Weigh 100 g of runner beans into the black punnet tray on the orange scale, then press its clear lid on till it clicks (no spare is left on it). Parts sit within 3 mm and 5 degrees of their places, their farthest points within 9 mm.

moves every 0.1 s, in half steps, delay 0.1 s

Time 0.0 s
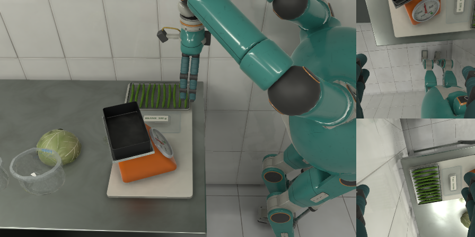C545 R528643525500600500485500401126t500425646i512574647m488574647e576618479 L508642426500600500515500599126t500575645i512426647m488426647e555611375

hold
B500501500
B500504501
B501507502
B502511502
B502515502
B502518503
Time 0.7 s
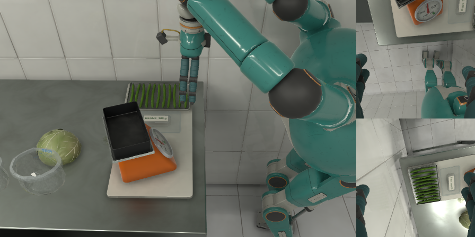C545 R527643522500600499485499401126t500425646i512574647m488574647e575618476 L507642423500600500514501599126t500575645i512426647m488426647e554611372

B502521504
B502524505
B503527506
B503529506
B503531506
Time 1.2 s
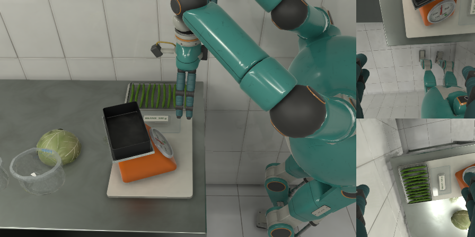C545 R523642508500600499487499401126t500425646i512574647m488574647e572618464 L505642409500600500513501599126t500575645i512426647m488426647e553611359

B503533506
B504535507
B504536507
B504537508
B504538508
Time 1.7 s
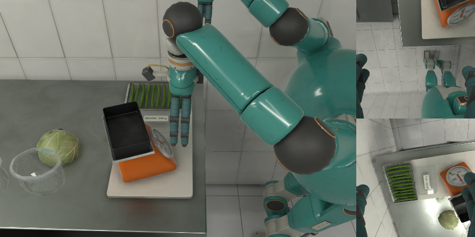C545 R517642487500600499489499401126t500425646i512574647m488574647e568618444 L502642388500600500510500599126t500575645i512426647m488426647e551611339

B504538508
B504538507
B504537507
B504537507
B504536507
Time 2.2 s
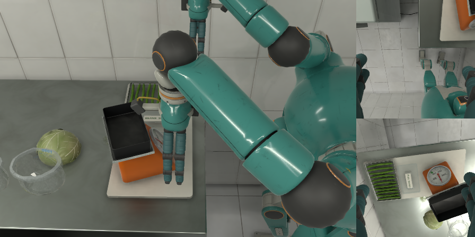C545 R512643464500600500492500400126t500425646i512574647m488574647e563618422 L499642364500600500507500600126t500575645i512426647m488426647e550611316

B504534507
B503532507
B503530506
B503528505
B503525505
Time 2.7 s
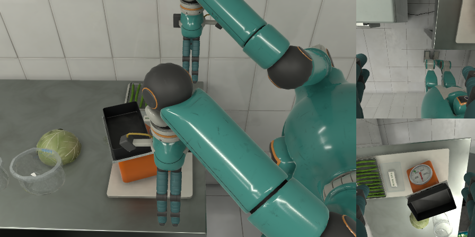C545 R507643443500600500495500400126t500425646i512574647m488574647e560618402 L498642342500600500504500600126t500575645i512426647m488426647e549611296

B502523505
B502520504
B502516503
B502512502
B501509502
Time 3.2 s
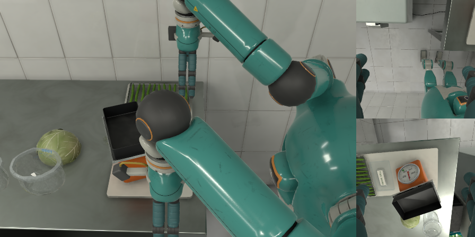C545 R505642429500600500497500400126t500425646i512574647m488574647e558618389 L497642328500600500503500600126t500575645i512426647m488426647e549611284

B500506501
hold
hold
hold
hold
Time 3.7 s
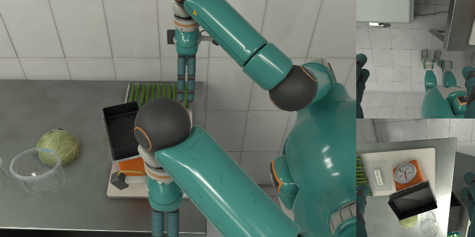C545 R505642426500600500497500400126t500425646i512574647m488574647e558618387 L497642326500600500503500600126t500575645i512426647m488426647e549611281

hold
hold
R496514521500490500500t500508500i500492500m500492500 L512498526500492500500
R491532544500478500500t500512500i500488500m500488500 L522494555500484500500
R487544561500470500500t500511500i500489500m500489500 L530492576500478500500e487484527
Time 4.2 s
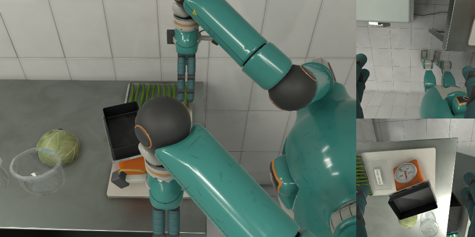C545 R504644428500600500500500400126t500427646i512572647m488572647e557618387 L498642328500600500500500600126t500575645i512426647m488426647e549610281

R484550568500466500500t500509499i500490499m500490499 L536490588500474500500e484482535
R483552570500464500500t500507500i500489500m500489500 L540492590501474498500e481482540
R485552571500464500500t500506500i500489500m500489500 L539490591501474498500e481480545
R484552573502464501500t500506500i500488500m500488500 L537490590501472498500e482476550
R484554573502464501500t500507500i500489500m500489500 L537490590500472500500e480482554
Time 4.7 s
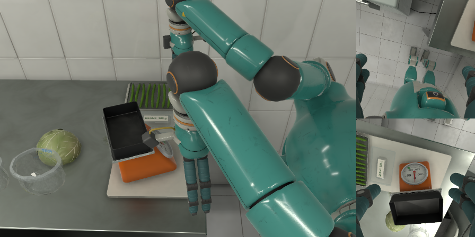C545 R501657446500600499531499405094t500442646i512553647m488553647e550617393 L507640351500600500477500597126t500575645i512426647m488426647e545605292

R483554570502464501500t500507500i500489500m500489500e455512533 L536492588500474500500
R484552568502464501500t500508500i500488500m500488500e450522534 L535494582501474498500e486484555
R486550570502464501500t500508500i500488500m500488500e447528535 L528492563503480499500e485492542
R485552571500464500500t500509500i500488500m500488500e449522543 L518496542503488499500e488498530
R483552570501464498500t500509500i500488500m500488500e457512548 L508498522500494500500
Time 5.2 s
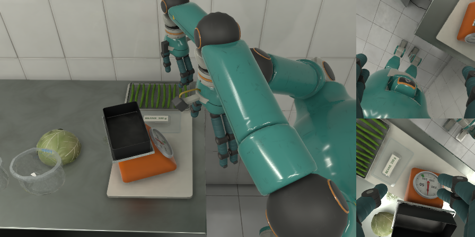C545 R497672466500600499562500421067t500453646i512536647m488536647e538620403 L517637374500600500455500589126t500575645i512426647m488426647e541600306

R485554571503464499500t500510500i500488500m500488500e464504553
R485552571502464501500t500512500i500487500m500487500e466504557
R485552571500462500500t500512500i500487500m500487500
R485554571500462500500t500513500i500494500m500494500
R485552571502464501500t500513500i500494500m500494500
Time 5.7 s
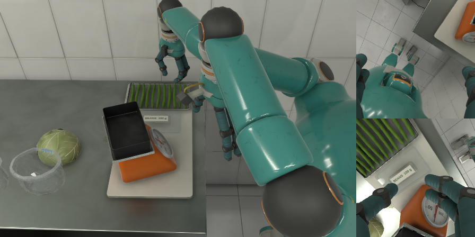C545 R493687485501600500585499447033t500468646i512519647m488519647e527622419 L518637376500600500452500588126t500575645i512426647m488426647e540600309

R484554573502466501500t500513500
R485558576500466500500t500503499i500495499m500495499
R486564574500464500500t500509496i500491497m500491497
R486566570502464501500t500503499i500499499m500499499
R488566556502468501500t500509497i500496498m500496498
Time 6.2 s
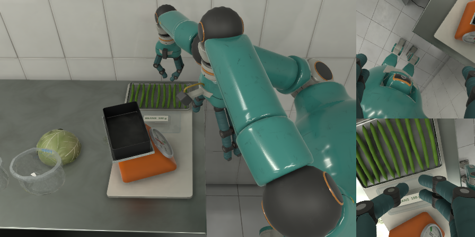C545 R489703506501600500598499479011t500483645i512511646m488511646e518629439 L518637376500600500452500588126t500575645i512426647m488426647e540600308

R490562541500472500500t500511496i500494497m500494497
R494554525500484500500t500509497i500494498m500494498
R499544513t500495503i500506502m500506502
R500526504
hold
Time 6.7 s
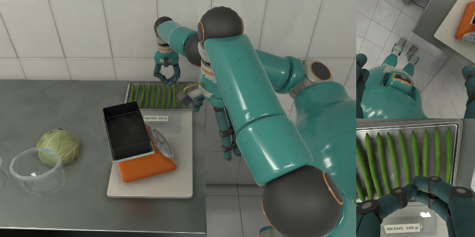C545 R487719516501600500600499499000t500493642i512506644m488506644e515638450 L518637376500600500452500588126t500575645i512426647m488426647e540600308

hold
hold
R503522502500498500500
R506546506
R506550506499498502500
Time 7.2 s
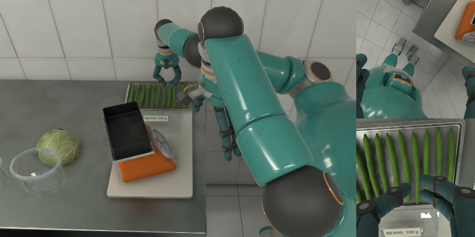C545 R487721516500600500600500499010t500486645i512513646m488513646e514639451 L518637376500600500452500588126t500575645i512426647m488426647e540600309

R502538504e492534497
R503528499e493532493
R504522498e497516498
R517512499
R528502501
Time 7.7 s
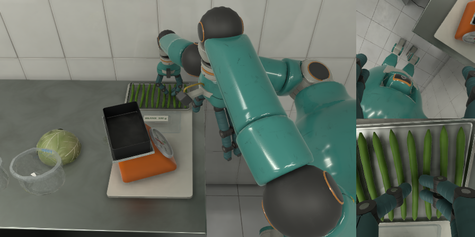C545 R488732517500600500600500500010t500486645i512513646m488513646e513646451 L518637376500600500452500588126t500575645i512426647m488426647e540600308

R512496500
R488494500i500501501m500501501
R486506500
R494520501
R502518501
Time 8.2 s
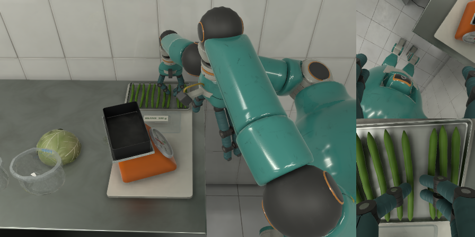C545 R489732517500600500600500500011t500486645i512513647m488513647e513646451 L518637376500600500452500588126t500575645i512426647m488426647e540600308

hold
hold
hold
Rt500504500i500495500m500495500
R500502500
Rt500505500i500495500m500495500
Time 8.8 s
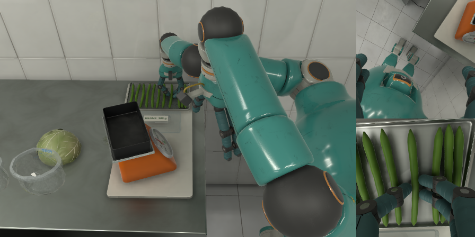C545 R490734517500600500600500500007t500487645i512511647m488511647e512647451 L518637376500600500452500588126t500575645i512426647m488426647e540600308

Rt500501499i500499499m500499499
Rt500504498i500496498m500497498
Rt500508496i500494497m500494497
Rt500509496i500493497m500493497
hold
Rt500504499i500496499m500496499
hold
R498484499
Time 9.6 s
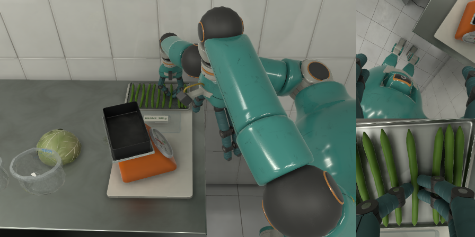C545 R490734517500600500600500500004t500489645i512510646m488510646e512647451 L518637376500600500452500588126t500575645i512426647m488426647e540600308

R498454496
R492428483502498501500t500506498
R482416462500496504500
R474414448498494506500
R471416441498492506500
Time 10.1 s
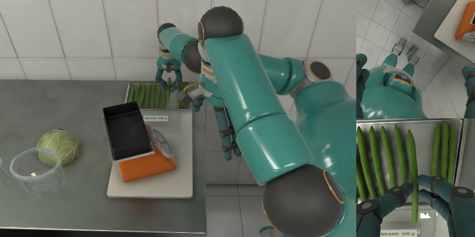C545 R487720513498600500600502501005t500488645i512510647m488510647e514639446 L518637376500600500452500588126t500575645i512426647m488426647e540600309

R471418438498492506500
R469418437498492506500
R469418437498492506500e526458460
R469418437498492506500e528458463
R468424432498492506500e527466462
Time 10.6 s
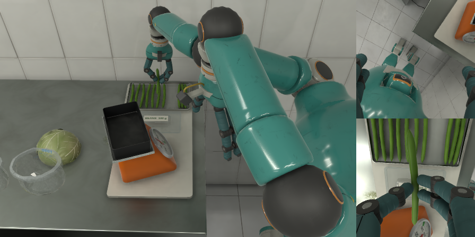C545 R479697496492600499599508509005t500488645i512510647m488510647e520627433 L518637376500600500452500588126t500575645i512426647m488426647e540600309

R468432427498492506500
R468446417498490506500
R467456410497490508500e522498448
R469470404497492508500e519512441
R471484398498492506500
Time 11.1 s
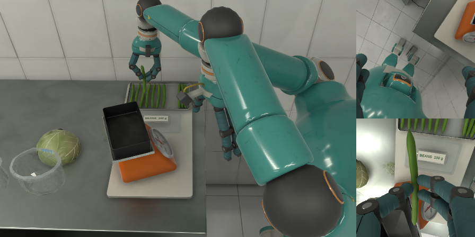C545 R469680475485599497597515517005t500488645i512510647m488510647e527621420 L518637376500600500452500588126t500575645i512426647m488426647e540600308

R472492396500490507500e517524440
R472500396498490506500e516534441
R473504397498492506500
R473504402497492508500
R477502414498494506500
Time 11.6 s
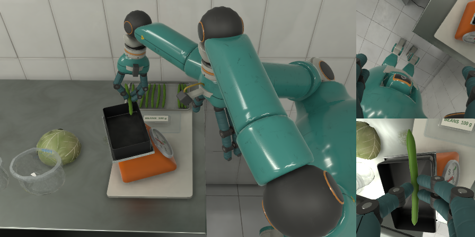C545 R461678446480598495595521525005t500488645i512510647m488510647e532628404 L518637376500600500452500588126t500575645i512426647m488426647e540600308

R483500437498496503500
R491500463498496503500
R497500486499498502500
hold
hold
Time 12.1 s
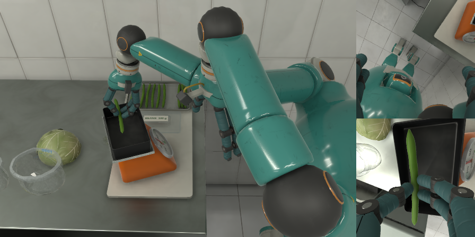C545 R457678432476597493593525528005t500488645i512510647m488510647e535630398 L518637376500600500452500588126t500575645i512426647m488426647e540600308

hold
hold
R499500502
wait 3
R500510500496498509500
R499518497493496522500
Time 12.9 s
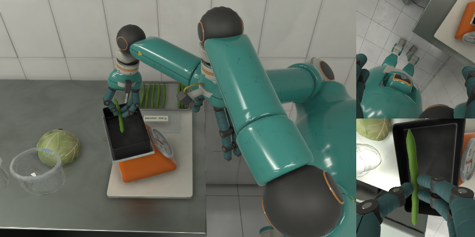C545 R457678432477597493593524528005t500488645i512510647m488510647e535630399 L518637376500600500452500588126t500575645i512426647m488426647e540600308

R500524496490496530500
R498530496490496530500
R492544497494498520500e511506486
R488558497497500508500e500500500
R488558497499500502500e492498509
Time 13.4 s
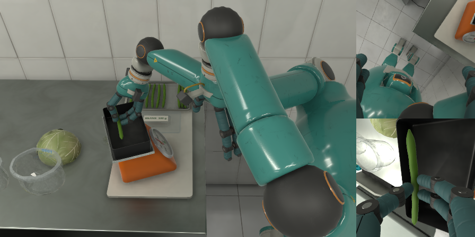C545 R456686431456589486584546528005t500488645i512510647m488510647e540632392 L518637376500600500452500588126t500575645i512426647m488426647e540600308

R489546498e492498509
R494526498e495502504
Re497504501
hold
hold
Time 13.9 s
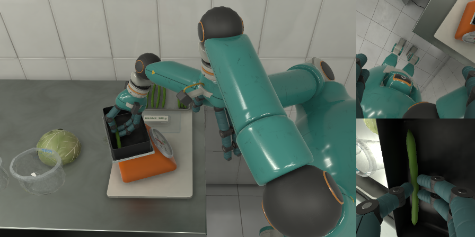C545 R454696430455588485584547528005t500488645i512510647m488510647e538632394 L518637376500600500452500588126t500575645i512426647m488426647e540600308

hold
hold
Rt500503499i500498499m500498499
Rt500499500i500499500m500499500
Rt500498500i500502500m500502500
Rt500497500i500503500m500503500
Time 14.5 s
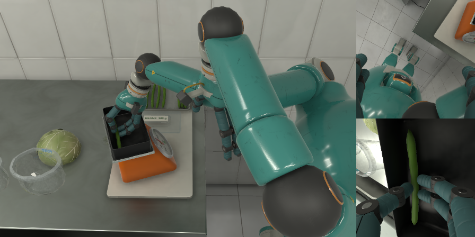C545 R454696430456588485584547528006t500488646i512510647m488510647e538633394 L518637376500600500452500588126t500575645i512426647m488426647e540600309

Rt500497500i500504500m500504500
Ri500505500m500504500
Ri500503500m500503500
hold
hold
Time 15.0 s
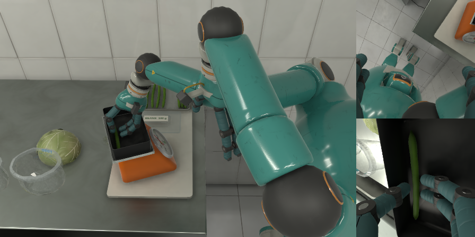C545 R454696430456588485584547528014t500484646i512515647m488515647e538633394 L518637376500600500452500588126t500575645i512426647m488426647e540600309

hold
R504486505
R509460515
R518444535499502497500e499486509
R524446563502504494500e489484521
R527462584502506489500e478478538
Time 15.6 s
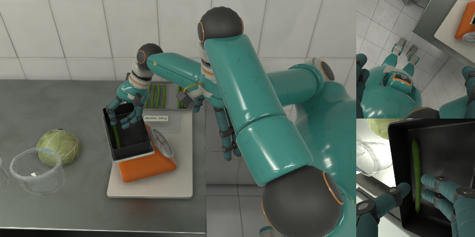C545 R456688434456589486584546528015t500484646i512516647m488515647e538630395 L518637376500600500452500588126t500575645i512426647m488426647e540600309

R525482597503508485500e466492545
R526500600503510485500e459510545
R526510600503510485500
R527520598503510485500
R528532594504510486500
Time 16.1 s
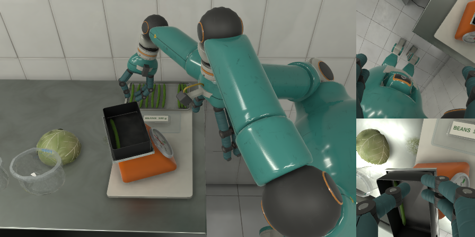C545 R464684460466594490591535522015t500484646i512516647m488515647e530629407 L518637376500600500452500588126t500575645i512426647m488426647e540600308

R527546587504510486500
R525554583503510485500
R525560580503508485500
R527564579504508486500
R528564578504510486500
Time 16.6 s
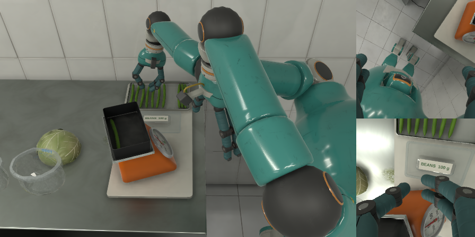C545 R472697484479598495597521514015t500484646i512516647m488515647e520634422 L518637376500600500452500588126t500575645i512426647m488426647e540600308

R527564577504510486500e473534561
R526564578504508486500
R526564578503508485500
R525566576501510487500
R524566570503510488500
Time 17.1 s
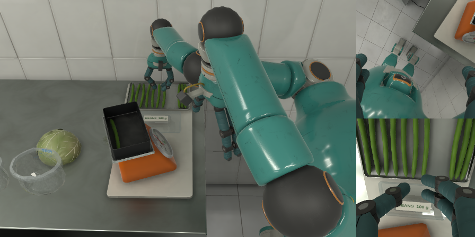C545 R480715506493600498600507506015t500484646i512516647m488515647e513645439 L518637376500600500452500588126t500575645i512426647m488426647e540600308

R520560553504506491500
R512550529
R504534512
hold
R500502500
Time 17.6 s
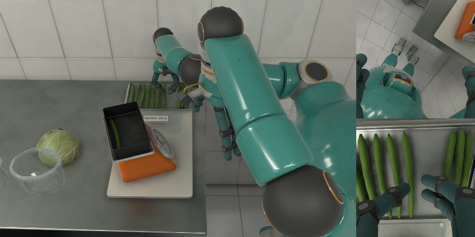C545 R484730518500600500600500501015t500484646i512516647m488515647e511655450 L518637376500600500452500588126t500575645i512426647m488426647e540600308

hold
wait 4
R499500497
hold
hold
hold
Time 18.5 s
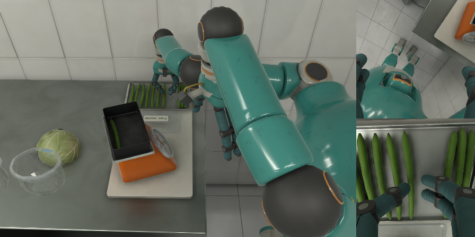C545 R484730518499600500600501501015t500484646i512516647m488515647e511655449 L518637376500600500452500588126t500575645i512426647m488426647e540600308

R502510501499502497500t500497500i500502500m500503500
R503518502
R515514503
R523502501
R507496500
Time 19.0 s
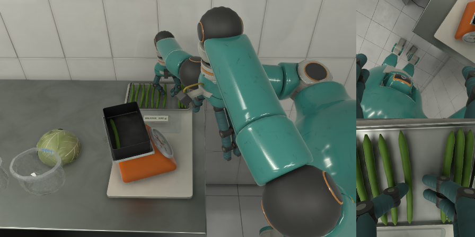C545 R487732518501600500600499500019t500481646i512517647m488518647e511657450 L518637376500600500452500588126t500575645i512426647m488426647e540600308

R487494499
R486506500
R496518500
R500516500
hold
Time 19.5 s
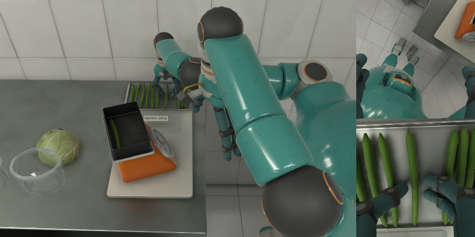C545 R485734518501600500600499500019t500481646i512517647m488518647e511658450 L518637376500600500452500588126t500575645i512426647m488426647e540600308

R502504501t500499500
hold
Rt500504500i500495500m500495500 L500500500500498500500
Rt500505500i500494500 L503506495500490500500
R500502500m500494500 L508512488500482500500e499508483
Rt500505500i500494500m500494500 L513518484500474500500e494514477
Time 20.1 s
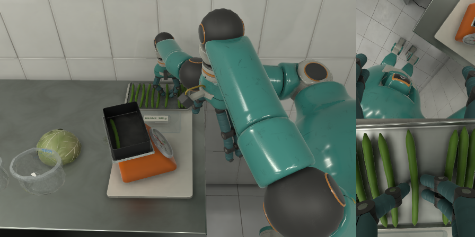C545 R486734518500600500600500500013t500485645i512513647m488515647e511658450 L519638375500600500448500585126t500575645i512426647m488426647e541600308

Rt500505500i500494500m500494500 L512520482500468500500
Rt500505500i500494500m500494500 L514522483500466500500
R500496500t500501499i500498499m500498499 L515522481500466500500e505510474
R499472497t500504498i500496498m500497498 L515522481501466498500e500516474
R498442492t500508496i500494497m500495497 L513522480501466498500e502512475
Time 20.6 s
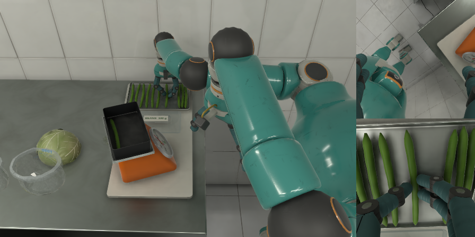C545 R486733518501600500600499500006t500487646i512509647m488510647e511658450 L522644370499600500425499566126t500575645i512426647m488426647e541602301

R490420472499496502500t500510496i500493497m500494497 L516522479500466500500e501512477
R482414455499492502500 L516522482500466500500e500514478
R479416444499490502500m500494498 L513524480498466499500e504512479
R475416439500490504500i500493497 L513522480498466499500e510506478
R476416437500490504500 L515522481500466500500e506510475
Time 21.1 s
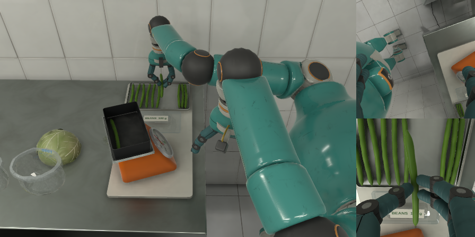C545 R481711507499600500600501507004t500488645i512509647m488510647e513646441 L526650365500600500407500538126t500575645i512426647m488426647e541606294

R476418437498490503500 L515522481500466500500e501516477
R475422436499490502500 L513522480500468500500
R474424433499488502500 L513520484500470500500
R476428427498488503500 L510516488500476500500
R474438422498488503500 L508510491501484498500e499510490
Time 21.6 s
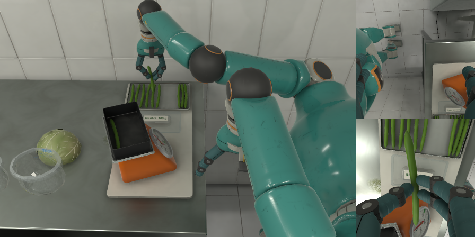C545 R474689489495600499598505517004t500488645i512509647m488510647e518634429 L530656360499600500400499508126t500575645i512426647m488426647e543609288

R473452413500488504500 L503504495501492498500
R471466405500490504500
R471480401498490503500e523492453
R474492400498488503500
R475498398498488503500
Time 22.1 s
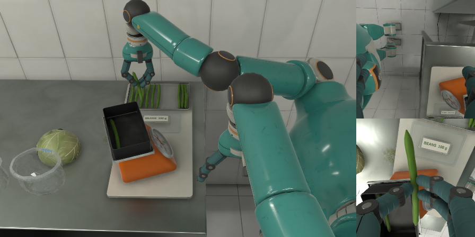C545 R466678464492600497596509527004t500488645i512509647m488510647e524630416 L530657359500600501400500503126t500575645i512426647m488426647e543610286

R475502398498490503500
R474502400500490504500
R477502407500490504500
R483502427499492502500
R489502450499494502500
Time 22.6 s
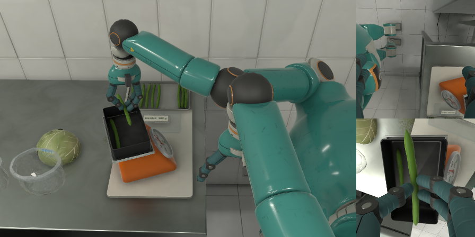C545 R459679437489599496592512537004t500488645i512509647m488510647e529633404 L530657359500600501400500503126t500575645i512426647m488426647e543610286

R495502475
hold
hold
R499500502498500499500
hold
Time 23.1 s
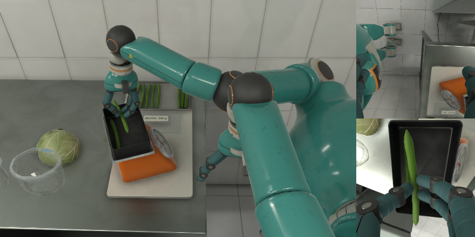C545 R457679432488599495591513538004t500488645i512509647m488510647e530634402 L530657359500600501400500503126t500575645i512426647m488426647e543610286

hold
R501508498497504508500
R502518497496508514500
R500526496494510517500
R499534494494508517500e517510473
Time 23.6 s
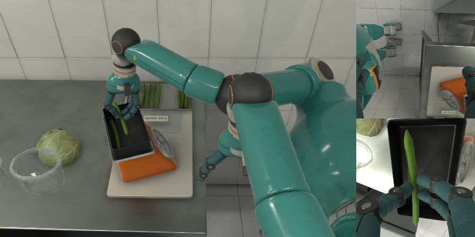C545 R457681432482598493592520534004t500488645i512509647m488510647e532635400 L530657359500600501400500503126t500575645i512426647m488426647e543610286

R495548497498504511500e511518479
R494556498e500524488
R494550498
R494536498 L500500500
R498520499
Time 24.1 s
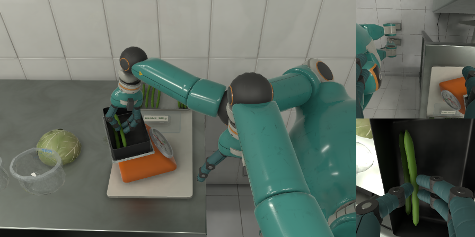C545 R456694431475597492592526531004t500488645i512509647m488510647e533640395 L530657359500600501400500503126t500575645i512426647m488426647e543611286

hold
hold
hold
Rt500506498i500495498m500495498
Rt500502499i500498499m500498499
Rt500499500i500501500m500501500
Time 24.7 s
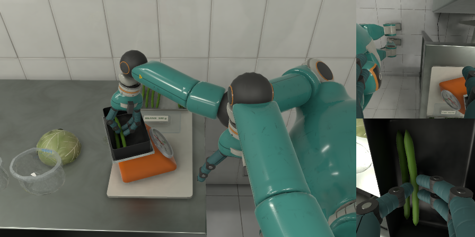C545 R456696431475597492592526531004t500488645i512509647m488510647e533641395 L530657359500600501400500503126t500575645i512426647m488426647e543611286

Rt500498500i500502500m500502500
Rt500497500i500503500m500504500
Rt500496500i500504500m500504500
Rt500498500i500505500m500504500
hold
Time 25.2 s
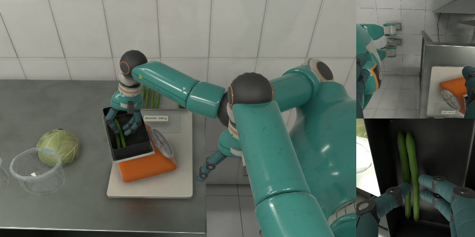C545 R456696431475597492592526531012t500484646i512513647m488514647e533641395 L530657359500600501400500503126t500575645i512426647m488426647e543611286

R499496502
R502474508
R508450522500502500500
R515442547499504497500
R519450574500508496500
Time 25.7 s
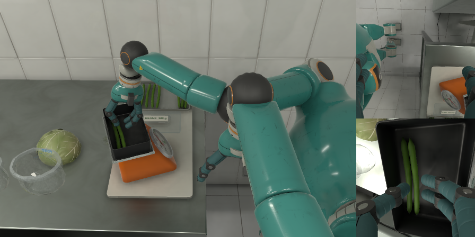C545 R457688435475597492592526530015t500484646i512516647m488515647e533638396 L530657359500600501400500503126t500575645i512426647m488426647e543611286

R518470590502510494500
R520492598501510491500
R522506600501510491500e471486553
R520514598503510492500
R519524596503510492500
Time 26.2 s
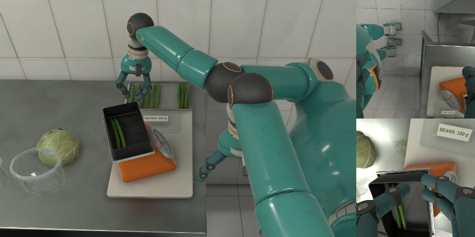C545 R463684460481598495596519522015t500484646i512516647m488515647e527632408 L530657359500600501400500503126t500575645i512426647m488426647e543610286

R521542592501510491500
R520550587503510492500
R520558580503510492500
R520562577502510494500
R520564577502510494500
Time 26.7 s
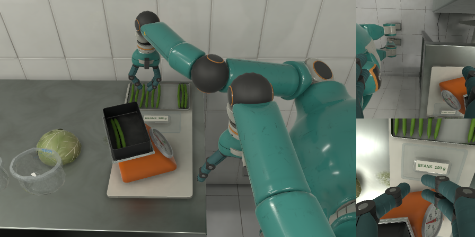C545 R469697484489599498599511513015t500484646i512516647m488515647e519637422 L530657359500600501400500503126t500575645i512426647m488426647e544610286

R520564577503510492500
R518564576503510492500
R518564576503510492500
R518566576502508494500
R518566571500508493500
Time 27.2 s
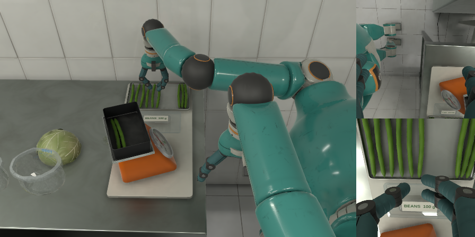C545 R475715505496600500600504503015t500484646i512516647m488515647e513647438 L530657359500600501400500503126t500575645i512426647m488426647e544610286

R517564563502508494500
R511556543502506497500e495530537
R504542519
R502522504
R500504500
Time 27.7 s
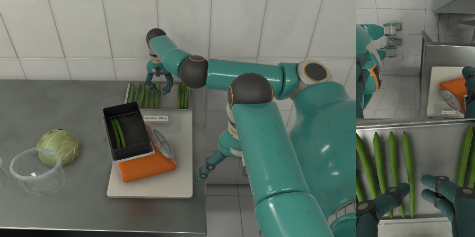C545 R479729517500600500600500498015t500484646i512516647m488515647e511657451 L530657359500600501400500503126t500575645i512426647m488426647e543611286

hold
hold
R500512500t500497500i500502500m500503500
R501520498499500497500
R510516499m500502500
R516504501
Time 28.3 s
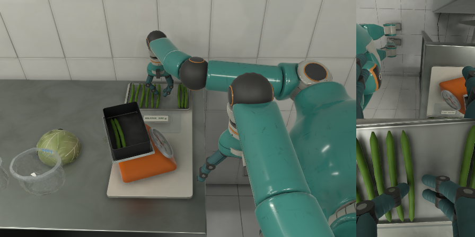C545 R479732517500600500600500498018t500482646i512517647m488517647e511659451 L530657359500600501400500503126t500575645i512426647m488426647e543611286

R504494498
R489492498
R488504500
R499518502
R502516501
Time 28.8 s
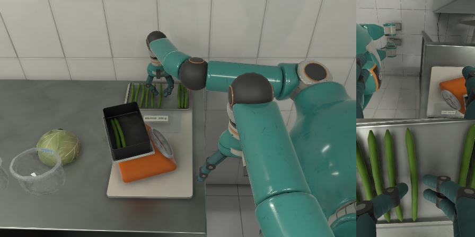C545 R479732517501600500600499499020t500481646i512518647m488518647e511659451 L530657359500600501400500503126t500575645i512426647m488426647e543611286

R500506500
hold
Ri500501499
Rt500504500i500495500m500495500
R500504500t500505500
R500502500i500495500m500495500
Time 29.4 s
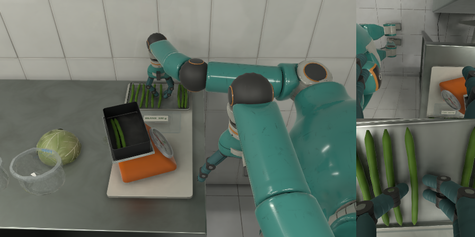C545 R479734517500600500600500499017t500482645i512516647m488516647e511660451 L531657359500600501400500503126t500575645i512426647m488426647e543611286

Rt500505500i500494500m500494500
Rt500505500i500494500m500495500
Ri500494500m500494500
R500498500t500501500i500499500m500499500
R499472497t500504498i500497498m500497498
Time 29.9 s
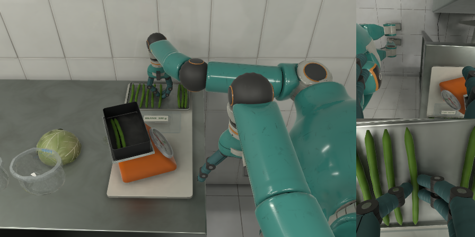C545 R479733517501600500600499498006t500487646i512510648m488510647e511660451 L531657359500600501400500503126t500575645i512426647m488426647e543611286

R498442492t500507496i500495497m500495497
R492422471499496502500t500509496i500493497m500493497
R488416452499492502500
R485416438501490503500
R483418434501492503500
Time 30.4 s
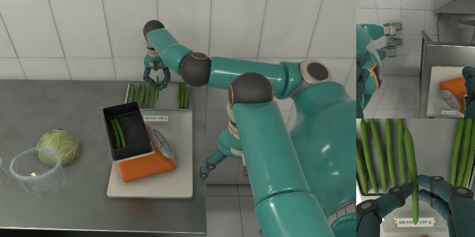C545 R477716509499600500600501503004t500489645i512509647m488510646e512651445 L531657359500600501400500503126t500575645i512426647m488426647e543611286

R484420433498492503500
R484420433498490503500
R482422431499490502500
R483426430499490502500e524456459
R483434423499490502500
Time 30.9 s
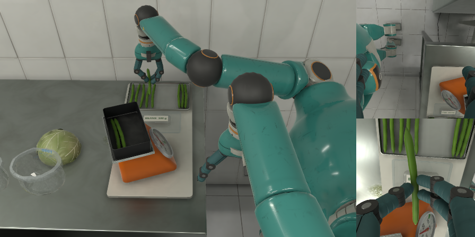C545 R472694491496600499599504512004t500489645i512509647m488509646e516639431 L530657359500600501400500503126t500575645i512426647m488426647e543611286

R481442414499490502500
R480456409498490503500
R479468403500490504500
R480482399499490502500
R481492397499490502500
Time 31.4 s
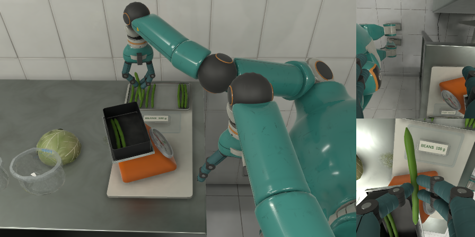C545 R466681466493600498597507521004t500489645i512509647m488509646e523632417 L530657359500600501400500503126t500575645i512426647m488426647e543610286

R481498397498490503500
R481502397498490503500
R482514405498490503500
R482528417498492503500
R486544441499494502500e509522475
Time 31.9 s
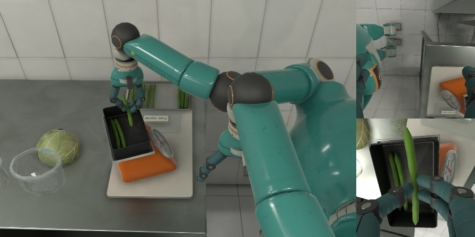C545 R460682438491600497595510530004t500489645i512509647m488509646e529635403 L531657359500600501400500503126t500575645i512426647m488426647e543610286

R492560469e507522481
R496558488e501526487
R498544496e497522493
R498526499
hold
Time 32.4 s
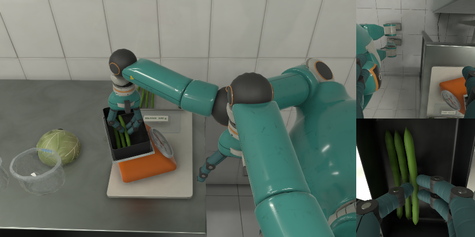C545 R459695432491600496594510532004t500489645i512509647m488509646e530642399 L530657359500600501400500503126t500575645i512426647m488426647e543611286

hold
R500500500
hold
hold
hold
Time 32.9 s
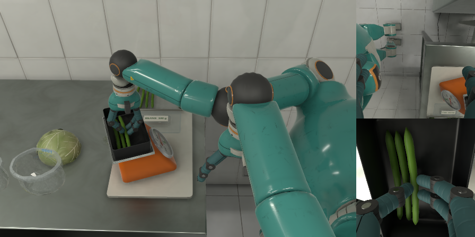C545 R459696432491599496594510532004t500489645i512509647m488509646e530642399 L530657359500600501400500503126t500575645i512426647m488426647e543610286

hold
Rt500505498i500496498m500496498
Rt500501500i500499500m500499500
Rt500499500i500501500m500501500
Rt500498500i500502500m500502500
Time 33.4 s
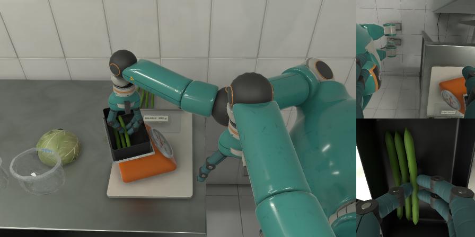C545 R459696432491599496594510532005t500488645i512510647m488510647e530642399 L530657359500600501400500503126t500575645i512426647m488426647e544610286

Rt500497500i500504500m500503500
Rt500497500m500503500
Ri500504500m500504500
hold
hold
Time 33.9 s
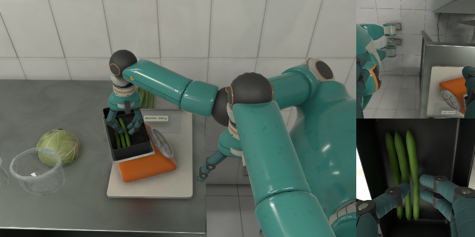C545 R459696432491599496594510532013t500484645i512514647m488514647e530642399 L530657359500600501400500503126t500575645i512426647m488426647e544610286

hold
R501494503
R501466513
R505442529500502500500
R510442559501506498500t500499500
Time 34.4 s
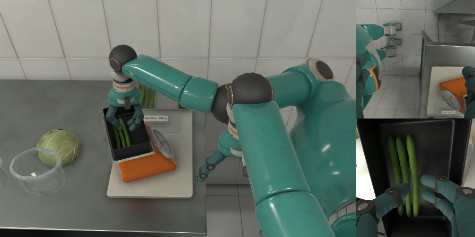C545 R459691434490599496594510531014t500484645i512515647m488515647e530641399 L530657359500600501400500503126t500575645i512426647m488426647e543610286

R513460587502508497500
R514478604502510497500
R513498609499512497500
R513514609499512497500e471492555
R514526607500510496500
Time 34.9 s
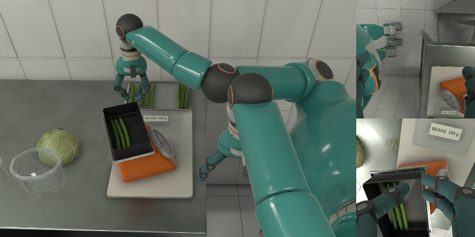C545 R463684459493600497597508523015t500483645i512515647m488515647e524635411 L530657359500600501400500503126t500575645i512426647m488426647e544610286

R514540600502510497500
R513552594502512497500
R513564587502512497500
R512570584502510497500
R512572584500510496500
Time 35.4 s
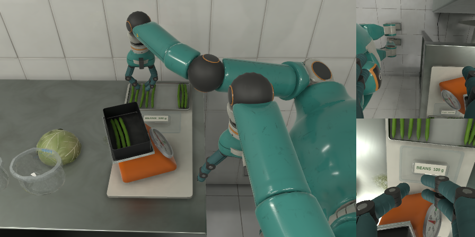C545 R467698486496600499599504513015t500483645i512515647m488515647e517639426 L530657359500600501400500503126t500575645i512426647m488426647e543610286

R511572583501510498500
R512572584501512498500
R514570582502512497500
R511572579502510497500
R511572569501508498500
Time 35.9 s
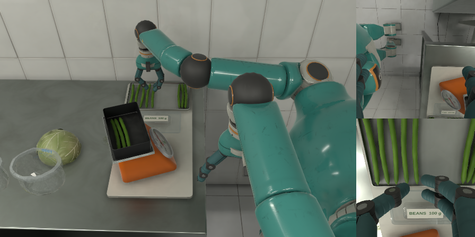C545 R471718509499600500600501502015t500483645i512515647m488515647e512651444 L530657359500600501400500503126t500575645i512426647m488426647e543610286

R507562545501506498500
R503544521
R501522506
hold
hold
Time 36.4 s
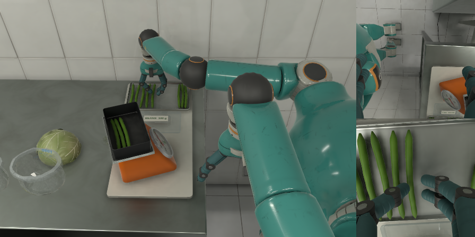C545 R473730517501600500600499498015t500483645i512515647m488515647e511660454 L530657359500600501400500503126t500575645i512426647m488426647e543610286

R500500500
R500502500t500498500i500503500m500503500
R498512499499500502500
R503518499m500502500
R514512500
R522502500
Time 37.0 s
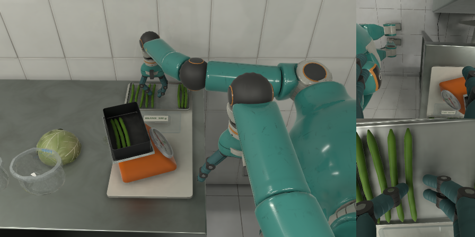C545 R473732517500600500600500498020t500481645i512518647m488518647e511661454 L530657359500600501400500503126t500575645i512426647m488426647e543610286

R506494499
R486494500
R487506501
R497518501
R500514500
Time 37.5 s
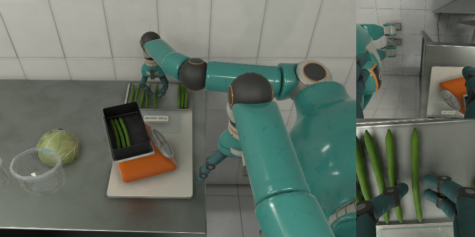C545 R473733517500600500600500498020t500481645i512518647m488518647e511661454 L530657359500600501400500503126t500575645i512426647m488426647e543610286

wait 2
R500504500i500499500m500499500
Rt500505500i500495500m500495500
R500502500
Ri500495500m500495500
Rt500505500i500494500m500495500
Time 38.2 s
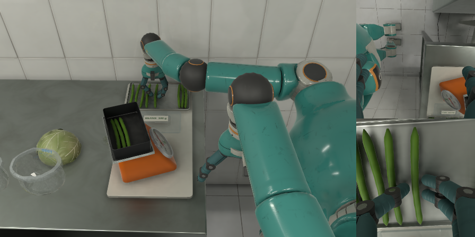C545 R473734517500600500600500498014t500484645i512515647m488515647e511662454 L531657359500600501400500503126t500575645i512426647m488426647e543610286

Rt500505500i500495500m500495500
R500498500i500494500m500495500
R499474497t500502499i500498499m500498499e501476498
R498444492t500505498i500496498m500496498
R496420473500496500500t500508496i500494497m500494497
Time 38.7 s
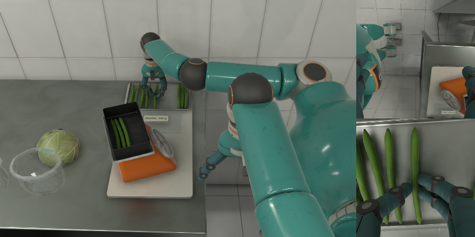C545 R473731517500600500600500499007t500487646i512511648m488511647e511660453 L530657359500600501400500503126t500575645i512426647m488426647e543610286

R495416452500492500500t500509496i500494497
R491414440500492500500t500510496i500493497m500493497
R492418435500492500500
R490420434500490500500
R490420434498490499500
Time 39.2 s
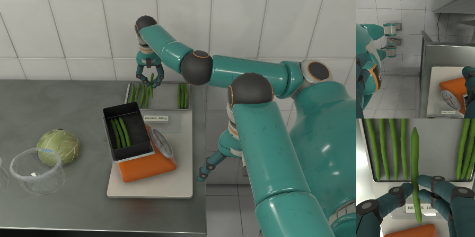C545 R471709504499600500600501505005t500489645i512510647m488510647e513646441 L530657359500600501400500503126t500575645i512426647m488426647e543610286

R491422432498490499500
R491426430500490500500
R489432424501490498500
R488442416500490500500
R487456409500490500500
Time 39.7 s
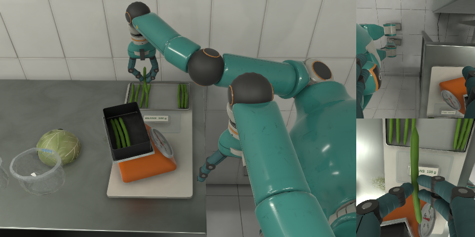C545 R468688485500600500599500515005t500489645i512510647m488510647e517636428 L530657359500600501400500503126t500575645i512426647m488426647e543610286

R488468404498490499500
R486482400498490499500
R485492398500490500500e522500448
R486498396500490500500e524502451
R488502397498492499500e523504457
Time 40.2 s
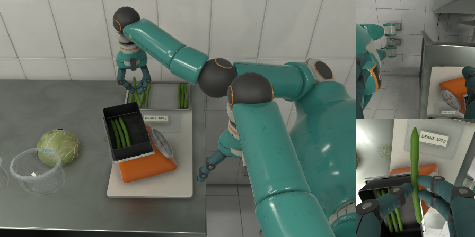C545 R464680458500600500597500524005t500489645i512510647m488510647e523634414 L530657359500600501400500503126t500575645i512426647m488426647e543610286

R488512404498492499500
R488524416500490500500
R492544442
R496560466
R497558486
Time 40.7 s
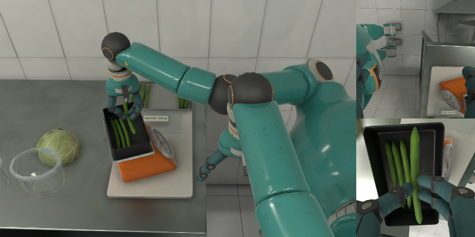C545 R461686434500600500595500532005t500489645i512510647m488510647e528639403 L531657359500600501400500503126t500575645i512426647m488426647e543611286

R499544497
R499524502499498502500
hold
R500500500
hold
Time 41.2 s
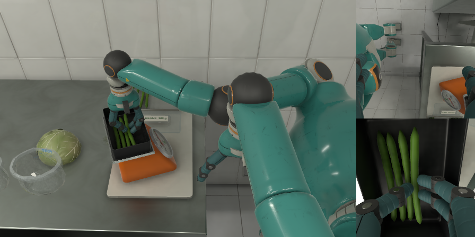C545 R460695433500600500595500532005t500489645i512510647m488510647e528643401 L530657359500600501400500503126t500575645i512426647m488426647e543611286

hold
R500500500
hold
hold
Rt500507497i500495498m500495498
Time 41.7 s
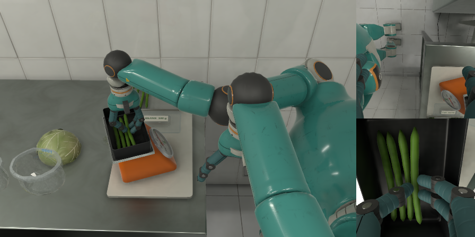C545 R460695433500600500595501532005t500489645i512510647m488510647e528643401 L530657359500600501400500503126t500575645i512426647m488426647e543611286

Rt500502499i500498499m500498499
Rt500499500i500501500m500501500
Rt500498500i500502500m500502500
Rt500497500i500503500m500503500
Rt500497500i500503500m500503500
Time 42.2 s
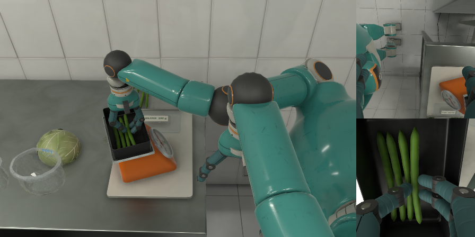C545 R460695433500600500595500532008t500487646i512512647m488512647e528643401 L530657359500600501400500503126t500575645i512426647m488426647e543611286

Ri500503500m500503500
hold
R499496502t500499500
R501470510
R503444525500502500500
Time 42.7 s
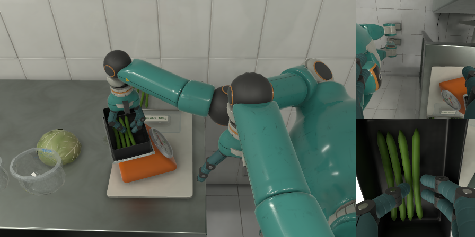C545 R460695433500600500595500532014t500484646i512515647m488515647e528643401 L530657359500600501400500503126t500575645i512426647m488426647e543611286

R505444558500506500500
R507458585500510500500
R508478603498512499500
R509496608500512500500e474484555
R509512608500512500500
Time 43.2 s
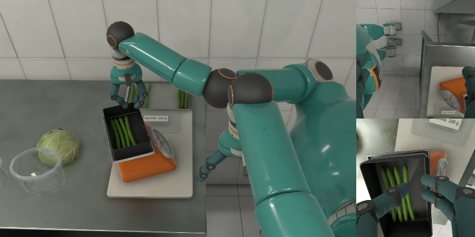C545 R462683450500600499597501526015t500483646i512515647m488515647e524637410 L531657359500600501400500503126t500575645i512426647m488426647e543611286

R508524605501512498500
R507540600501512498500
R503552595502512501500
R505564589502512501500
R505570584500510500500
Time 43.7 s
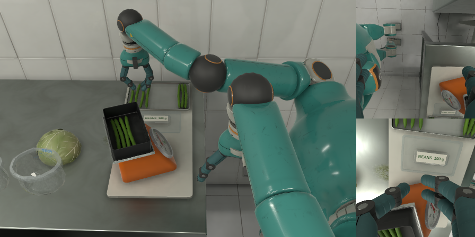C545 R464692479500600499599500515015t500483646i512515647m488515647e517639426 L530657359500600501400500503126t500575645i512426647m488426647e543610286

R505570581500510500500
R505572581500512500500
R505572581502512501500
R506572583502512501500
R505572577500510500500
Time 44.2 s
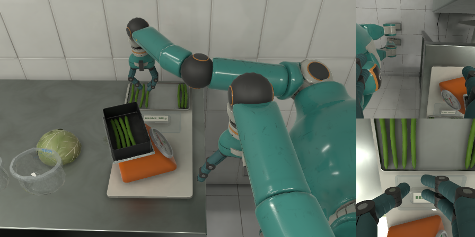C545 R466711502500600500600500504015t500483646i512515647m488515647e512650443 L530657359500600501400500503126t500575645i512426647m488426647e543610286

R505572570500508500500
R503562547502506501500
R500548522
R498524506
hold
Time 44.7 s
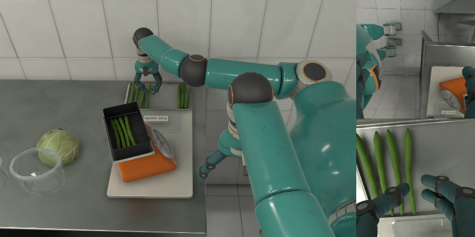C545 R467729517500600500600500497015t500483646i512515647m488515647e511661457 L530657359500600501400500503126t500575645i512426647m488426647e543610286

R500500500
hold
R500502500t500497500i500503500m500503500
R500508500
R504514500t500498500m500502500
R522510500
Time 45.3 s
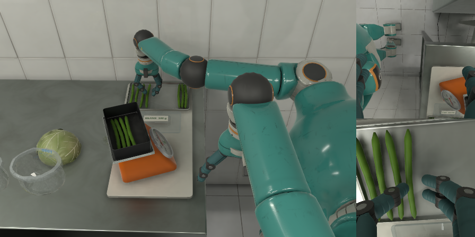C545 R467731517500600500600500497019t500481646i512517647m488517647e511662457 L530657359500600501400500503126t500575645i512426647m488426647e543610286

R532502499
R511494498
R484494499
R483508501
R494522501
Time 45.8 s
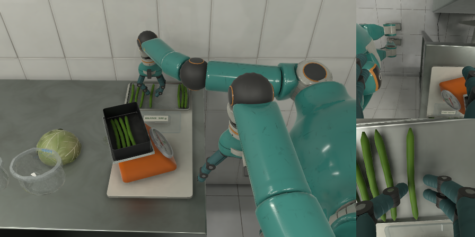C545 R470731517500600500600500497020t500481646i512518647m488518647e511662455 L531657359500600501400500503126t500575645i512426647m488426647e543610286

R500518500
hold
hold
R500504500498500499500
hold
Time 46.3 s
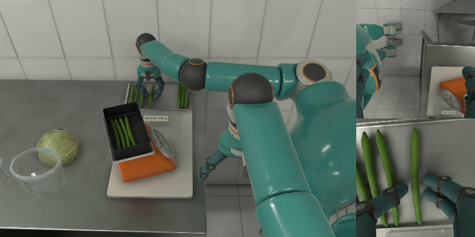C545 R469733517500600500600500497020t500481645i512518647m488518647e511663456 L531657359500600501400500503126t500575645i512426647m488426647e543610286

hold
Rt500504500i500495500m500496500
Rt500505500m500495500
R501502498i500495500m500495500
Rt500505500i500495500m500495500
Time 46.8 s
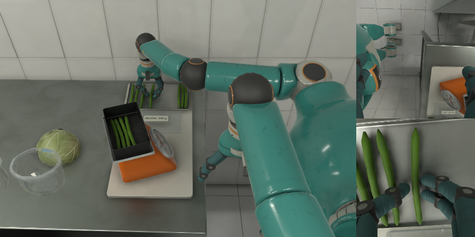C545 R469733517500600500600500497013t500485645i512515647m488514647e511663457 L531657359500600501400500503126t500575645i512426647m488426647e543610286

Rt500505500i500495500m500495500
R500498500i500495500m500495500
R499474497t500501499i500499499m500499499
R498444492t500504498i500497498m500497498e501462487
R496422473500496504500t500508496i500495497m500495497e501444469
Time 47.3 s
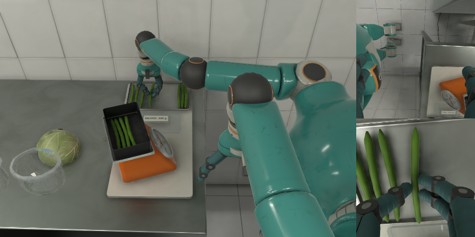C545 R469730517500600500600500497007t500487646i512511647m488511647e511662456 L530657359500600501400500503126t500575645i512426647m488426647e543610286

R493416452498494506500t500509496i500493497m500493497e505438451
R490416439500492507500m500494498e507444441
R490422434499490509500i500494498
R491426432497490508500
R491424432497490508500
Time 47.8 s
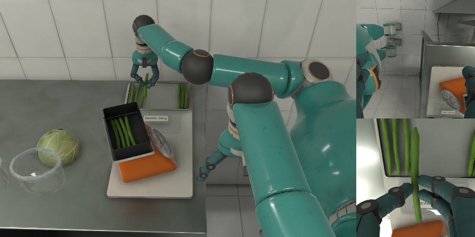C545 R466708502493600499600507504005t500488645i512511646m488511646e512647443 L530657359500600501400500503126t500575645i512426647m488426647e544610286

R488422433499490509500
R488426430499490509500
R489432424497490508500
R491440418497490508500
R488454411499490509500
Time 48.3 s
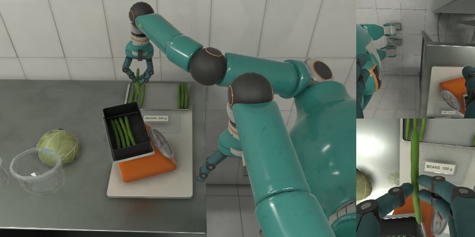C545 R463687482485599496598515513005t500488645i512511646m488511646e518635428 L530657359500600501400500503126t500575645i512426647m488426647e543610286

R487466406499490509500
R487478401496490509500e531488441
R488488400496490509500e533492441
R489496398497488508500
R489500398499490509500
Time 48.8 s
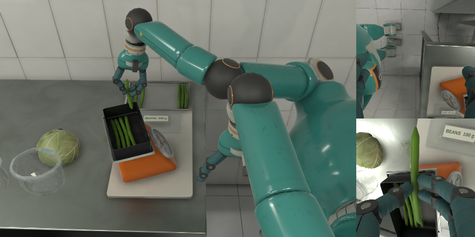C545 R459680455477597493594524522005t500488645i512511646m488511646e526631410 L530657359500600501400500503126t500575645i512426647m488426647e543610286

R489508403499490509500
R487518409497490508500
R487536432497492505500
R487552458498496503500
R490554479
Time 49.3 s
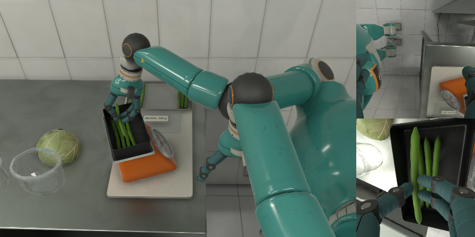C545 R455686432471595490590531530005t500488645i512511646m488511646e534636397 L531657359500600501400500503126t500575645i512426647m488426647e543610286

R493544493
R497524498
R500508500
hold
hold
Rt500506498i500495498m500495498
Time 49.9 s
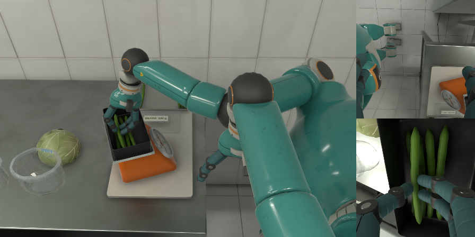C545 R454694430471595490590531530005t500488645i512511646m488511646e533641395 L531657359500600501400500503126t500575645i512426647m488426647e543610286

Rt500502499i500498499m500498499
Rt500499500i500501500m500501500
Rt500498500i500502500m500502500
Rt500497500i500503500m500503500
hold
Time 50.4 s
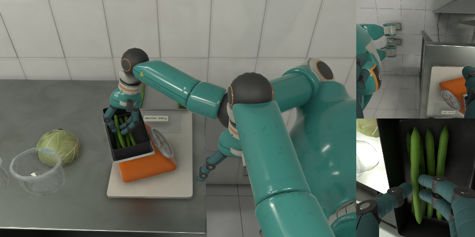C545 R454694431471595490590531530009t500486645i512512647m488512647e533641395 L530657359500600501400500503126t500575645i512426647m488426647e543610286

Ri500503500m500503500
hold
R501496503t500499500e501490503
R505472515
R509450534
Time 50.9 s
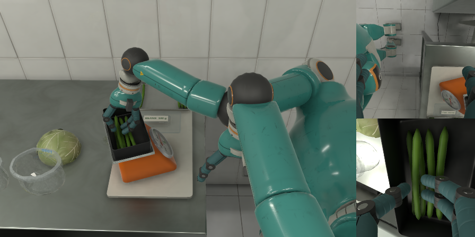C545 R454693431471595489590531530014t500484645i512515646m488515647e533641395 L530657359500600501400500503126t500575645i512426647m488426647e543610286

R509450563502506497500
R508466591504510491500
R507486604502510489500
R506500609502512489500
R506514609502512489500
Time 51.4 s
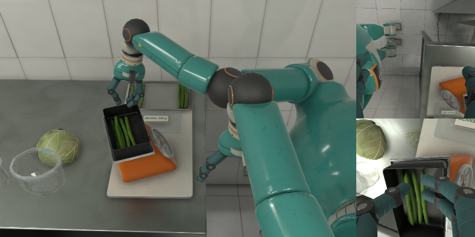C545 R457684453476597493594525524015t500484645i512515646m488515647e528634406 L530657359500600501400500503126t500575645i512426647m488426647e543611286

R507526604502512489500e465500570
R505542599502512489500e465512570
R504554593502510489500
R505566589502510489500
R502566585503512492500
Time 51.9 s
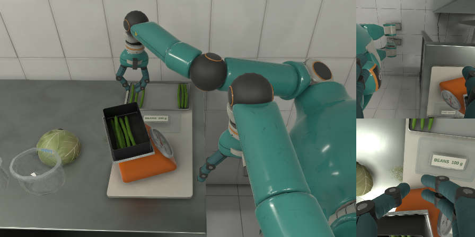C545 R459694480486599496598515514015t500484645i512515646m488515647e518637425 L530657359500600501400500503126t500575645i512426647m488426647e543611286

R504570583503512492500
R506570583502510489500
R505570584502510489500
R505570584502512489500
R506572580503510492500
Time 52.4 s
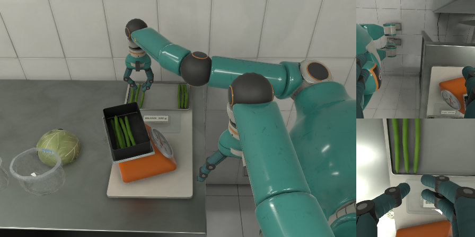C545 R461714504495600498600505504015t500484645i512515646m488515647e512650445 L530657359500600501400500503126t500575645i512426647m488426647e543611286

R505570570503508492500
R504560545500506496500
R502548523501504498500
R500526507
hold
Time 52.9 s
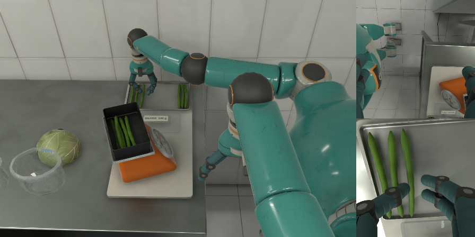C545 R462730517500600500600500497015t500484645i512515646m488515647e512662462 L530657359500600501400500503126t500575645i512426647m488426647e543611286

hold
hold
R497510498t500497500i500503500m500503500
R498518496500498500500
R508514498i500502500
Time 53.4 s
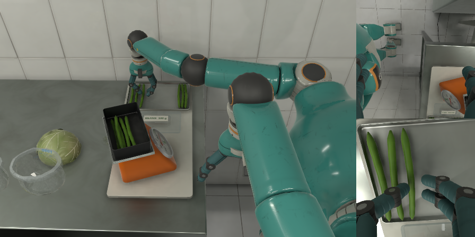C545 R462731517500600500600500497017t500482645i512517646m488516647e512663462 L530657359500600501400500503126t500575645i512426647m488426647e543610286

R516502498
R503494499
R488492500
R490506501
R497520501
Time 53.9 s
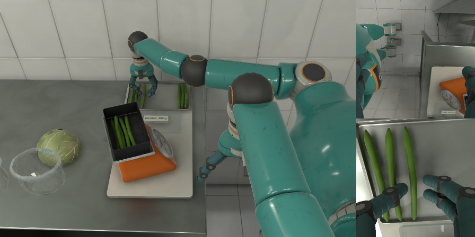C545 R462731517500600500600500498020t500481645i512518647m488518647e512664461 L531657359500600501400500503126t500575645i512426647m488426647e543611286

R500516500
hold
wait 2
Rt500504500i500495500m500495500
R500502500
Ri500495500
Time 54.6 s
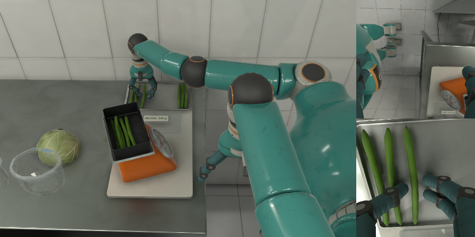C545 R462733517500600500600500498017t500482645i512516647m488516647e512665462 L531657359500600501400500503126t500575645i512426647m488426647e543611286

Rt500504500i500495500m500495500
Ri500495500m500495500
R501496498t500504500i500495500m500495500
R500470496t500504500i500495500m500495500
R499438490t500499500i500499500m500499500
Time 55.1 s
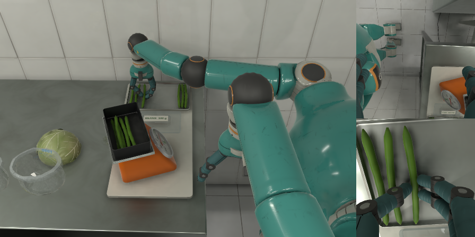C545 R462732517500600500600500498006t500487645i512510647m488510647e512665462 L530657359500600501400500503126t500575645i512426647m488426647e543611286

R499416468499496502500t500503499i500497499m500498499
R499410447501492503500t500506497i500495497m500495497
R497410434501490503500t500509496i500494497m500494497
R498414430499490502500
R499416428499490502500t500509497i500494498e513442439
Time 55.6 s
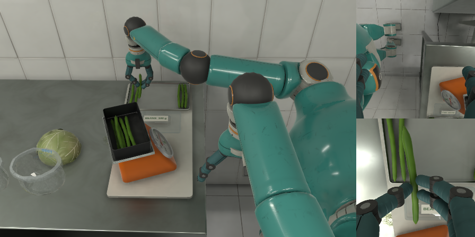C545 R461710504498600500600502504004t500488645i512508646m488509646e511652449 L530657359500600501400500503126t500575645i512426647m488426647e543610286

R499416428499490502500t500508497
R498420425498490503500m500494498
R499426421500490504500
R499436413501488503500
R497448405499488502500
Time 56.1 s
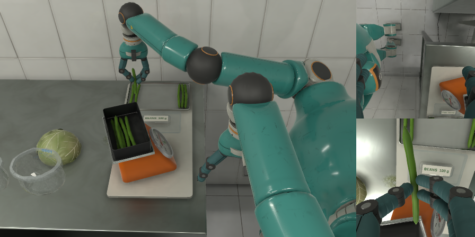C545 R461688483494600499599506514004t500488645i512508647m488509646e516638433 L530657359500600501400500503126t500575645i512426647m488426647e543611286

R497464398499490502500
R496478392498490503500
R495490390498488503500
R495496390499488502500
R494504391499490502500
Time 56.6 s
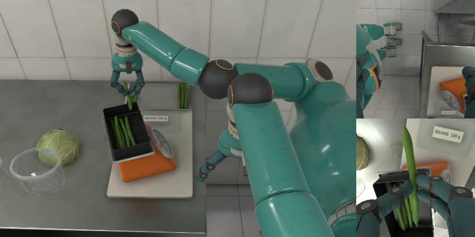C545 R459680454492600498596508525004t500488645i512508647m488509646e523635414 L530657359500600501400500503126t500575645i512426647m488426647e543611286

R495512397498490503500e529508447
R495532419498492503500e523514457
R495550445499494502500
R496558473
R497548491
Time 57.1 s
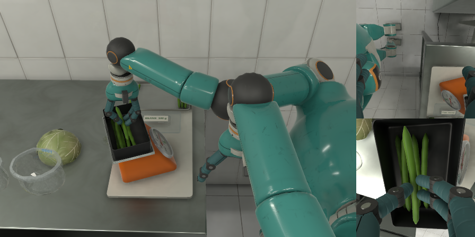C545 R458689432490599496594510532004t500488645i512508647m488509646e529639401 L531657359500600501400500503126t500575645i512426647m488426647e543610286

R498528499
hold
hold
hold
hold
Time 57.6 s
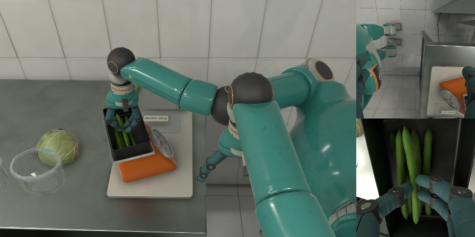C545 R457694431490599496594510532004t500488645i512508647m488509646e529642399 L531657359500600501400500503126t500575645i512426647m488426647e543610286

hold
hold
hold
Rt500506498i500495498m500496498
Rt500502499i500498499m500498499
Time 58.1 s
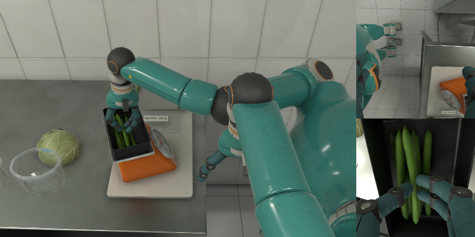C545 R457694432490599496594510532004t500488645i512508647m488509646e529642399 L530657359500600501400500503126t500575645i512426647m488426647e543610286

Rt500499500i500501500m500501500
Rt500498500i500502500m500502500
Rt500497500i500504500m500504500
Rt500497500i500504500m500504500
Rt500498500i500505500m500504500
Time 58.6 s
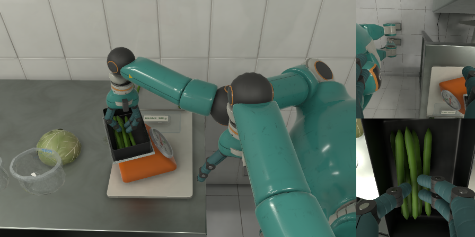C545 R457694432490599496594510532009t500485645i512511647m488512646e529642399 L530657359500600501400500503126t500575645i512426647m488426647e543610286

Rm500503500
R501496503
R500472514
R501450532
R502452563501506498500
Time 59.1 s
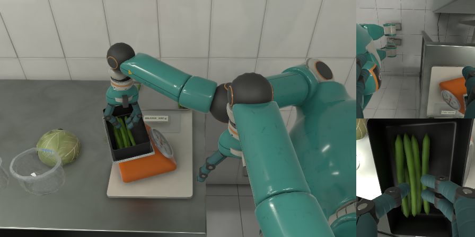C545 R457689434490599496594510532015t500484645i512515647m488515647e529641400 L530657359500600501400500503126t500575645i512426647m488426647e543610286

R501468591502510497500
R499488604499512497500
R498500606499512497500
R497514605502512497500
R498526603502512497500e470502569
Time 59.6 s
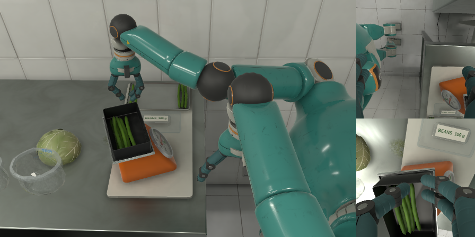C545 R458684460493600497597508522015t500484645i512515647m488515647e522637414 L530657359500600501400500503126t500575645i512426647m488426647e543610286

R497542598500512496500e473512568
R495552592501512498500
R496564588502512497500
R495566582502512497500
R495570582499512497500
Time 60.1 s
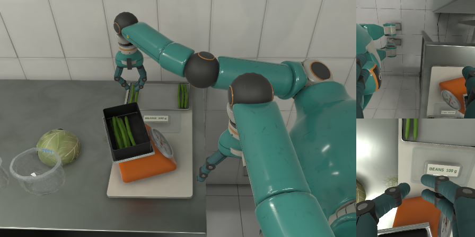C545 R457698485496600499599504511015t500484645i512515647m488515647e515642433 L530657359500600501400500503126t500575645i512426647m488426647e543610286

R496570583501512498500
R497572582502510497500
R496572581502510497500
R496572576499512497500
R496570569499510497500
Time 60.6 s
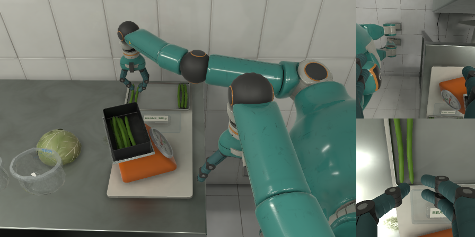C545 R456717508500600500600500500015t500484645i512515647m488515647e511655455 L530657359500600501400500503126t500575645i512426647m488426647e543610286

R499560547501506498500
R500546522
R500524504
R498508499
hold
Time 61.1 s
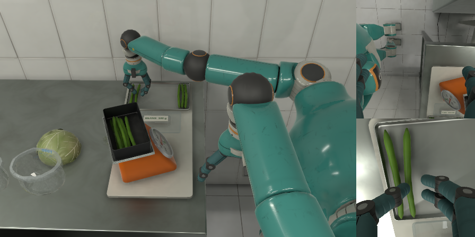C545 R456729517500600500600500496015t500484645i512515647m488515647e514665470 L530657359500600501400500503126t500575645i512426647m488426647e543610286

hold
R500508500t500497500i500503500m500503500
R501516498
R517512499501500503500
R531500501m500501500
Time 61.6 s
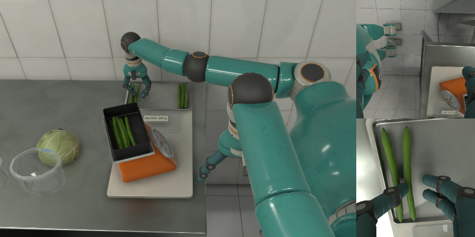C545 R457732517500600500600500496019t500481645i512518647m488518647e514666469 L530657359500600501400500503126t500575645i512426647m488426647e543610286

R513494499500500500500
R484494499
R483508504
R494522501
R500516500
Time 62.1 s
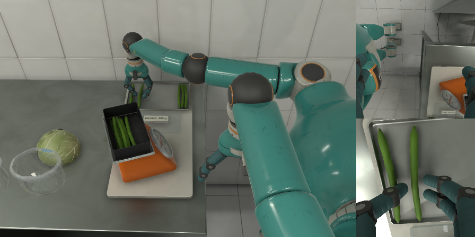C545 R457732517500600500600500496020t500481645i512518647m488518647e513666467 L530657359500600501400500503126t500575645i512426647m488426647e543610286

R501506498
hold
hold
Rt500504500i500495500m500496500
R500504500
Rt500504500i500495500m500495500
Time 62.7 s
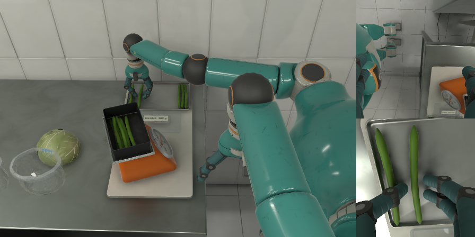C545 R457733517499600500600501496019t500481645i512518647m488518646e513666467 L531657359500600501400500503126t500575645i512426647m488426647e543610286

R500504500t500504500i500495500m500495500
Rt500504500i500495500m500496500
R501498498t500504500i500495500m500495500
R502472497t500502500i500495500m500495500
R501440491t500501500i500499500m500499500
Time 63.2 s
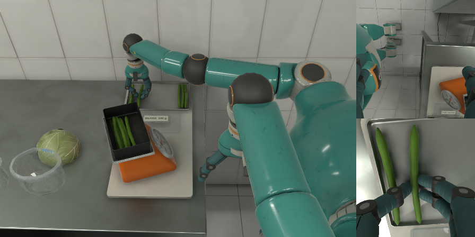C545 R457733516499600500600501496008t500486645i512511647m488511647e513666467 L531657359500600501400500503126t500575645i512426647m488426647e543610286

R502416471500496500500t500504498i500497498m500498498
R503410447500492500500t500508496i500495497m500496497
R504410434500490500500t500509496i500494497m500494497
R507414431500488500500
R507414431501488498500i500494497
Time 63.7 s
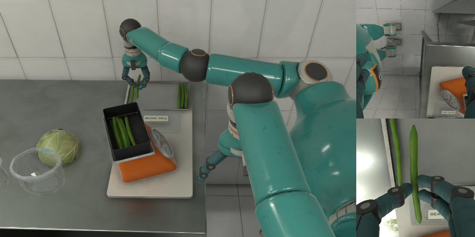C545 R458712506499600500600501501005t500488645i512510646m488510646e512653453 L530657359500600501400500503126t500575645i512426647m488426647e543610286

R507416431501490498500
R506420428498490499500e519446445
R505426422498490499500e521452445
R506436413500488500500
R504450405501488498500
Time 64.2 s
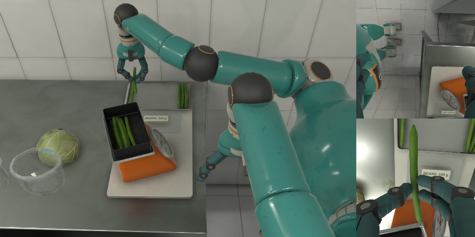C545 R460690486499600500599501512005t500488645i512509646m488510646e515639436 L530657359500600501400500503126t500575645i512426647m488426647e543610286

R504464398501488498500
R502478394498488499500
R501490391498490499500
R501498391500490500500
R501506391500488500500
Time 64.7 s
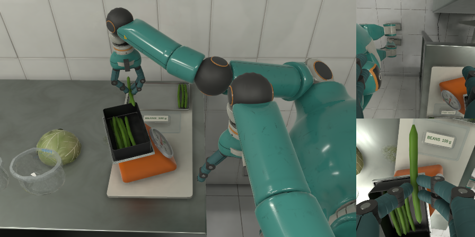C545 R460681458500600500597500523005t500488645i512509646m488510646e521636417 L530657359500600501400500503126t500575645i512426647m488426647e543610286

R501512396498488499500
R501532420498492499500
R500550448
R498556473500498500500e507524478
R499548490e503516488
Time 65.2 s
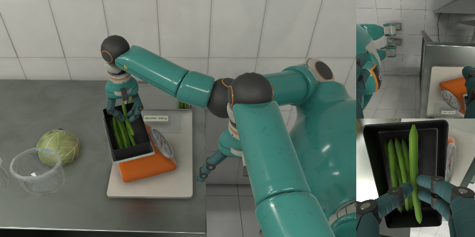C545 R460687434500600500595500531005t500488645i512509646m488510646e527641403 L531657359500600501400500503126t500575645i512426647m488426647e543610286

R500526500
R499508502499500502500
hold
hold
Rt500506498i500496499m500496499
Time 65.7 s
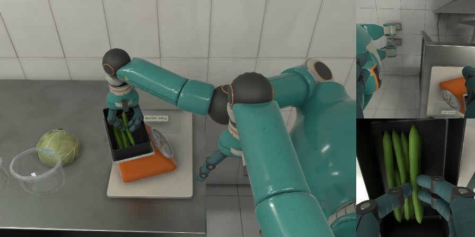C545 R460694433499600500595501532005t500488645i512509646m488510646e528643401 L531657359500600501400500503126t500575645i512426647m488426647e543611286

Rt500502500i500499500m500499500
Rt500499500i500501500m500501500
Rt500498500i500502500m500502500
Rt500497499i500502499m500503499
hold
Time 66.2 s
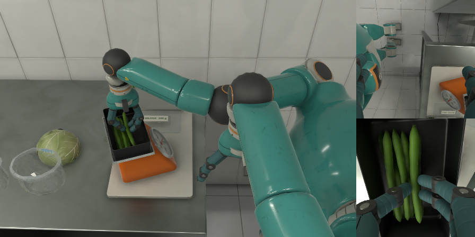C545 R460694433499600500595501532009t500486645i512511647m488512646e528643401 L530657359500600501400500503126t500575645i512426647m488426647e543611286

Rt500499500i500503500m500502500
Rm500502501
R501494503t500499501i500503501
R500472514
R499452531
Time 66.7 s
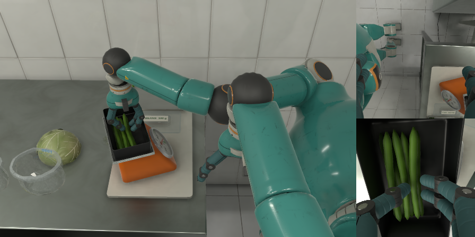C545 R460693433499600500595501532014t500484645i512515646m488515647e528643401 L530657359500600501400500503126t500575645i512426647m488426647e543611286

R496454562500506500500
R495468589500510500500
R492486604499510502500
R493500607499512502500
R491514606501512503500
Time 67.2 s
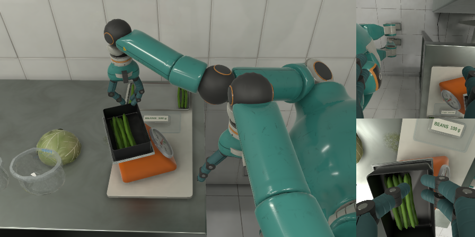C545 R459684454499600499597501525014t500484645i512515647m488515647e523638413 L530657359500600501400500503126t500575645i512426647m488426647e543611286

R489526602502512501500
R488540597500510500500
R488552592501510503500
R488564585501512503500
R489568581501512503500
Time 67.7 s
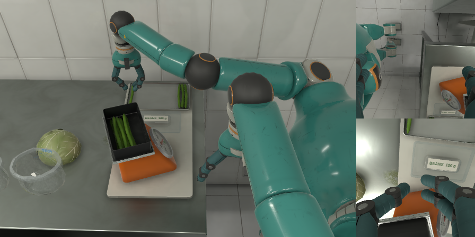C545 R456694482497600500599503514015t500484645i512515647m488515647e515642431 L530657359500600501400500503126t500575645i512426647m488426647e543611286

R489570581501510503500
R489570581499510502500
R489572581499510502500
R487572580501510503500
R487572575501510503500
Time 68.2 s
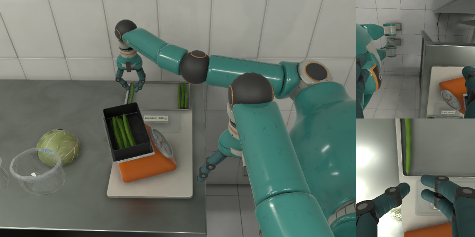C545 R453714504496600500600504504015t500484645i512515647m488515647e511653452 L530657359500600501400500503126t500575645i512426647m488426647e543611286

R491570566501510503500
R495560544
R496546521500502500500
R498526506
hold
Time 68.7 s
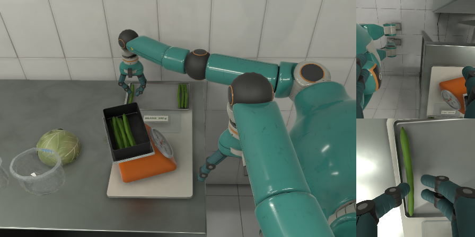C545 R451729517495600500600505498015t500484645i512515647m488515647e514666472 L530657359500600501400500503126t500575645i512426647m488426647e543611286

hold
hold
R498508496t500497500i500503500m500503500
R500514493
R512510496500502496500
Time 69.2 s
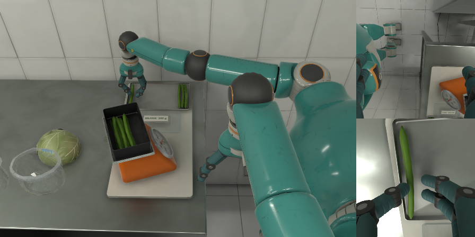C545 R451731516495600500600505498017t500482646i512516647m488516647e514667472 L530657359500600501400500503126t500575645i512426647m488426647e543611286

R524500499501502491500
R529496500500500493500
R527496498
R503494499
R481494500
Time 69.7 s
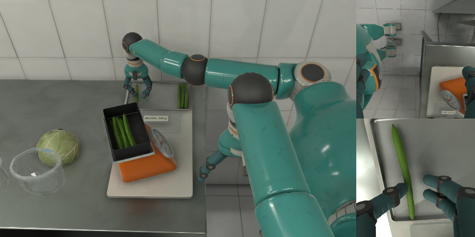C545 R457731515499600500600501497020t500481645i512518647m488518647e513666465 L530657359500600501400500503126t500575645i512426647m488426647e543611286

R484510502
R494524501
R498518499
hold
hold
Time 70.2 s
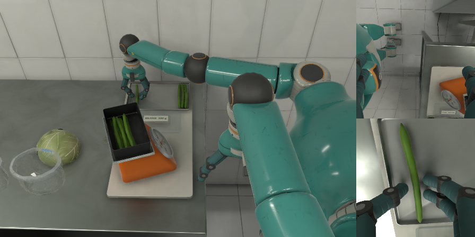C545 R454733516499600500600501497020t500481645i512518647m488518647e514668470 L531657359500600501400500503126t500575645i512426647m488426647e543611286

hold
R500504500t500504500i500495500m500495500
hold
R501502498t500504500i500495500
Rt500504500i500495500m500495500
Rt500504500i500495500m500495500
R500498500t500504500i500495500m500495500
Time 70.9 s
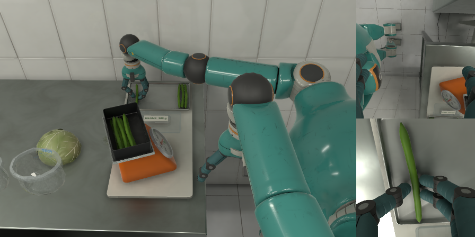C545 R454733516499600500600501497010t500485645i512513647m488513647e514668470 L530657359500600501400500503126t500575645i512426647m488426647e543611286

R501472498t500499500i500495500m500495500
R501440491t500502499i500498499m500499499
R501416469500496500500t500506498i500497498m500497498
R505410448500492500500t500510496i500496497m500496497e491436432
R508412436500490500500i500495497m500495497
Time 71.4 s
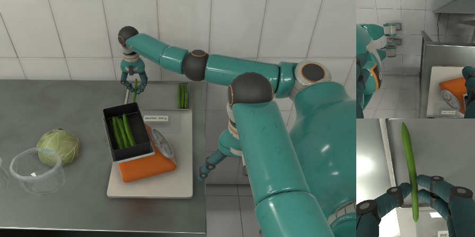C545 R455722513499600500600501499006t500486645i512509647m488510647e512661465 L530657359500600501400500503126t500575645i512426647m488426647e543611286

R508416432500490500500i500494498m500494498
R508418432501490498500
R507416431501490498500
R506420428500490500500
R507426423500488500500
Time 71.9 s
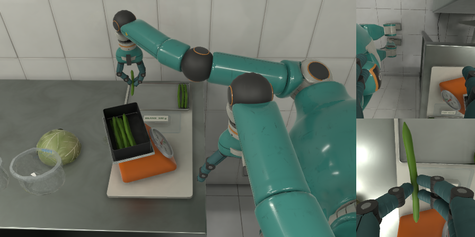C545 R456698494499600500600501508004t500488645i512509647m488510646e513645444 L530657359500600501400500503126t500575645i512426647m488426647e543610286

R506436416498488499500
R506448406498490499500
R505464401500490500500
R503478395501488498500
R503490392499490497500
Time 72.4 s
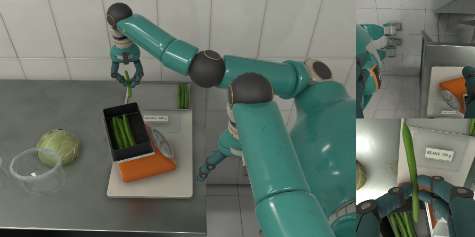C545 R458682470499600500598501519004t500488645i512509647m488510646e518637426 L530657359500600501400500503126t500575645i512426647m488426647e543610286

R502496394498490499500
R502502394500490500500e529500440
R502510397500490500500
R502528416500492500500
R500548441498494499500
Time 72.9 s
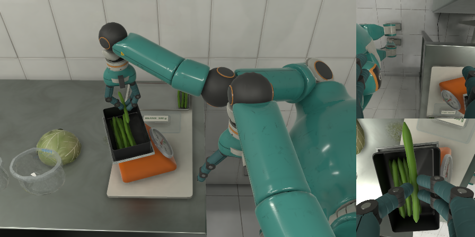C545 R458682440500600501596500529004t500488645i512509647m488510646e525637409 L531657359500600501400500503126t500575645i512426647m488426647e543610286

R499552468497496501500
R499544487
R499526497
hold
hold
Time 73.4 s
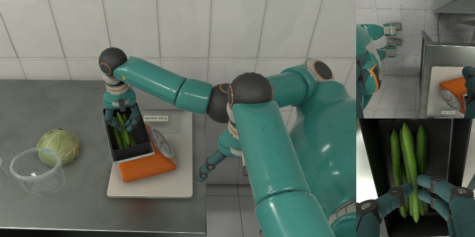C545 R458693431499600500595501532004t500488645i512509647m488510646e527644402 L530657359500600501400500503126t500575645i512426647m488426647e543610286

hold
Rt500504499i500497499m500497499
R500502500t500499500i500499500m500499500
Rt500498500i500502500m500502500
R500498500t500497500i500503500m500503500
Rt500497500i500504500m500504500
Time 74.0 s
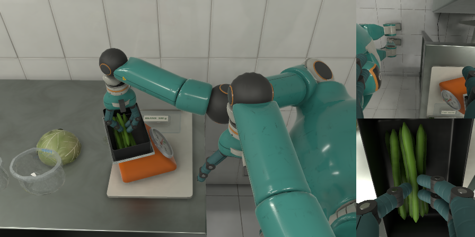C545 R458693432499600499595501532008t500486645i512510647m488511647e527644402 L530657359500600501400500503126t500575645i512426647m488426647e543610286

R501492503t500493500i500509500m500509500
R503474514t500485500i500517500m500516500
R506456528500504500500t500478500i500521500m500522500
R509460537500518500500i500519500m500519500
R513474542500530500500
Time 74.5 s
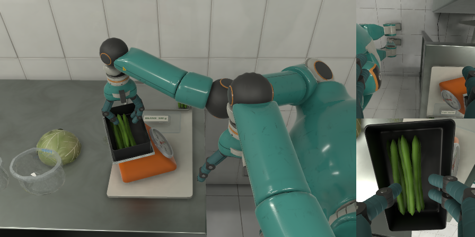C545 R459686436499600500596501529044t500468646i512529647m488529647e526641404 L530657359500600501400500503126t500575645i512426647m488426647e543610286

R517488547500534500500
R517494551500536500500
R518498554500536500500t500499500
R518498554501536498500m500501500
R519500552501536498500
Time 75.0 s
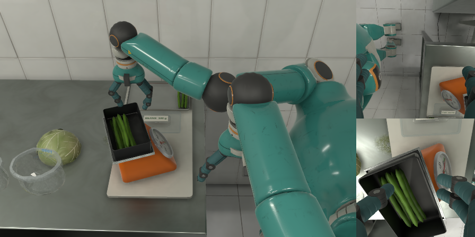C545 R464684449499600499600501496059t500461645i512537647m488537647e525639407 L530657359500600501400500503126t500575645i512426647m488426647e543610286

R519500552500536500500e496492514
R518500554502536501500
R519498555500536500500
R520498553500536500500
R519500552500536500500
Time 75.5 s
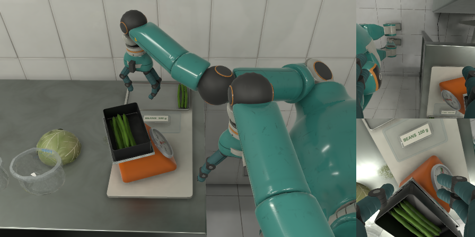C545 R469684464500600500592500462060t500461645i512537647m488538647e523638412 L531657359500600501400500503126t500575645i512426647m488426647e543611286

R516504549500536500500
R516508546500536500500
R513514539500534500500
R512520534500534500500
R509524530502536501500
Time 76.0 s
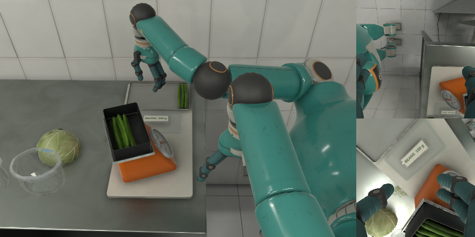C545 R474686477499600499574500433060t500461645i512537647m488538647e520638418 L530657359500600501400500503126t500575645i512426647m488426647e543611286

R507528526502536501500
R507536519500536500500
R505542515500536500500
R502546508500534500500
R501552503500534500500
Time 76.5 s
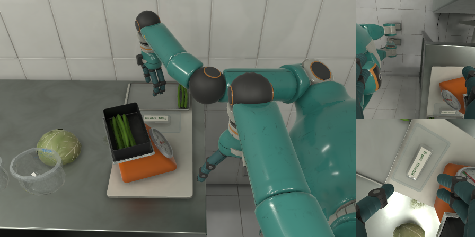C545 R476696483499600500546500411060t500461645i512537647m488538647e518644420 L530657359500600501400500503126t500575645i512426647m488426647e543611286

R499556502500536500500
R499556502500536500500e497526498
R500556500500536500500
R499556497500534500500
R500564493500530500500
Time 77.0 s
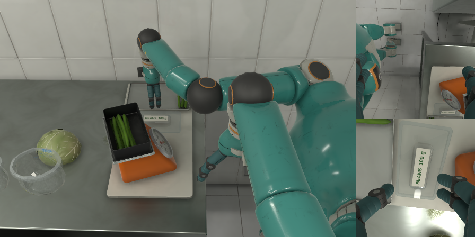C545 R476711483500600500514500401060t500461645i512537647m488538647e516652419 L530657359500600501400500503126t500575645i512426647m488426647e544610286

R499564490500524500500
R499556487
R499544487
R500524493
hold
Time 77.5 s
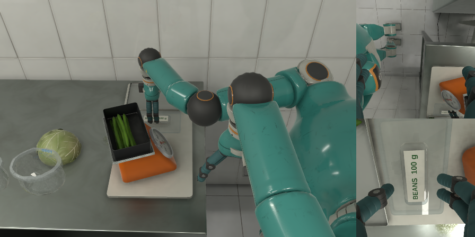C545 R476726480500600500500500400060t500461645i512537647m488538647e516661417 L530657359500600501400500503126t500575645i512426647m488426647e543610286

hold
hold
R503514502500502500500t500505500i500495500m500495500
R505528503500504500500
R503530502t500505500i500495500m500495500
R502522501t500505500i500495500m500495500
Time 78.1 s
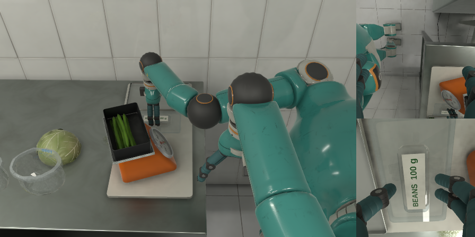C545 R477730480500600500498500400052t500465645i512534647m488534647e516663417 L530657359500600501400500503126t500575645i512426647m488426647e543610286

R500512500t500505500i500495500m500495500
Rt500505500i500494500m500495500
Rt500505500i500494500m500495500
Rt500505500i500494500m500495500
Rt500500499i500499500m500495500
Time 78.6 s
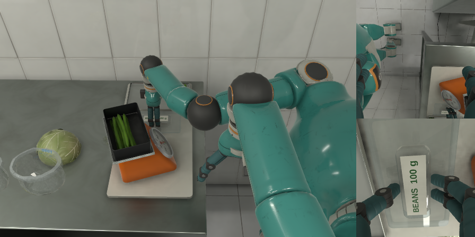C545 R477732480500600500498500400040t500471646i512527647m488528647e516665417 L530657359500600501400500503126t500575645i512426647m488426647e543610286

R502494501t500503499i500497499m500498499
R502470508t500509498i500493498m500495499
R501442517500496500500t500514496i500490497m500492497
R500430526500482500500t500514496i500490497m500491497
R501432532500468500500t500514496i500489497m500490497e493456526
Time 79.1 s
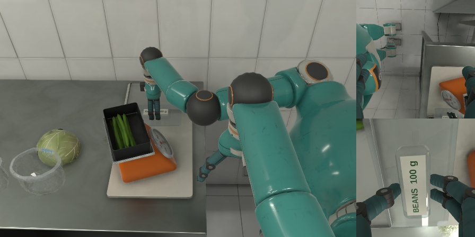C545 R477723483500600500501500400037t500472645i512526647m488526646e516662418 L530657359500600501400500503126t500575645i512426647m488426647e543610286

R502434534500464500500
R501436532500464500500t500513497
R501436524500462500500
R501434517500462500500
R502432511501462498500
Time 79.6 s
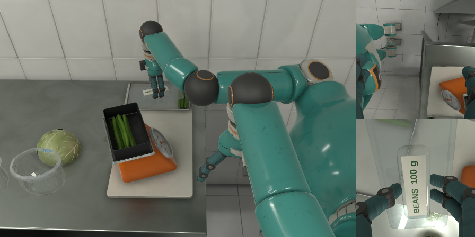C545 R477705491499600500536500407035t500474645i512525646m488526646e515651425 L530657359500600501400500503126t500575645i512426647m488426647e543610286

R500432507501462498500
R501432503500464500500
R500434500500464500500
R498442492500464500500
R498450484500464500500
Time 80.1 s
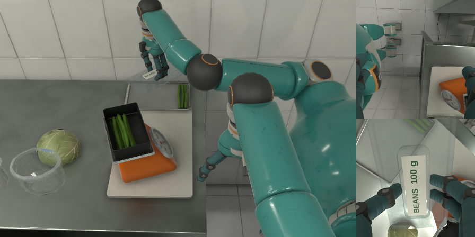C545 R477687492500600500567500425035t500474645i512525646m488526646e516640429 L530657359500600501400500503126t500575645i512426647m488426647e543610286

R492460471500462500500
R487468458498462499500
R482484443498462499500e515484469
R481494430500464500500
R479500422500464500500
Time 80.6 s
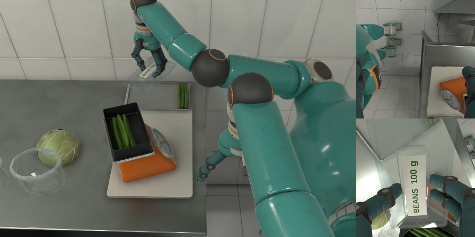C545 R474678480500600499589500454035t500474645i512525646m488526646e519634424 L530657359500600501400500503126t500575645i512426647m488426647e543610286

R477502421500462500500
R477504421500462500500
R477504421500462500500
R477504421500464500500
R477504421498464499500
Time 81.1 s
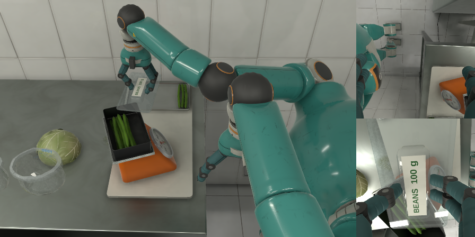C545 R467679459500600500599500488035t500474645i512525646m488526646e523635413 L530657359500600501400500503126t500575645i512426647m488426647e543611286

R477504421498462499500
R477504421500462500500
R478504424500464500500
R479506429499466502500
R486516451499476502500
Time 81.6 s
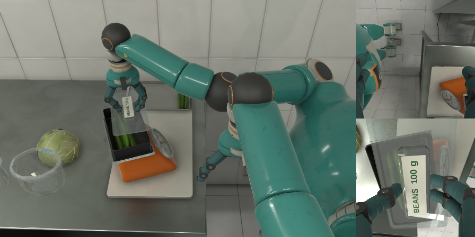C545 R460680437500600500597500523035t500474645i512525646m488526646e526638406 L530657359500600501400500503126t500575645i512426647m488426647e543611286

R493524474500488500500
R497518491
hold
hold
hold
R500506500
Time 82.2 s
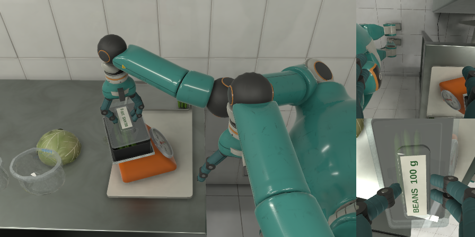C545 R459683432500600500595500532036t500473646i512526647m488526646e527640404 L530657359500600501400500503126t500575645i512426647m488426647e543611286

R499514502500502500500
R500520500
R500522500
R500524500
R500526500
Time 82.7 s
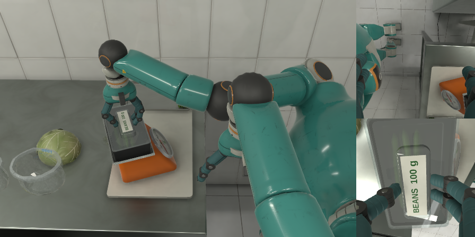C545 R459688432500600500595500531037t500473646i512526647m488527646e527642403 L530657359500600501400500503126t500575645i512426647m488426647e543611286

R500524500
R500530500
R498534499
R497534501
R497536501
R499538502
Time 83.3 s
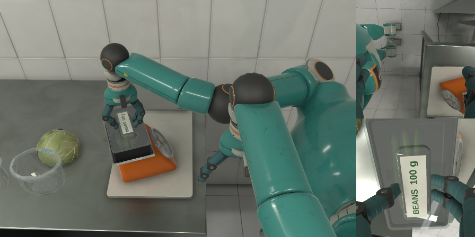C545 R459689432498600501595501531037t500473645i512526646m488526645e527643402 L531657359500600501400500503126t500575645i512426647m488426647e543611286

hold
R497540501
R497540501498500496500
hold
hold
R497518501
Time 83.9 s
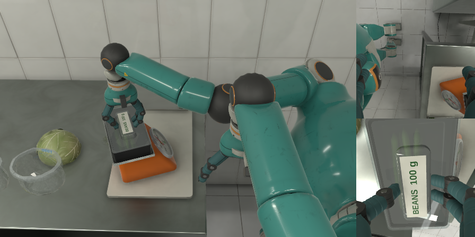C545 R459689432498600500595502531037t500472645i512526645m488526645e527643402 L531657359500600501400500503126t500575645i512426647m488426647e543611286

R497500501
R499488502
R500480500
R500482500
hold
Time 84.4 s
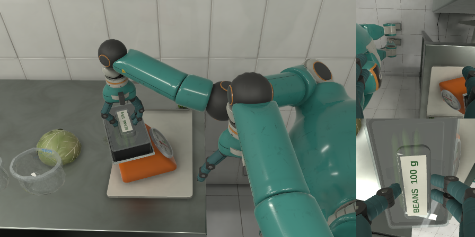C545 R459686432500600499595501531037t500473645i512527646m488527646e527642403 L530657359500600501400500503126t500575645i512426647m488426647e543611286

hold
hold
hold
hold
hold
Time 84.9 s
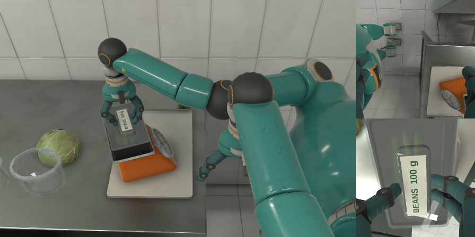C545 R458686432500600499595501531037t500473645i512526646m488527646e527642404 L531657359500600501400500503126t500575645i512426647m488426647e543611286

hold
R500502500t500507498i500494499m500495499
R500504500t500499500i500499500m500499500
Rt500498500i500501500m500501500
R500500500t500497500i500503500m500503500
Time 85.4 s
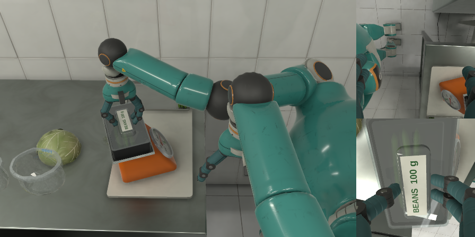C545 R459686432500600499595500531039t500471645i512527647m488527646e526642404 L531657359500600501400500503126t500575645i512426647m488426647e543611286

R500480500t500497500i500504500m500504500
R503458499t500492500i500508500m500508500
R512440500t500492500i500509500m500508500
R522430500e516456501
R536436499e528450490 Le504490500
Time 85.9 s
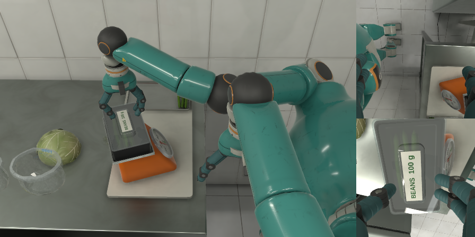C545 R460676432500600500595501531056t500463645i512535647m488535646e527638405 L530657359500600501400500503126t500575645i512426647m488426647e543611286

R545450500m500502500e533462478 Le499502502
R540474500501500498500e526484479 L500504500498500499500
R527476498
R514486500 L500498500
hold
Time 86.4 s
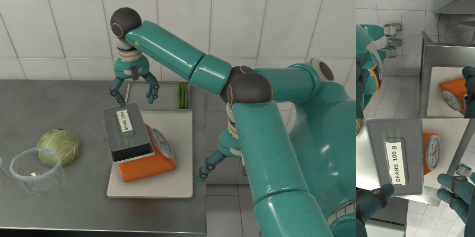C545 R470665432499600500595501531060t500461645i512538647m488538646e534629400 L530657359500600500400500503126t500575645i512426647m488426647e543611287

hold
hold
hold
hold
hold
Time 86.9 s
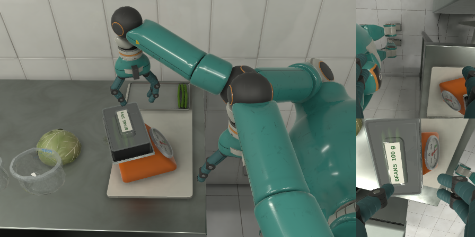C545 R470665432500600500595500531060t500461645i512538647m488538646e534629400 L530657359500600500400500503126t500575645i512426647m488426647e543611287

hold
hold
hold
hold
hold
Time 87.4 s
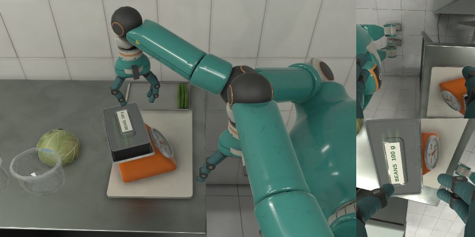C545 R470665432500600500595500531060t500461645i512538647m488538646e534629400 L530657359500600500400500503126t500575645i512426647m488426647e543611287

done
